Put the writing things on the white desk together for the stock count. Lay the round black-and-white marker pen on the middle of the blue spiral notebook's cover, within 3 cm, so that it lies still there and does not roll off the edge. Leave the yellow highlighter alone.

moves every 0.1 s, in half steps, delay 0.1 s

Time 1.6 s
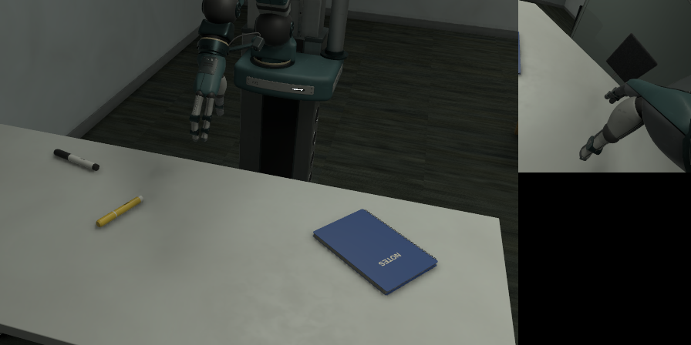C533 R482637507501600500473500404096t515488623i521606624m504606625e507560618

hold
Rm500498500
Ri498500500m500481499
Ri496500500m500456485
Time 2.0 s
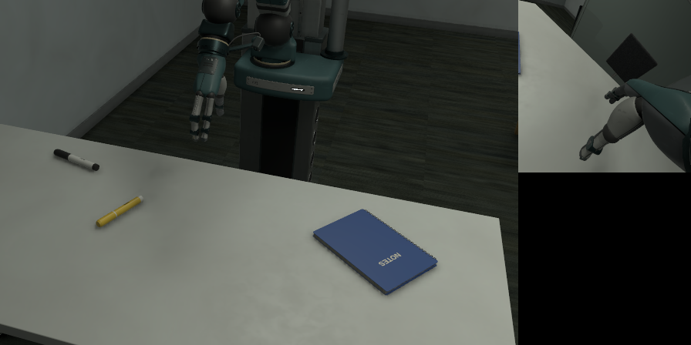C533 R482637507501600500473500404096t515488623i521606624m504604625e507560618

Ri495500500m501446462
Rm502460457
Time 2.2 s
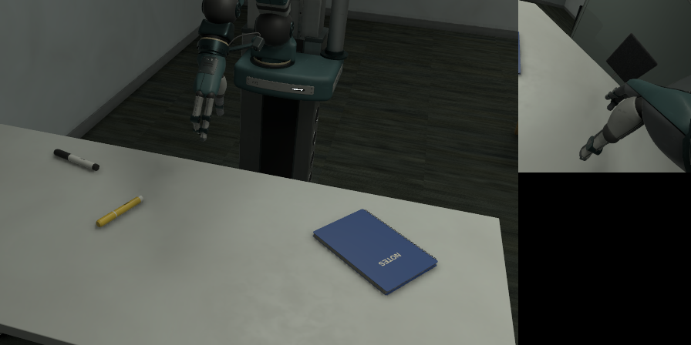C533 R482637507501600500473500404085t515488623i518605624m504571617e507560618

Ri498500500m502483470
hold
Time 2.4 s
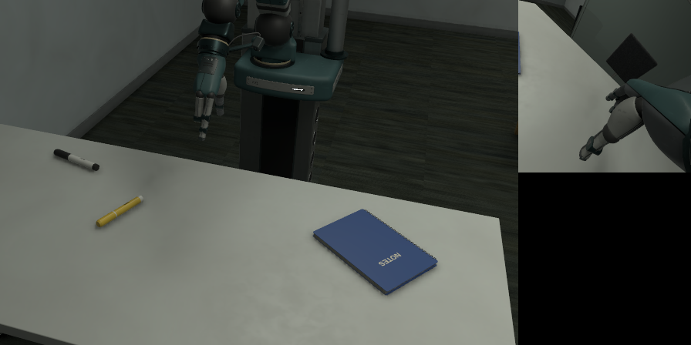C533 R482637507501600500473500404072t515488623i516604624m505545585e507560618

Rm500499494
Rt500501500i500499500m500500495
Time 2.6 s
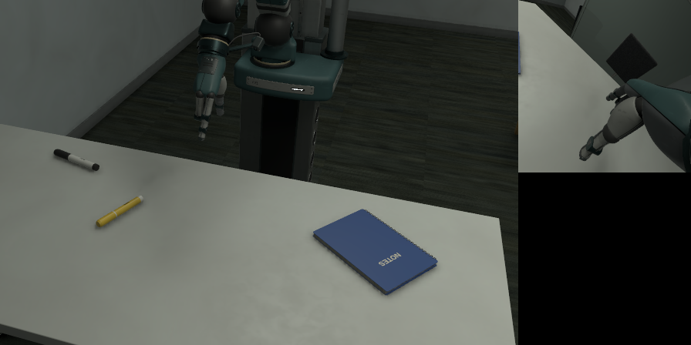C533 R482637507501600500473500404072t515488623i516605624m506543579e507560618

R493502504499498502500t500512501i500489501
R481506509498496506500t500513501i500487501
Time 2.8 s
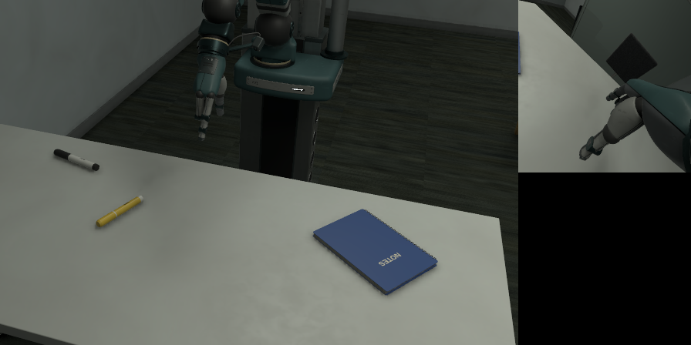C533 R482637507501600500473500404070t515489623i516604624m506544575e507560618

R457512518498492514500t500514501i500485501
R433520528498488520500t500513500i500486500
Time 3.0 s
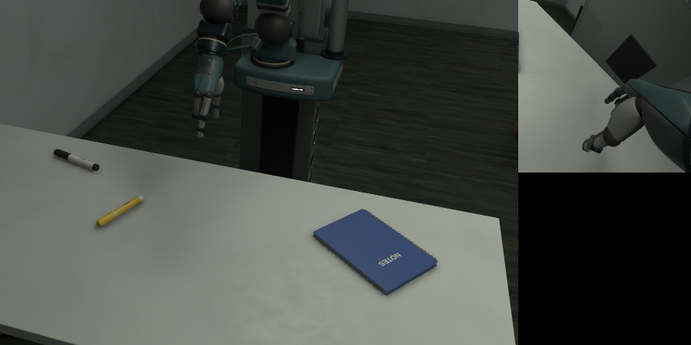C533 R479638508498600499475499403054t515499624i516593625m506544574e507560619

R417526534496486526500t500506500i500494500
R409530538498486529500t501520499i501481499m500500498
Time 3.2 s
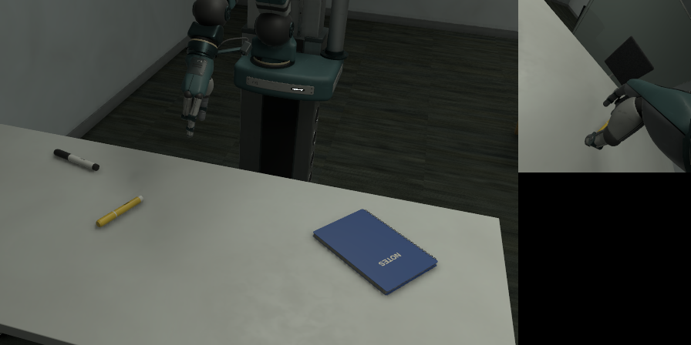C533 R471640511490599498480496402042t515507624i516584625m506544574e506560620

R406530541499486531500t500507500i500493500m500500499
R404532540501486532500t501521497i501480497m500500498
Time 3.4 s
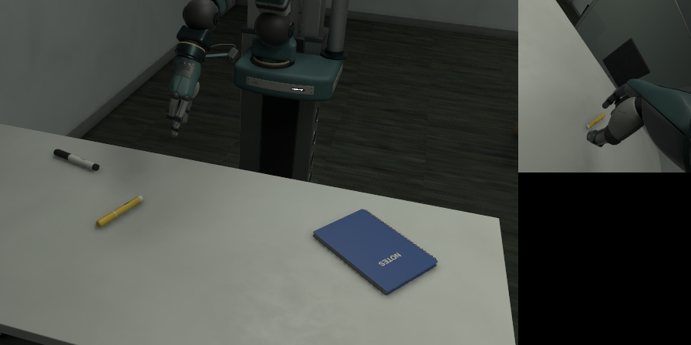C533 R462643515480598496485493401029t516516624i516575625m506544573e504559622

R404534540501488532500t499494500i499508500m500500501
R404536540501488532500
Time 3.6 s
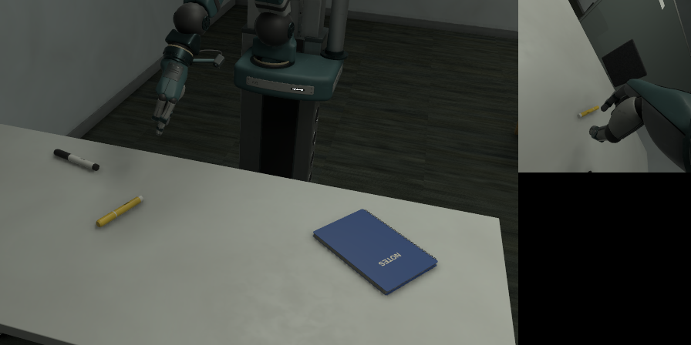C533 R452646519469595495491492401017t516524623i516568624m506544572e502559623

R404536540503490530500
R407538539503492530500t500496500
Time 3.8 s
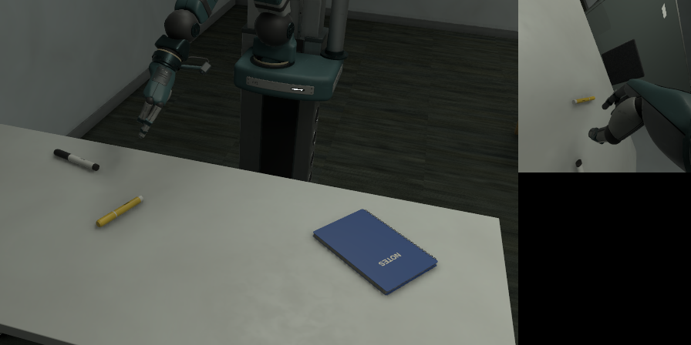C533 R442650523459591494496492400032t515514624i515579625m506544574e499560623

R408542537506492529500
R408542537506492529500
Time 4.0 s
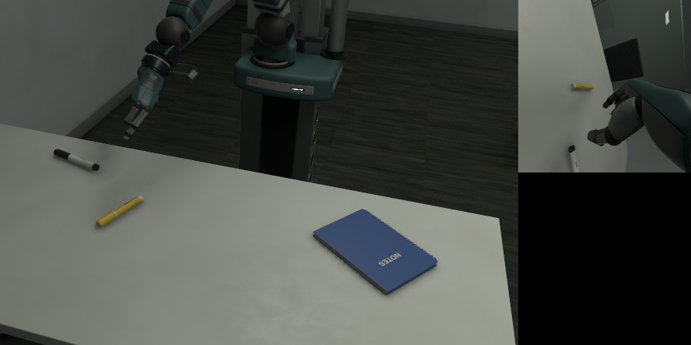C533 R432654527450586495500494400035t515513624i515581625m506544574e496561622

R409546538507494527500
R409550538507496527500
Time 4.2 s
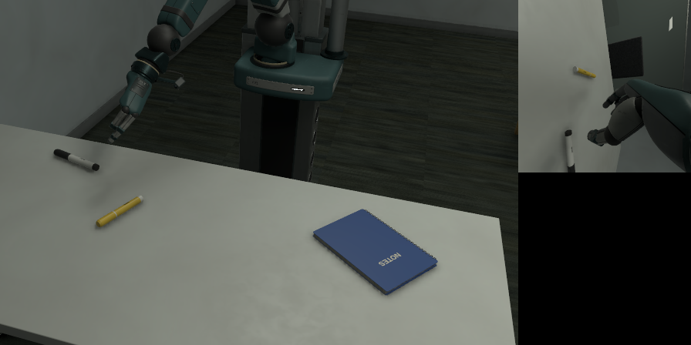C533 R423658531441581495503497400035t515513624i515581625m506544574e492563621

R414552537508498523500
R417554534506500521500
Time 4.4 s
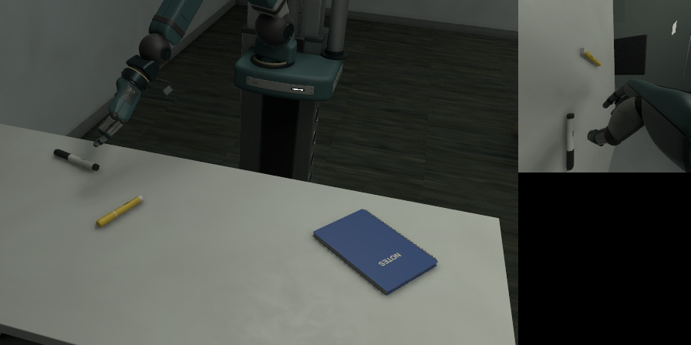C533 R413663535434575497504499400035t515513624i515581625m506544574e488565619

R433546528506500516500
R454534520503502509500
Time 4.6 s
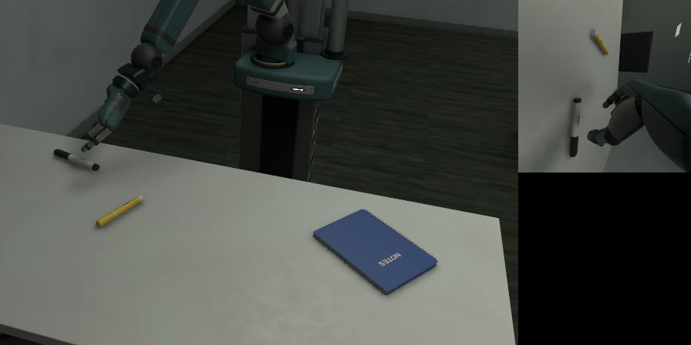C533 R405669538429571499504502400035t515513624i515581625m506544574e483569618

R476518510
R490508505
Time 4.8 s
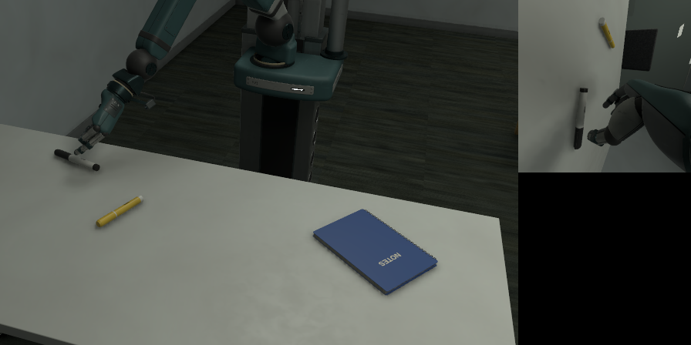C533 R401672540428569500504503400035t515513624i515581625m506544574e480571617

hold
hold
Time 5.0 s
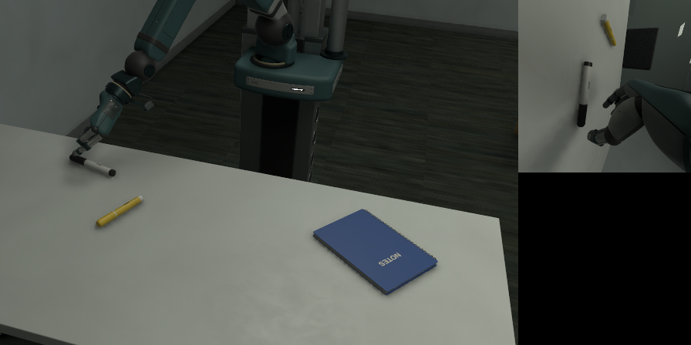C533 R401672540428569500503503400035t515513624i515581625m506544574e479572616

R502500499t500502500i500499500
R519504491500496500500t500506500i500495500
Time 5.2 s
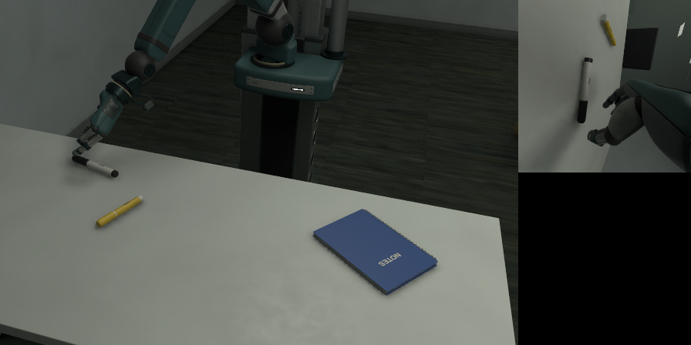C533 R401672540428569500503503400035t515513624i515581625m506544574e479572616

R536508484500494500500
R547520476501492498500t500505500i500495500
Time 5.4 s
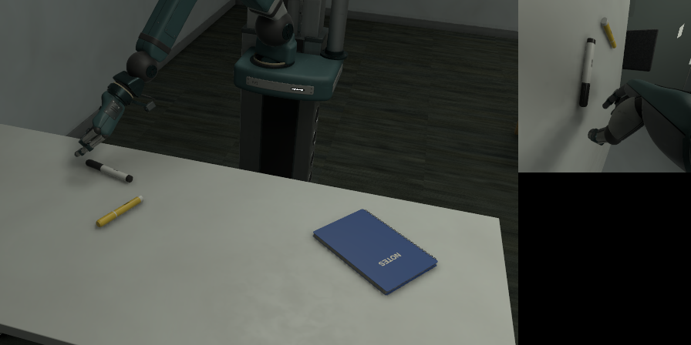C533 R403673539428569499505503400030t515516624i515579625m506544574e479572616

R545534474501492498500t500503500i500495500
R531542480501494498500t500503500i500495500
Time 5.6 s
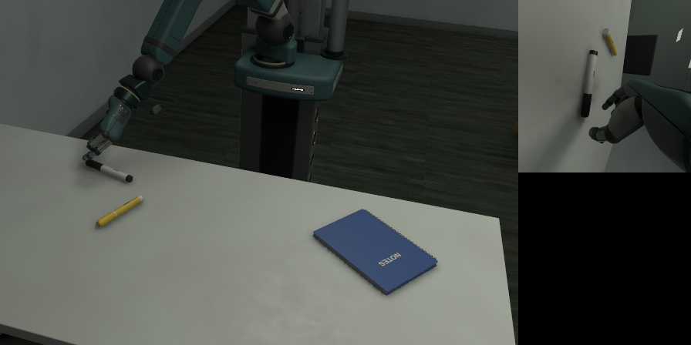C533 R407674537428569497507503400027t515518624i515577625m506544574e480572615

R514540489t500503500i500496500
R501530496t500504500i500496500
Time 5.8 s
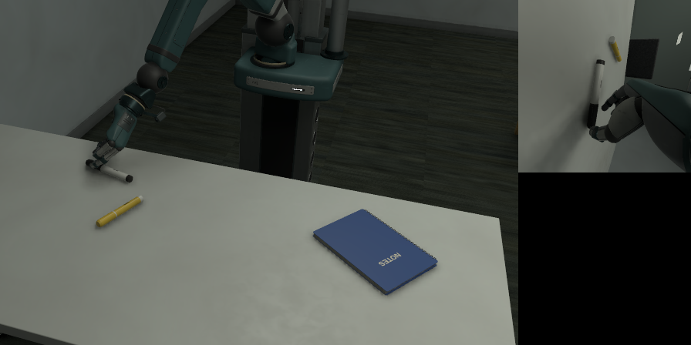C533 R410679535428570496510504401023t515520624i515573625m506544574e480574612

R499524498t500504500i500496500
R498512499t500504500i500496500
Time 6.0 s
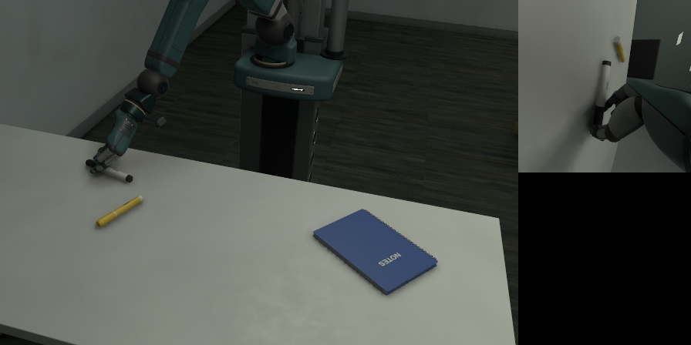C533 R410682534429570496510504401020t515522624i515571625m506544574e479576611

Rt500504500i500496500
Rt499504500i500495500
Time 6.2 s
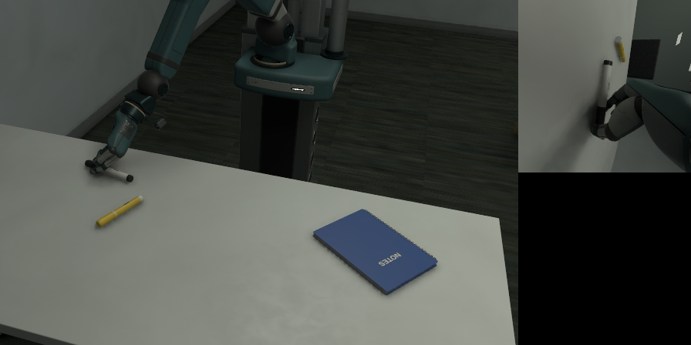C533 R410683534428570495510503401017t515525624i515569625m506544574e479576610

Rt500504500
Rt500504500i501494500
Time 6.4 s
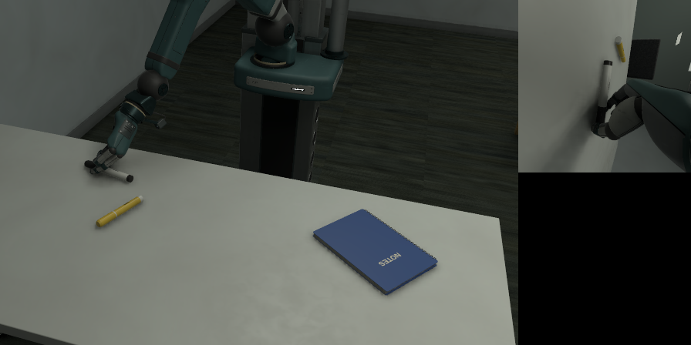C533 R410683534428570495510503401014t515527624i514568626m506544574e479576610

Rt500504500i501493500
Rt500504500i501493500
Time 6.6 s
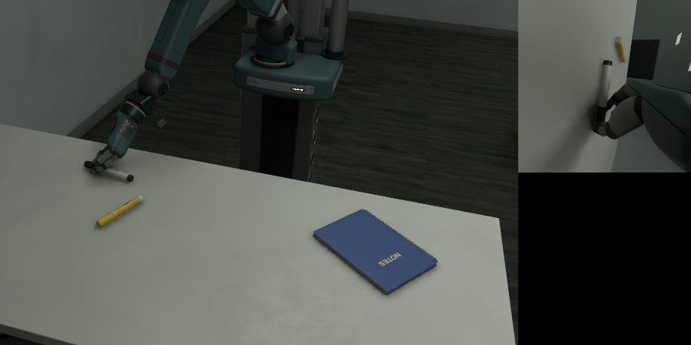C533 R410683534428570495510503401011t515529624i515567626m506544574e479576610

Rt500504500i501491499
R499506504t500501499i501493498
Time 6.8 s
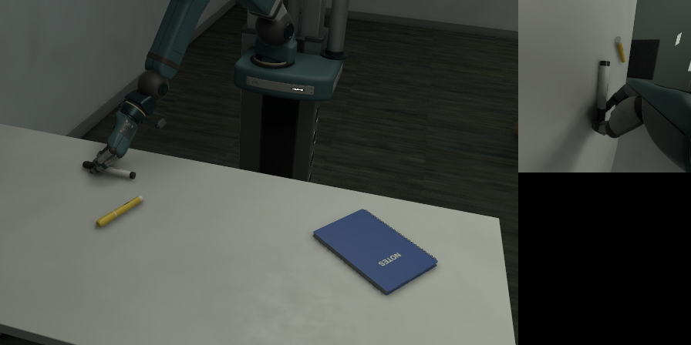C533 R410683534428569495510503401009t515531625i515565627m506544574e479576610

Rt500505498i501490497m500500499
Rt500511497i502486496m500500497
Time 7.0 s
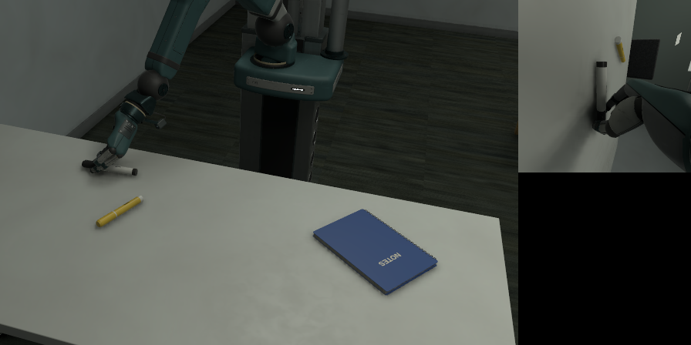C533 R410683534428569495510503401007t515531624i515562626m506544574e479576610

Rt501511497
Rm500500497
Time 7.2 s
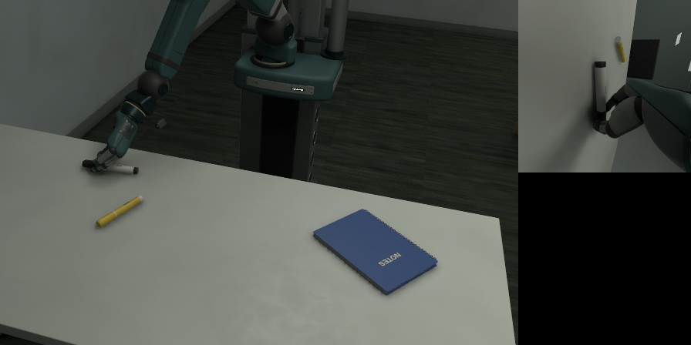C533 R410683534428569495510503401005t515533624i515561626m506544572e479576610

Rm500500497
Rm500500497
R499504502m500500497
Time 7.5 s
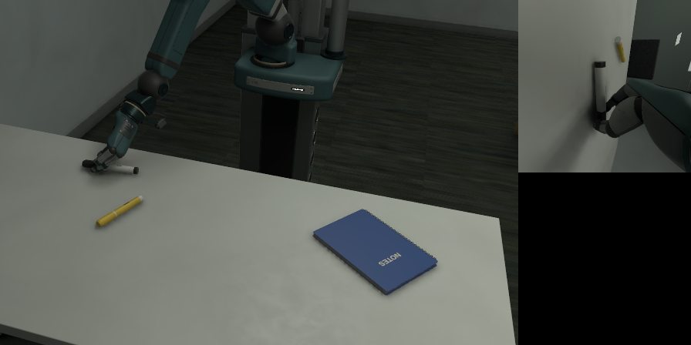C533 R410683534428569495510503401005t515533624i515561626m506544569e479576610

R499496502
R499484502m500500497
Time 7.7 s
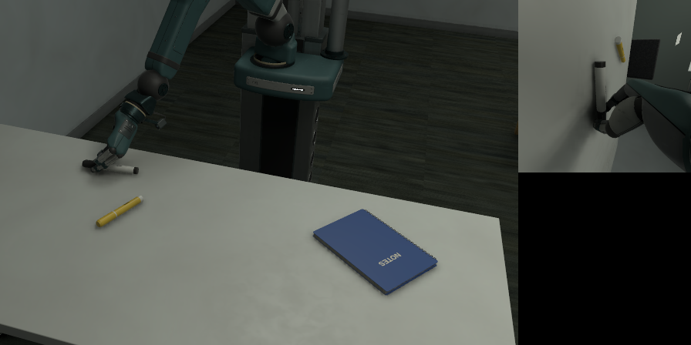C533 R410683534428570495510503401005t515533624i515561626m506544568e479576610

R502466499t501509498i501491497m500500497
R509456498t501506499i501494499m500500497
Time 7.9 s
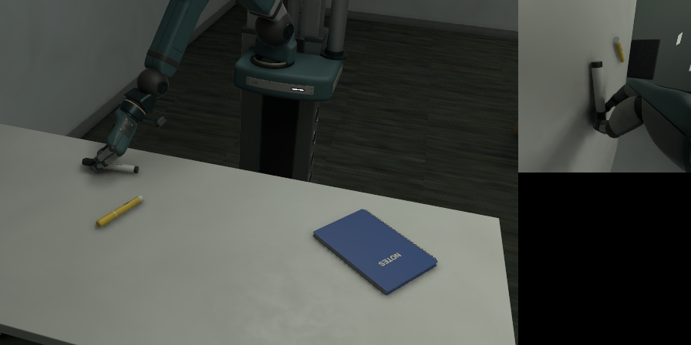C533 R410681534429570495510503401005t515532624i516560626m507544566e479576611

R514456496500498500500t501505499i500496499m500501499
R514464496i501495499m500500501
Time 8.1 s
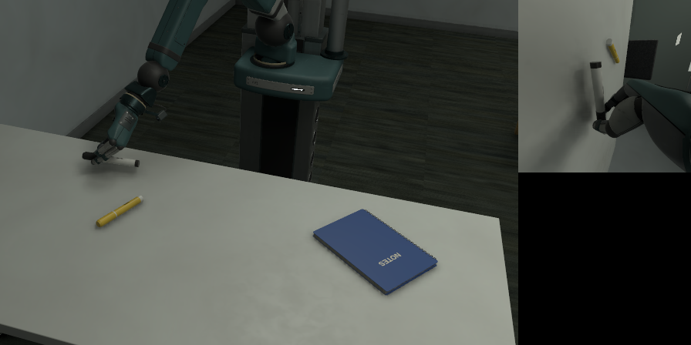C533 R412676534429570495510503401005t515532624i515560626m507544564e481573613

R507480496m500500502
R502492499
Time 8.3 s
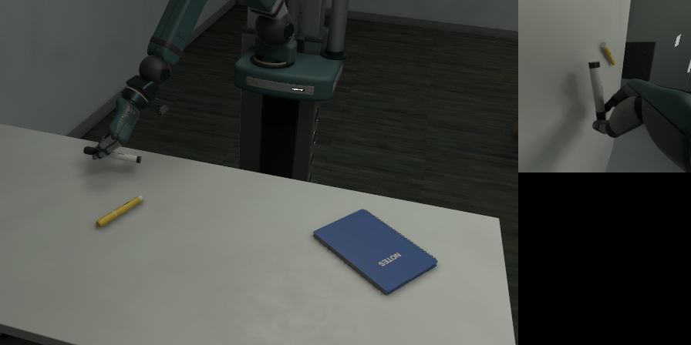C533 R413673533429570494511503401006t515532624i516561626m507544565e483571614

hold
hold
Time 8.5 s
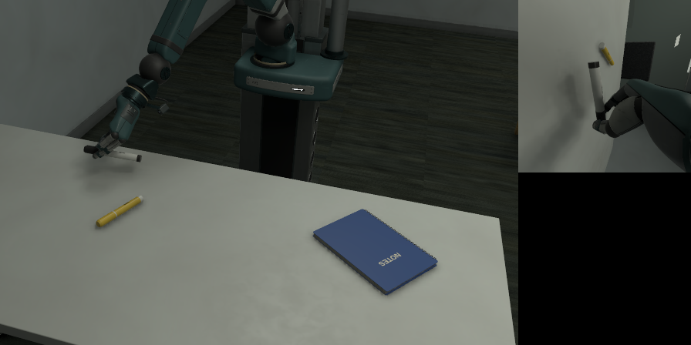C533 R413672533429570494511503401006t515532624i516561626m507544566e483570614

R514498494500496500500
R531498486498494501500
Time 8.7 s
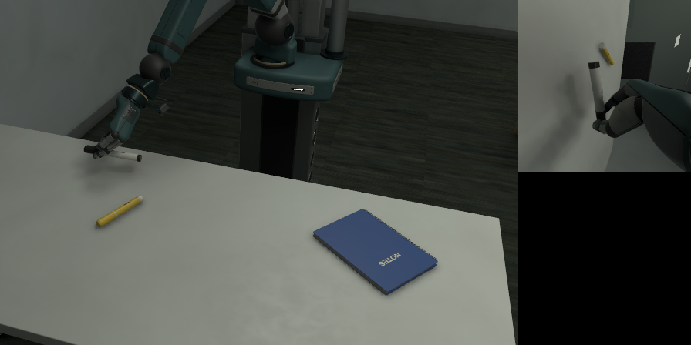C533 R413672533429570494511503401006t515532624i516561626m507544566e483570614

R559494478495488503500
R582492470494484505500
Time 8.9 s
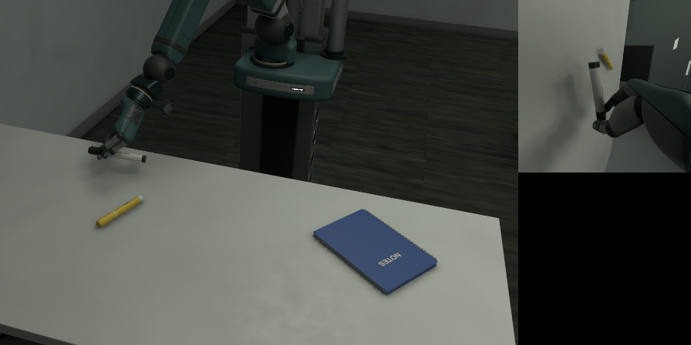C533 R417672531428569492514502401006t515532624i516561626m507544566e485570614

R597492462493482504500
R602494459493480504500
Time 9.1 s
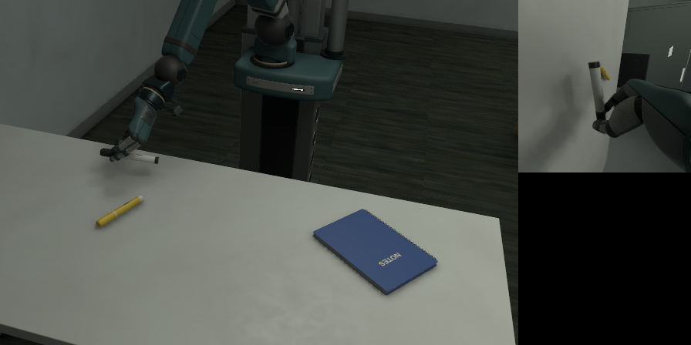C533 R426671528428568486520501402006t515532624i516561626m507544566e488569614

R604494460493480502500t502506498m500500501
R606492461495480503500
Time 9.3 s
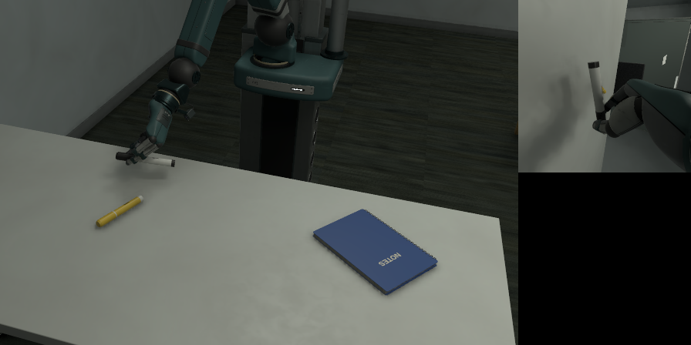C533 R436670523428566479527499404006t515532624i516561626m507544566e492568613

R604494458496480501500t502506499
R604496458496480501500t501505499
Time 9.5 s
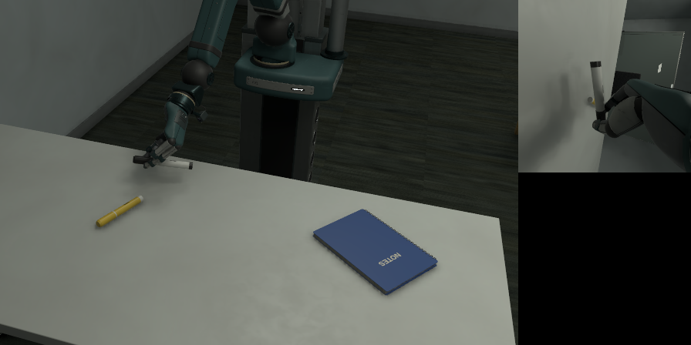C533 R447669519429565473533497406006t516532624i516561626m507544567e496567612

R606494459498480501500
R606494459498478501500
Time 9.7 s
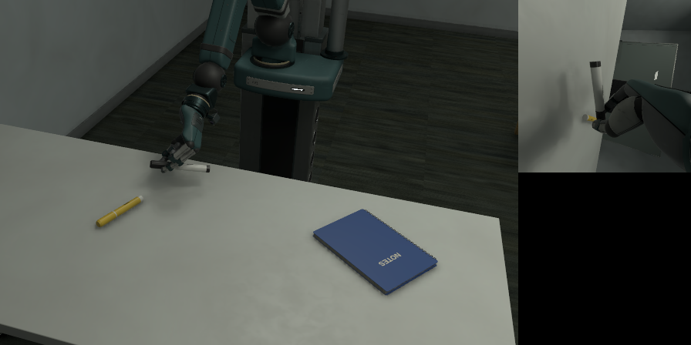C533 R457669514431565467540496408006t516532624i516561626m507544567e499566611

R606496459498480499500t501506498
R606498459498480499500
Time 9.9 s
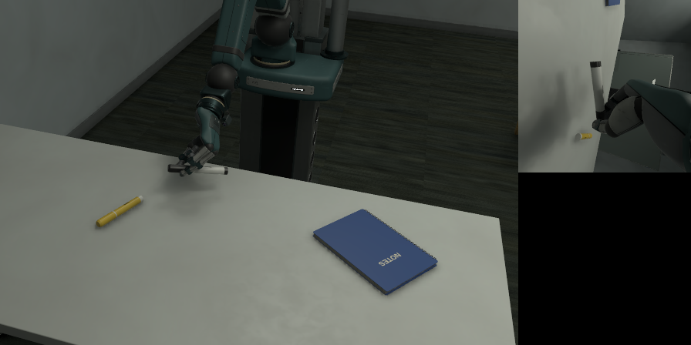C533 R468668510433564461547496412006t516532624i516561626m507544567e503566610

R606496459498480499500t501506499
R606496459500480500500t500505499
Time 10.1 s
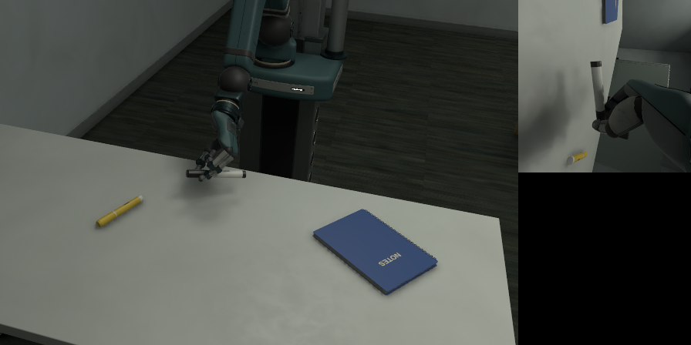C533 R479668505436564456553495415006t516532624i516561626m507544567e506567609

R604498458500480500500
R604498458500480500500
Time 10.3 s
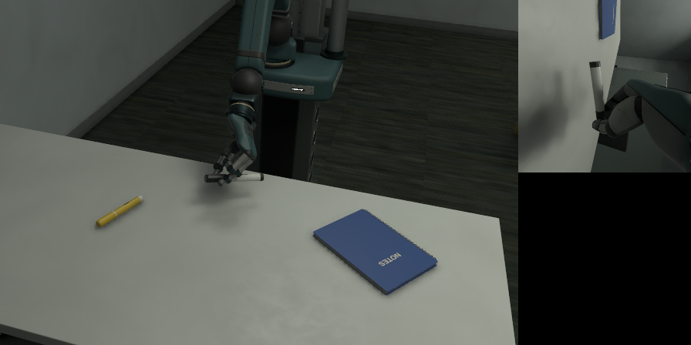C533 R489667501440564452559495419006t516532624i516561626m507544567e510567607

R606498459501482498500
R606498459502482499500
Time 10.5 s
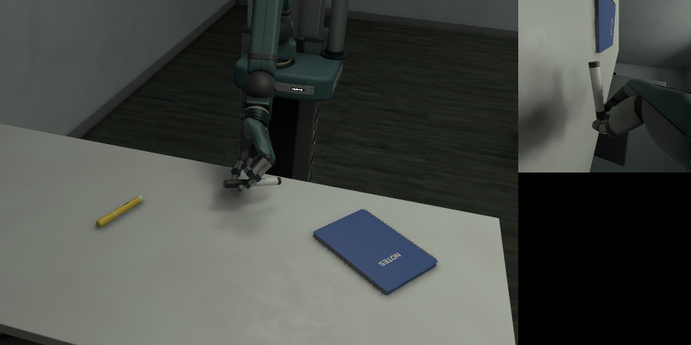C533 R499667496443564448564495424006t516532624i516561626m507544567e513568605

R606500461502482499500
R606500461502482501500
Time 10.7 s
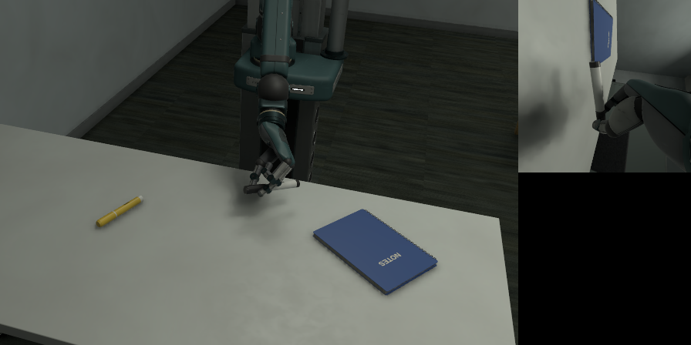C533 R510667492446565445569496428006t516532624i516561626m507544567e516570603

R606498459502482501500
R606498459502484499500
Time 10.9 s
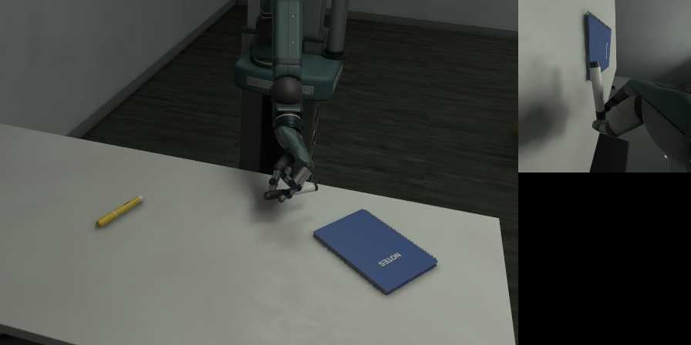C533 R521667487450565443573497432006t516532624i516561626m507544567e520572601

R606502461504484499500
R606502461504484499500
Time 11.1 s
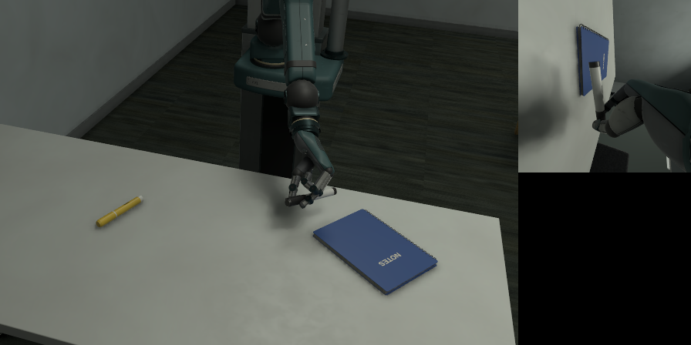C533 R531667483453566441577497436006t516532624i516561626m507544567e524574599

R604504458504484501500
R604506458506486502500t502507498i501493498m500500499
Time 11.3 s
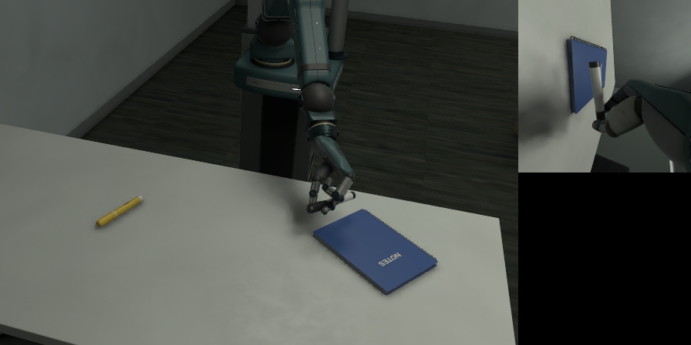C533 R542668478457567440580499441006t516532624i516561626m507544567e527577596

R604512460508486500500t502508498i501492498m500500498
R598520465508488500500t502509498i501491497m500500497
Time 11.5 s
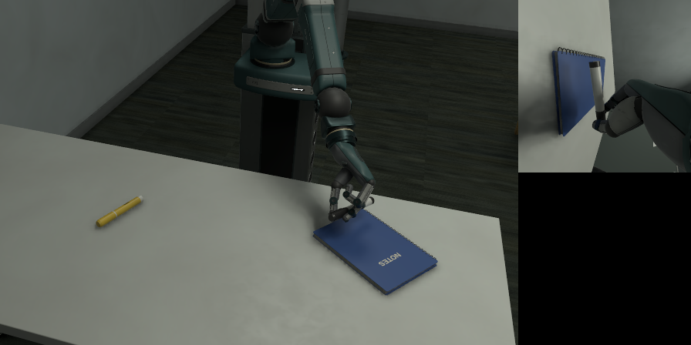C533 R552669474459568439583501445005t516532624i516561626m507544566e531582593

R579530472506490502500t501510497i501490497
R556534479504492501500t501511497m500501498
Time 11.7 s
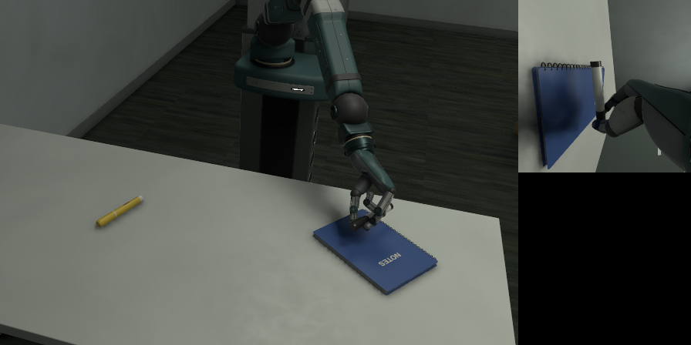C533 R562671470461570440586503448005t517532624i516560626m507544564e535587590

R534534489t501510497i501492497
R518530495t501506498i501495498
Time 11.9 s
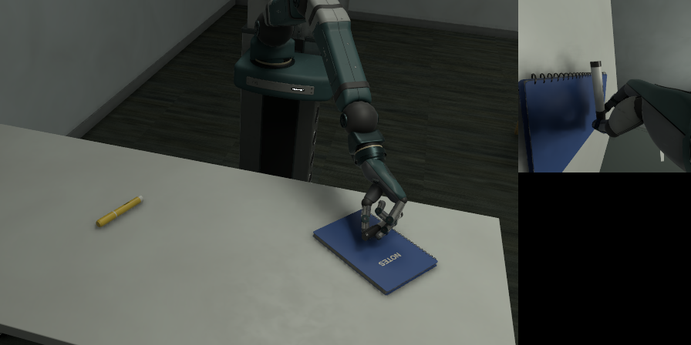C533 R567675468462570440587504450005t517532624i515560626m507545563e538593587

R509524498t500505499i500496499m500499501
R504518501m500499502
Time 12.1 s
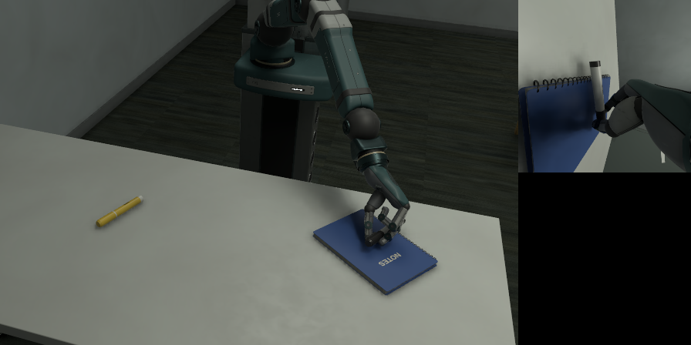C533 R568678467463571440587504451006t517532624i515561626m507545563e539595586

Ri501495499m500499503
hold
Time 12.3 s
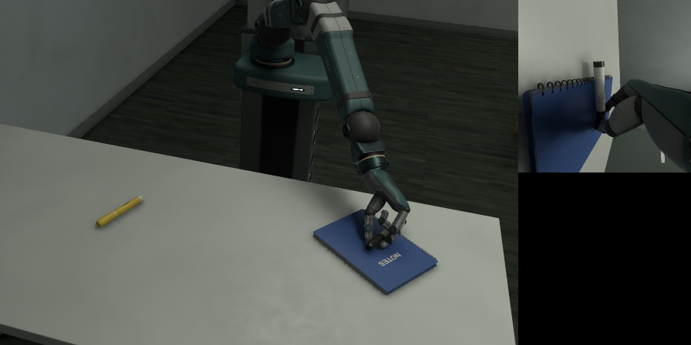C533 R568679467463570439587503451006t516532624i515561626m507544564e539597585

Rt500506498i501493498
Rt500507498i501492498
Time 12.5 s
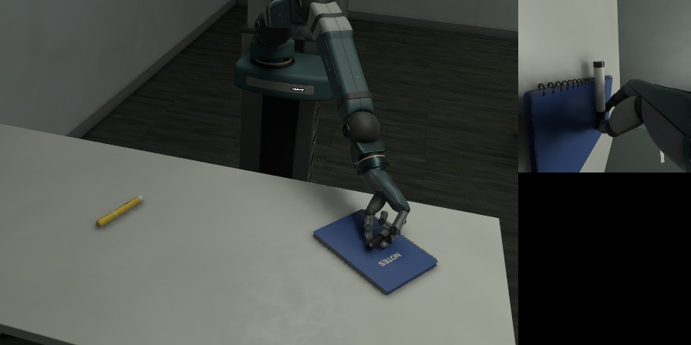C533 R568679467463570439587503451005t516532624i515561626m507544566e539597585

Rt501506498i501494498m500500499
Rt500502500i500498500
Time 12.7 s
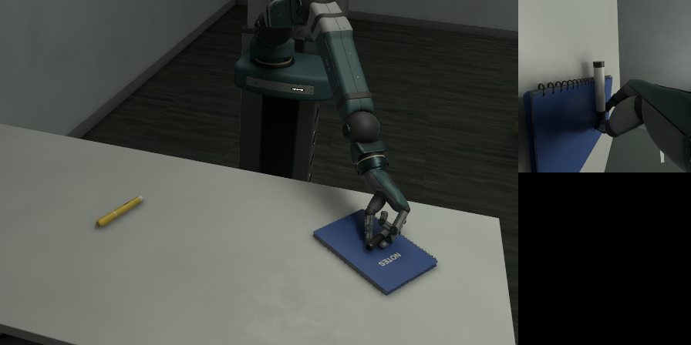C533 R568679467463570439587503451005t516533624i515561626m507544566e539597585

Rt500499500i500501500m500500501
Rt500497500i499504500m500500501
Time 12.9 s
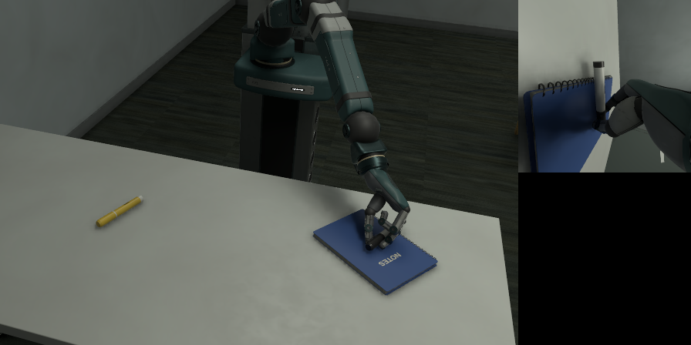C533 R568679467463570439587503451006t516532625i515561626m507544565e539597585

R500502500t500495500i499506500
R500492500t500483499i500519499m500500502
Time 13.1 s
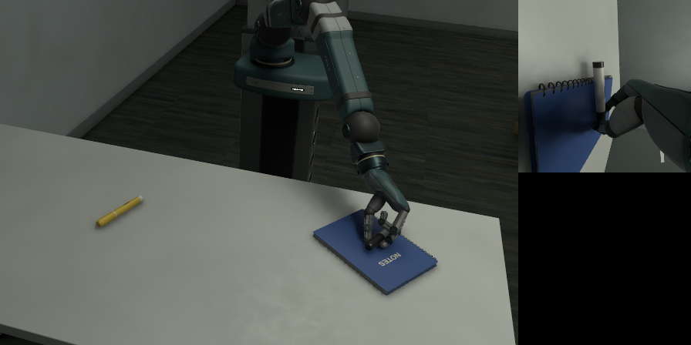C533 R568679467463570439587503451008t516530624i515562626m507544566e539597585

R500478500t500474500i500533498
R499460504t500479500i501526499m500500502
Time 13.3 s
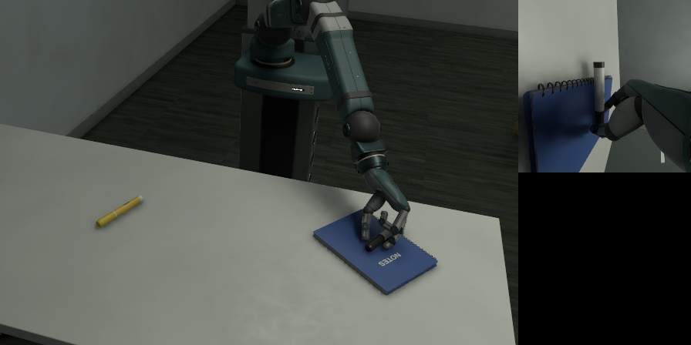C533 R568678467463570439587503451024t516520624i515574626m507544567e539596586

R497448510t499489500i500510500m499500506
R494432519i500499501
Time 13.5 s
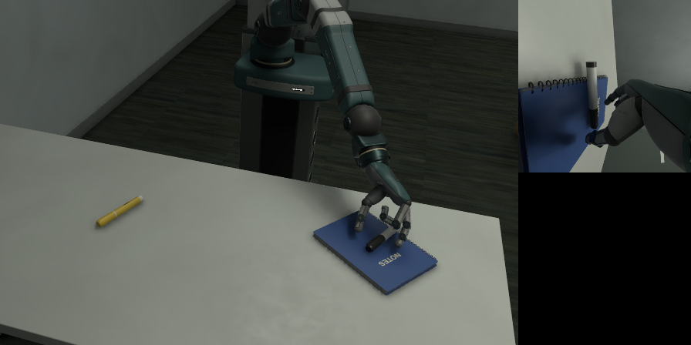C533 R568674468463570439587503451048t516506625i515593625m507544569e539594587

R491422531
R487416544i500498500
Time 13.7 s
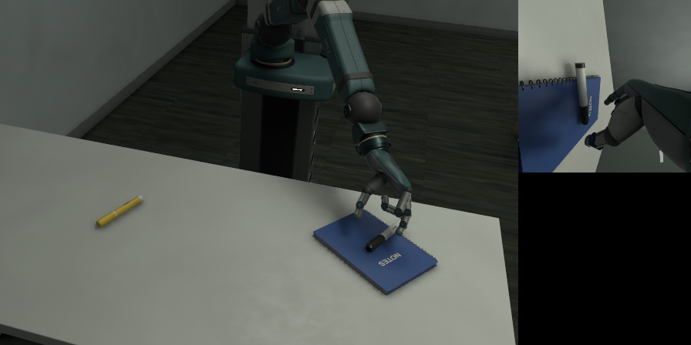C533 R568669469463570439587503451048t515505625i515591625m506544573e538590589

R483420556m500500501
R481430565
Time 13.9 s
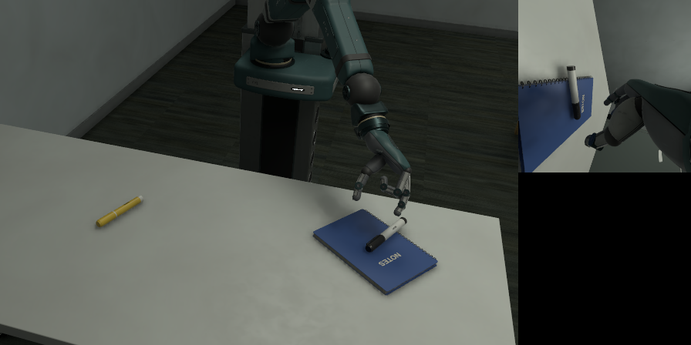C533 R566658475463570439587503451048t515504624i515590625m506544574e537582594

R479444569502500501500
R483462556
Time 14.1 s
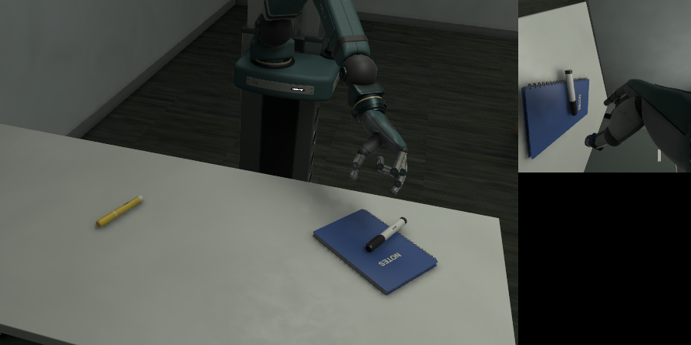C533 R565651482463570439587503451047t515504624i515589625m506544574e535575601

R487478536
R493492517
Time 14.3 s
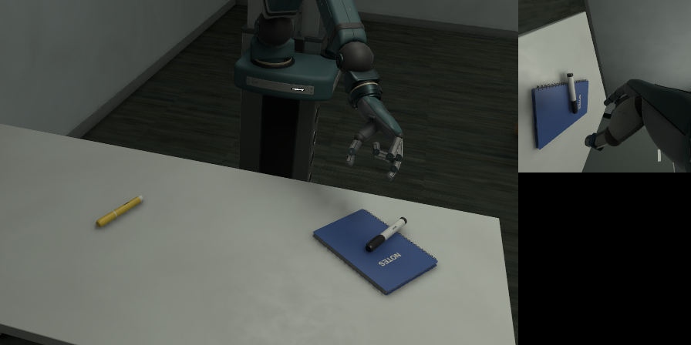C533 R563648488463570439587503451047t515504624i515589625m506544574e534569606

R496498505
hold
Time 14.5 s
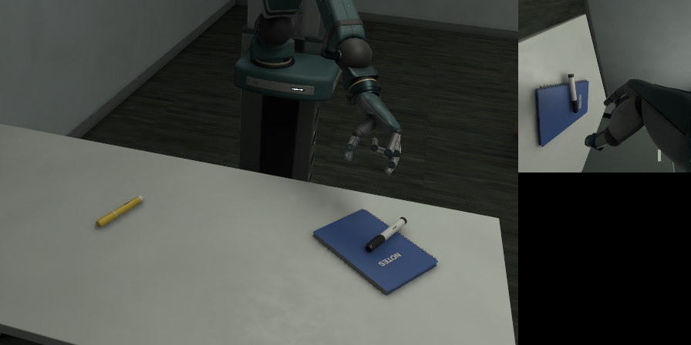C533 R563647489463571439587504451047t515504624i515589625m506544574e533567608

hold
R509508492499498502500t500510500i500495500
R520520483498496501500
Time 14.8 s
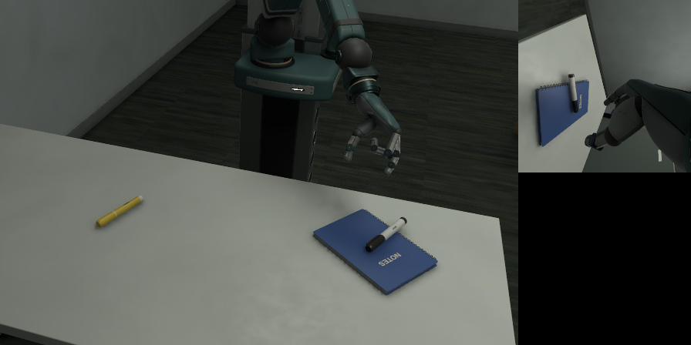C533 R563647489463571440587504451047t515504624i515589625m506544574e533567608

R537542467498494501500t500504500i500495500
R548558458498494501500t500503500i500495500
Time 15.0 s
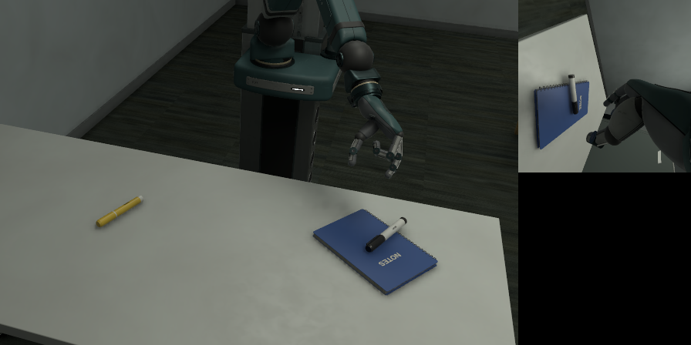C533 R564648488463570439588504452041t515509625i515587625m506544574e534569606

R551574457498494501500t500499500i500498500
R546578464496494501500t500505500i500495500m500500498
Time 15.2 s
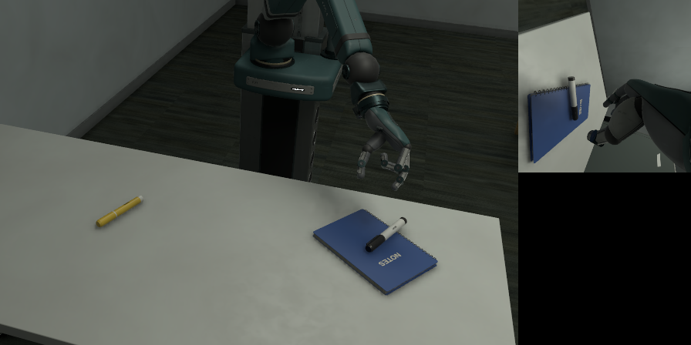C533 R569655483464570438589504454036t515512625i515583625m506544574e537574601

R532564476t500499500i500498500m501500500
R519544487498498499500t500504500i500494500m500500499
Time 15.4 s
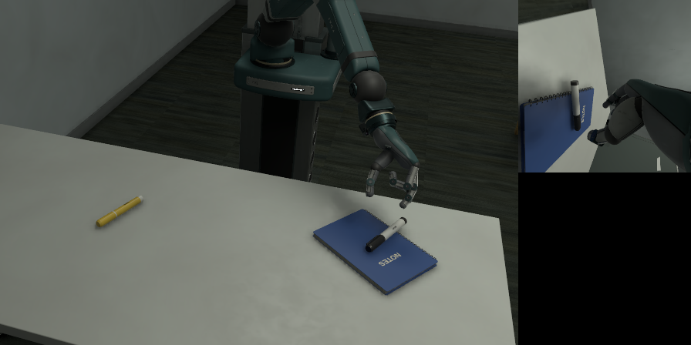C533 R574663479466569436590504456034t515513625i515581625m506544574e540581596

R508520494t500499500i499500500m500500501
Ri500501500
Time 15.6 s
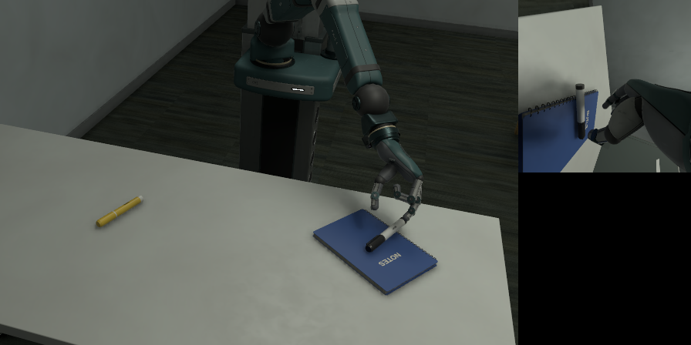C533 R576668477466569436590504457032t515514625i515579625m506544574e541585593

Rt500499500
R501498502
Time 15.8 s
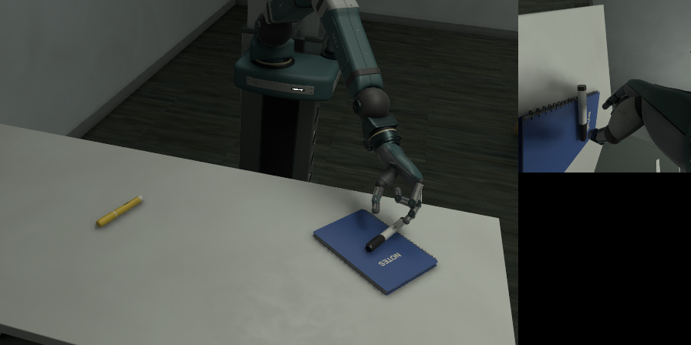C533 R576669477466568435590504457032t515514625i515579625m506544574e541585593

R502502501t500505500i500495500
R499514496
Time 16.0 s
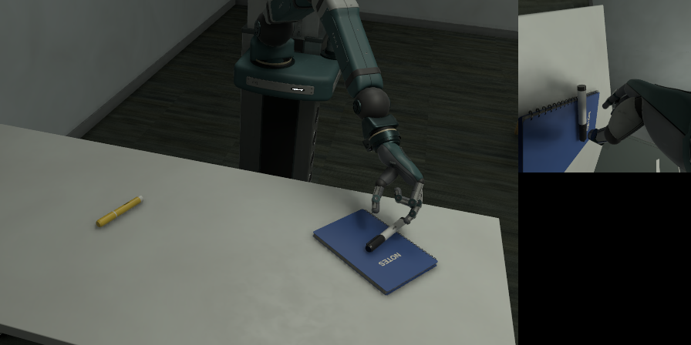C533 R576669477466568435590504457033t515514625i515580625m506544574e541585593

R496528493t500505500i500495500
R495540490500502500500t500505500i500495500
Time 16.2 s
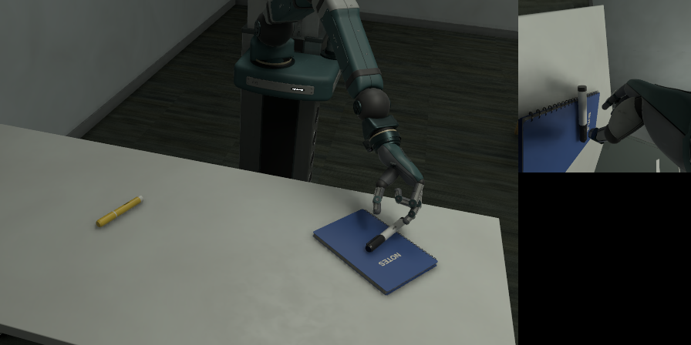C533 R576670477466568435590504457028t515517625i515576625m506544574e541586593

R497542491t500505500i500495500
R498536493t500504500i500495500
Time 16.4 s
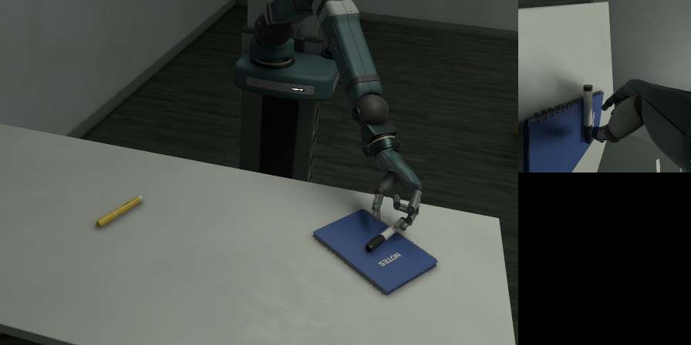C533 R576673476466568435590504457025t515519625i515574625m506544574e542589591

R499526498t500505500i500495500
R498514499t500505500i500495500
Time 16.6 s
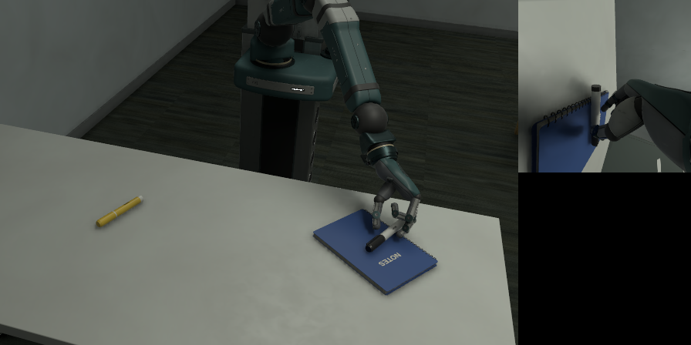C533 R576677475466569436590504456021t515522625i515571626m506544574e542591589

Rt500505500i500495500
Rt500506500i500494500
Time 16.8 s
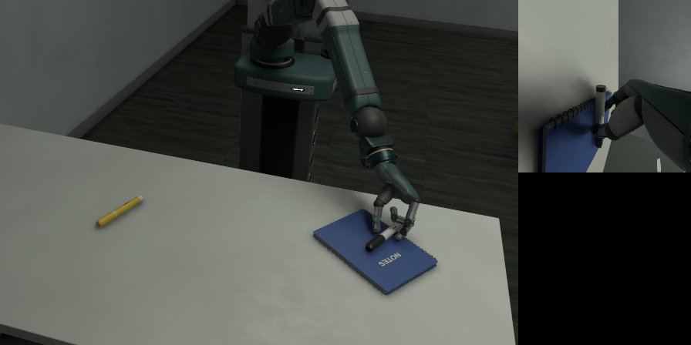C533 R576679475466568436590504456017t515524625i515568626m506544574e542592589

Rt500505500i500494500
Rt500505500i501493500
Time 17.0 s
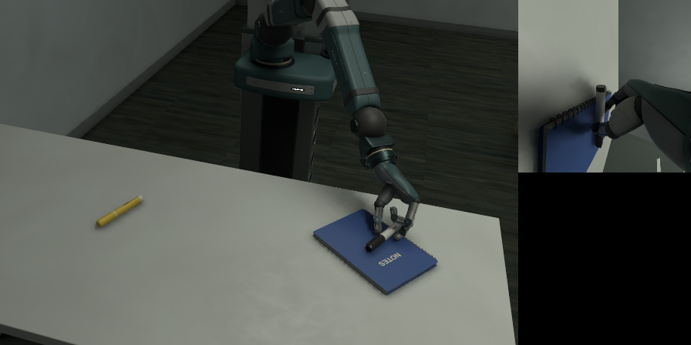C533 R575679475466568436590503456011t515528625i515566626m506544574e542592589

Rt500505500i501493500
hold
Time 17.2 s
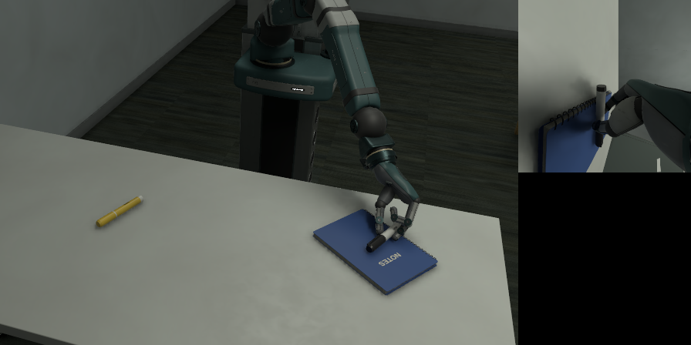C533 R576679475466568435590503456007t515531625i515563626m506544574e542592589

Rt500505499i501493498
Rt501508497i502490496m500500497
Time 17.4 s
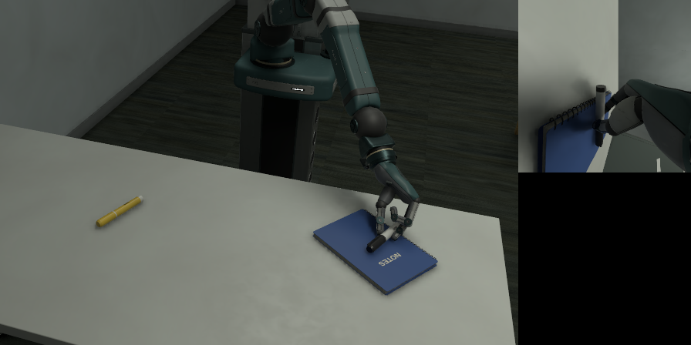C533 R576679475466568435590503456006t515532625i515562627m506544574e542592589

Rt501512496i502488495
Ri502489496m500500497
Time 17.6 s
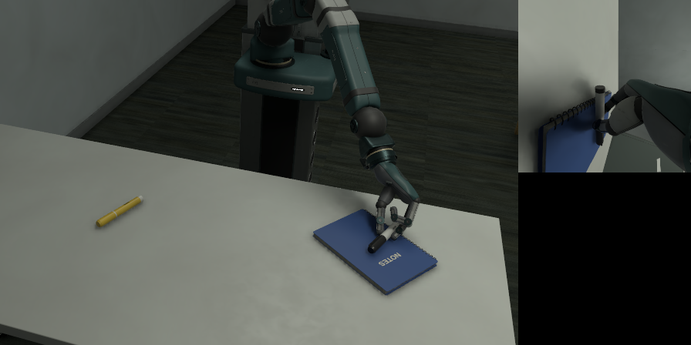C533 R575679475466568435590503456005t515532625i515560626m506544574e542592589

Rt501513496i502488497m500500497
Rm500500497
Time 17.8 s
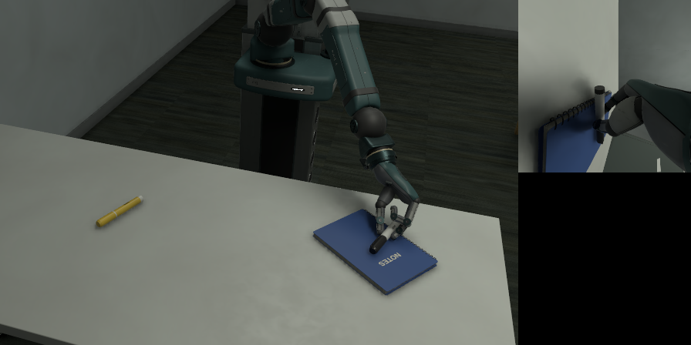C533 R575679475466568436590503456004t515533625i516560625m506544571e542592589

R500500500t502512497m500500497
R499492498
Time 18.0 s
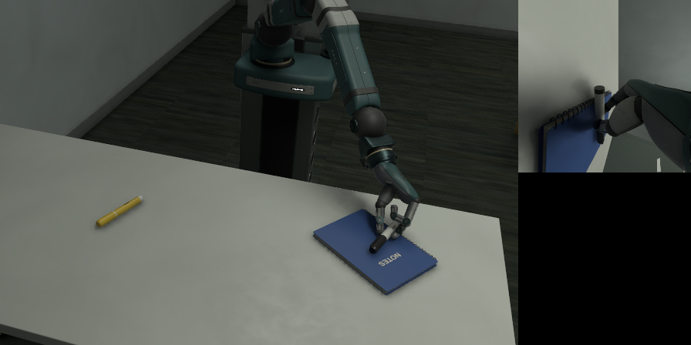C533 R575679475466568436590503456004t515533625i516560626m506544570e542592589

R499478498m500500497
R495462496t502511497i501490497m500500497
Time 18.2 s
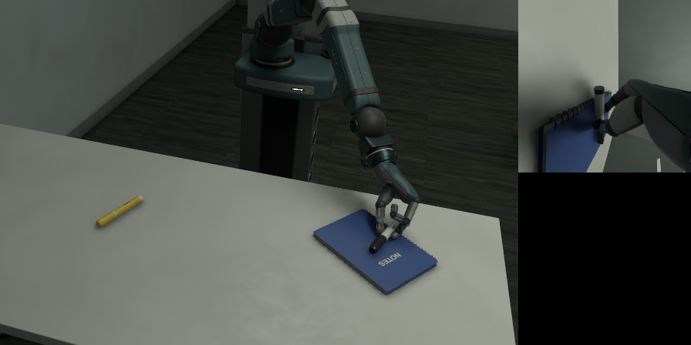C533 R575679475466569436590504456005t515532625i516559626m506544568e542592589

R493456494500502500500t502508498i501494498m500500497
R490458491t502507498i501495498
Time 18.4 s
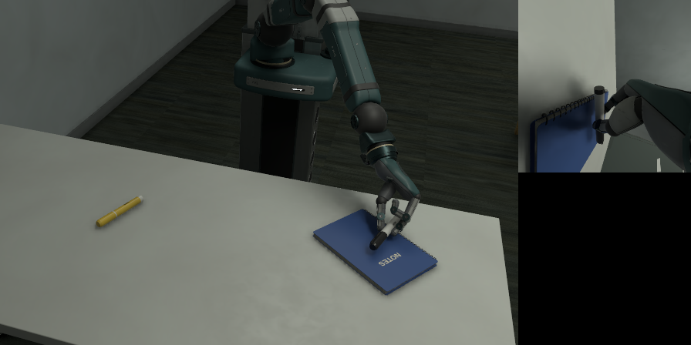C533 R575675474466568436590504456005t515532625i516559626m506544566e542590590

R488464490500502500500t501507498m500500501
R492478493
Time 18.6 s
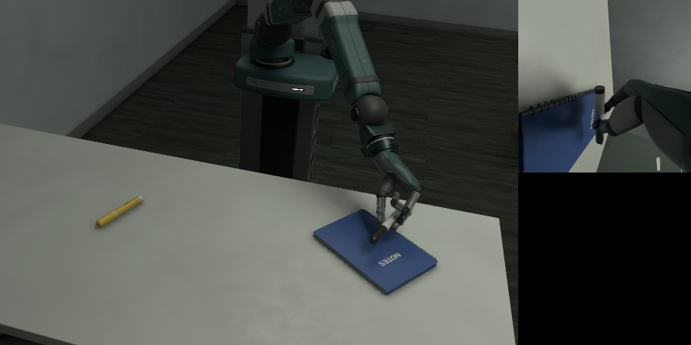C533 R574671473465568436589504455005t516532625i516560626m506544565e541589591

hold
hold
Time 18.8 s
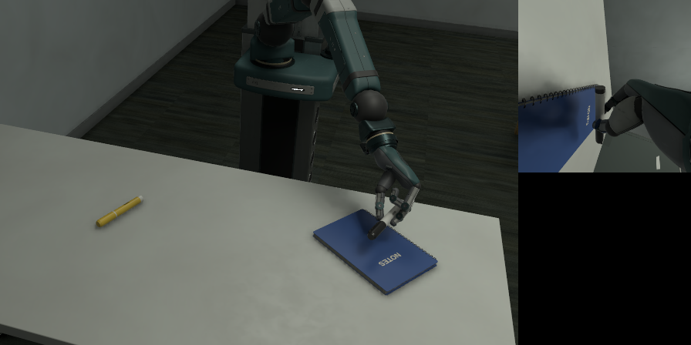C533 R573668473465569436589504455005t515532625i516560626m506544566e540588591

hold
R492506493501502498500
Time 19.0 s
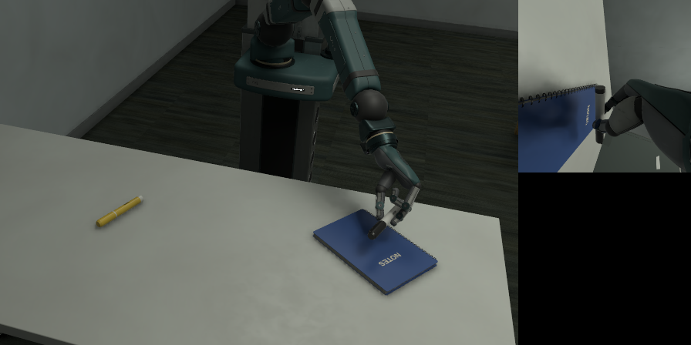C533 R573668472465568436589504455005t515533625i516560626m506544566e540588591

R484514485501504498500
R477526479500504500500
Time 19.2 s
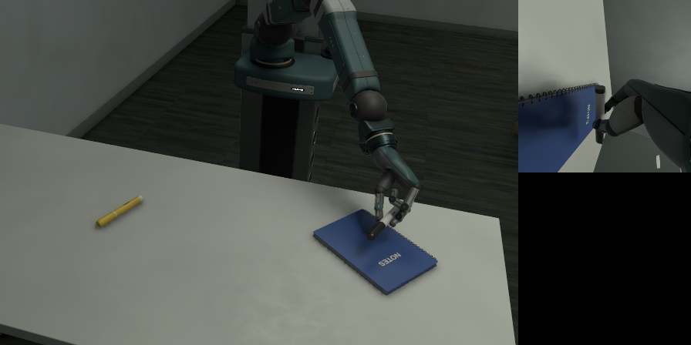C533 R572669472465569437589503454005t515533625i516560626m506544566e540588591

R477538479500504500500
R484538485
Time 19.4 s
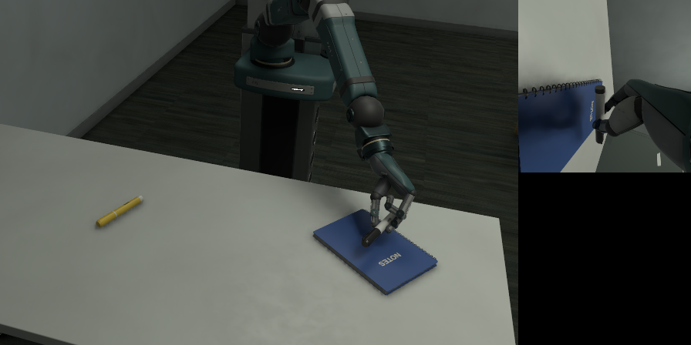C533 R570672469464569437588504453005t515533625i516560626m506544566e540591589

R492536491
R497524497
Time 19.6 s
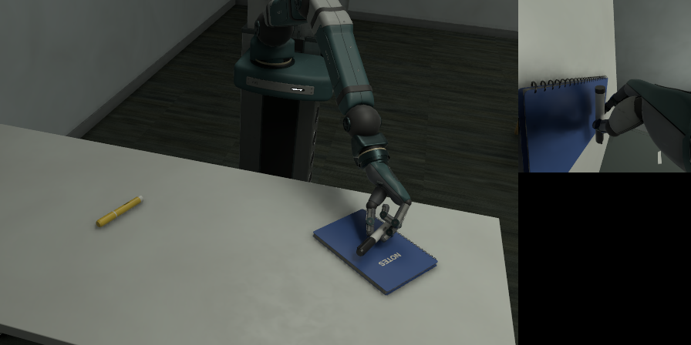C533 R568676468463569438588503452005t515533625i516560626m506544566e539594587

R498518499
R500510500
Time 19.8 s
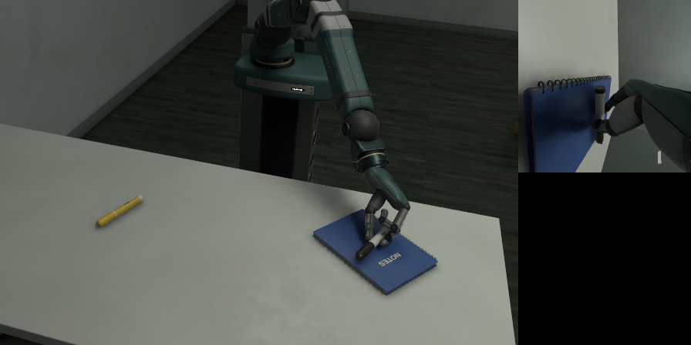C533 R568678468463569438588503452005t515533625i516560626m506544566e539595586

hold
hold
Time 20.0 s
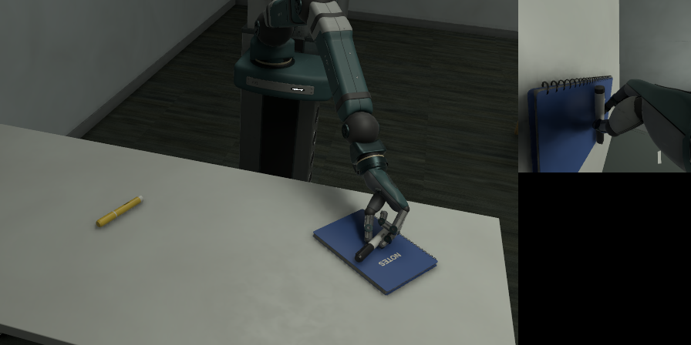C533 R568679468463569437588503452005t515532625i516560626m506544566e539596586

hold
R500502500501502498500t501503499i500497499
Rt500501500i501500500
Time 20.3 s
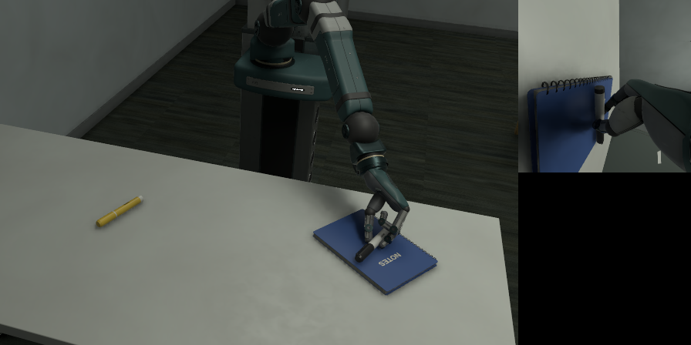C533 R568679468463569437588503452005t515532625i516560626m506544566e539596586

R500500500500500500500t500498500i500502500
Rt500496500i500505500
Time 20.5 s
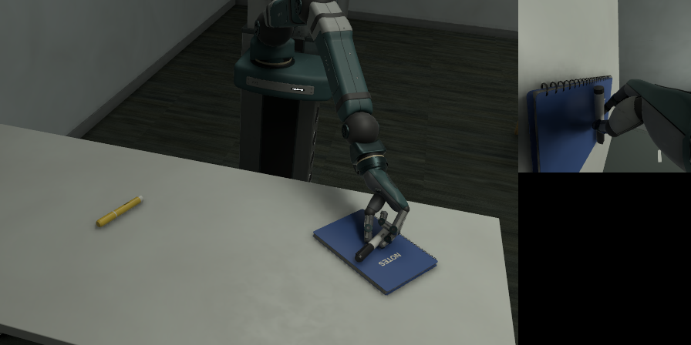C533 R568679468463569438587502451007t515531625i516560626m506544566e539596586

R499490502t500490500i499511500m500500502
R499476502t500480499i499525499m500498504
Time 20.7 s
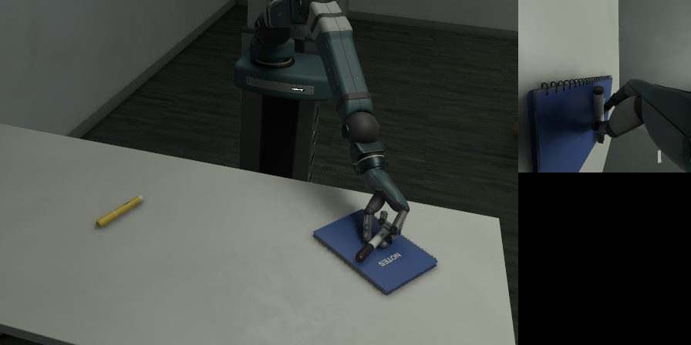C533 R568679468463569438587503451010t515529625i516563625m506544566e539596586

R499460504t500477499i500527499m500499504
R498448508i500517499m500500505
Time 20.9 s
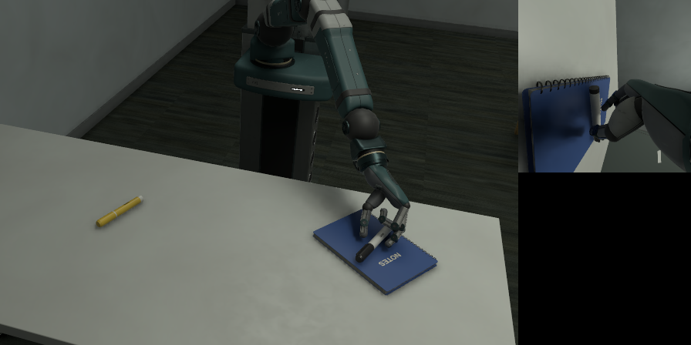C533 R568676468463569438587503451030t515517625i515579625m506543569e539595586

R494432519i500506500
R491420531t500497500m500500503
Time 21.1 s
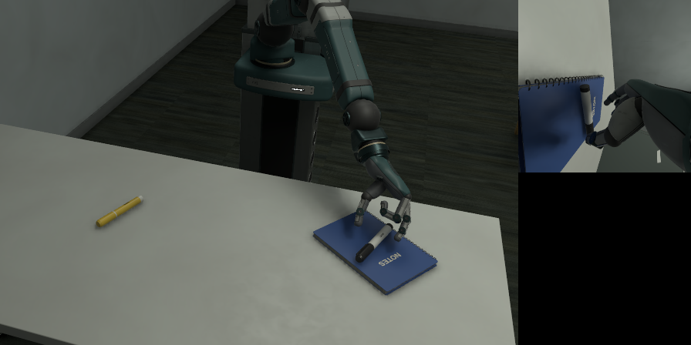C533 R568671469463569438587503452046t515506624i515590625m506543572e539592588

R487416544
R483422556i500499500
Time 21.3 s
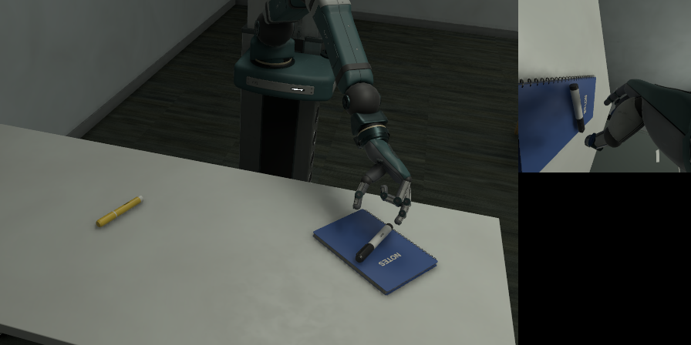C533 R567662473463569437587503452048t515504624i515590625m506543574e538585592

R481432565
R479442569
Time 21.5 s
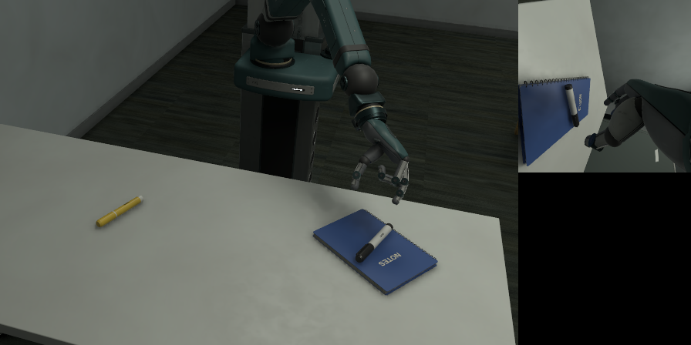C533 R565654479463569437588503452048t515504624i515589625m506543574e536578598

R481462555
R487478536502500501500
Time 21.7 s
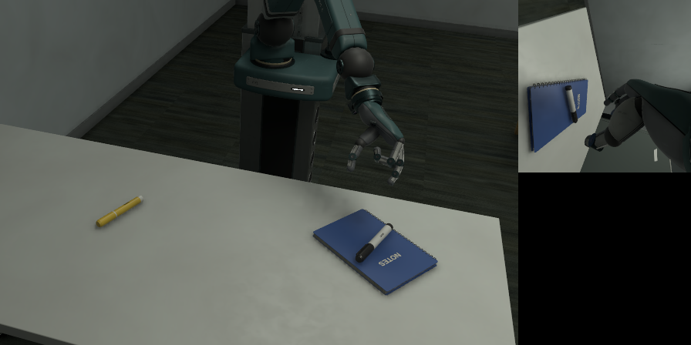C533 R564649486464569437588502452047t515504624i515589625m506543574e534571605

R493492517
hold
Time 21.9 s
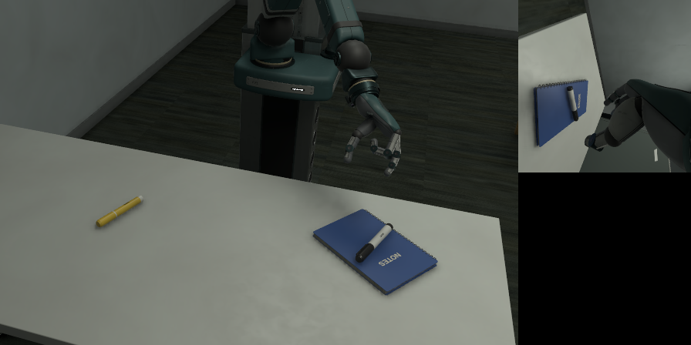C533 R563647489463569437588503452047t515504624i515589625m506543574e533567608

hold
hold
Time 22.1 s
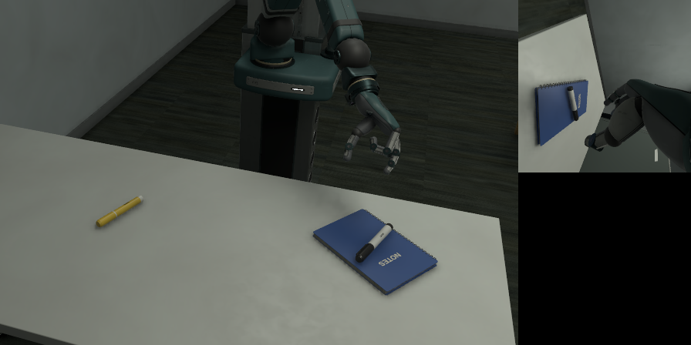C533 R562647489463569438588503452047t515504624i515589625m506543574e533567609

hold
hold
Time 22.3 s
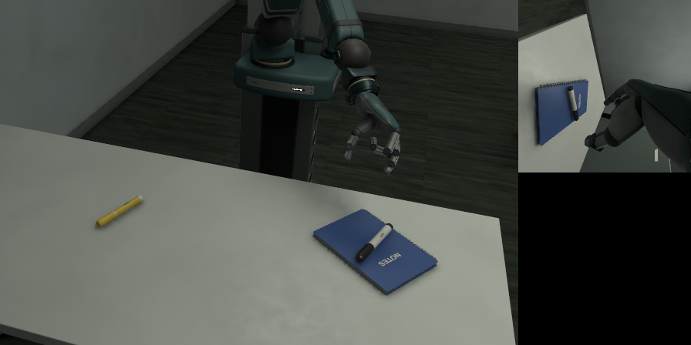C533 R562647489463569438588503452047t515504624i515589625m506543574e533567609

hold
hold
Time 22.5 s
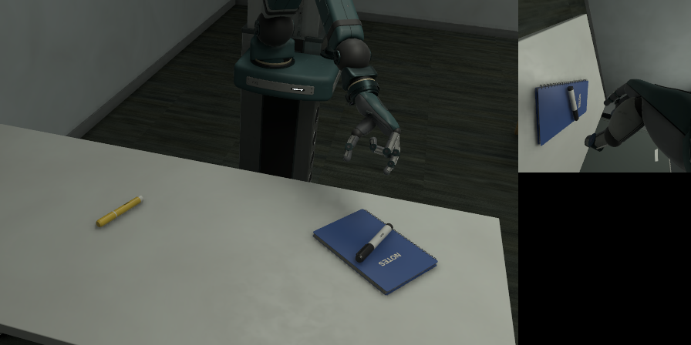C533 R562647489463569438588503452047t515504624i515589625m506543574e533567609

hold
hold
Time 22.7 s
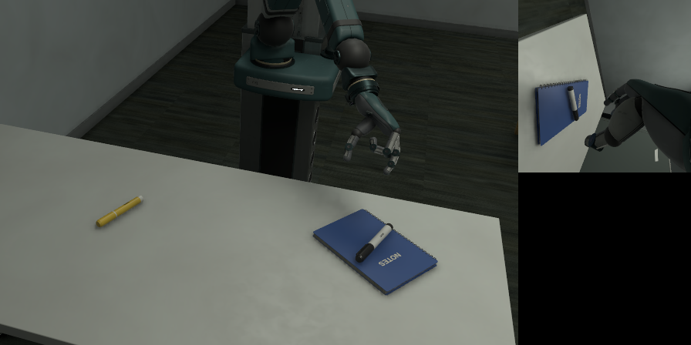C533 R562647489463569438588503452047t515504624i515589625m506543574e533567609

hold
hold
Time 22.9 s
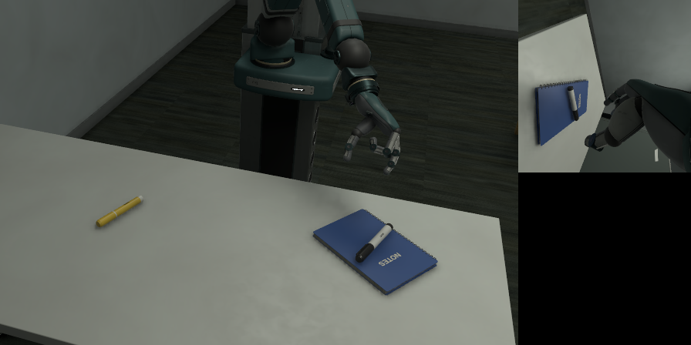C533 R562647489463569438588503452047t515504624i515589625m506543574e533567609

done
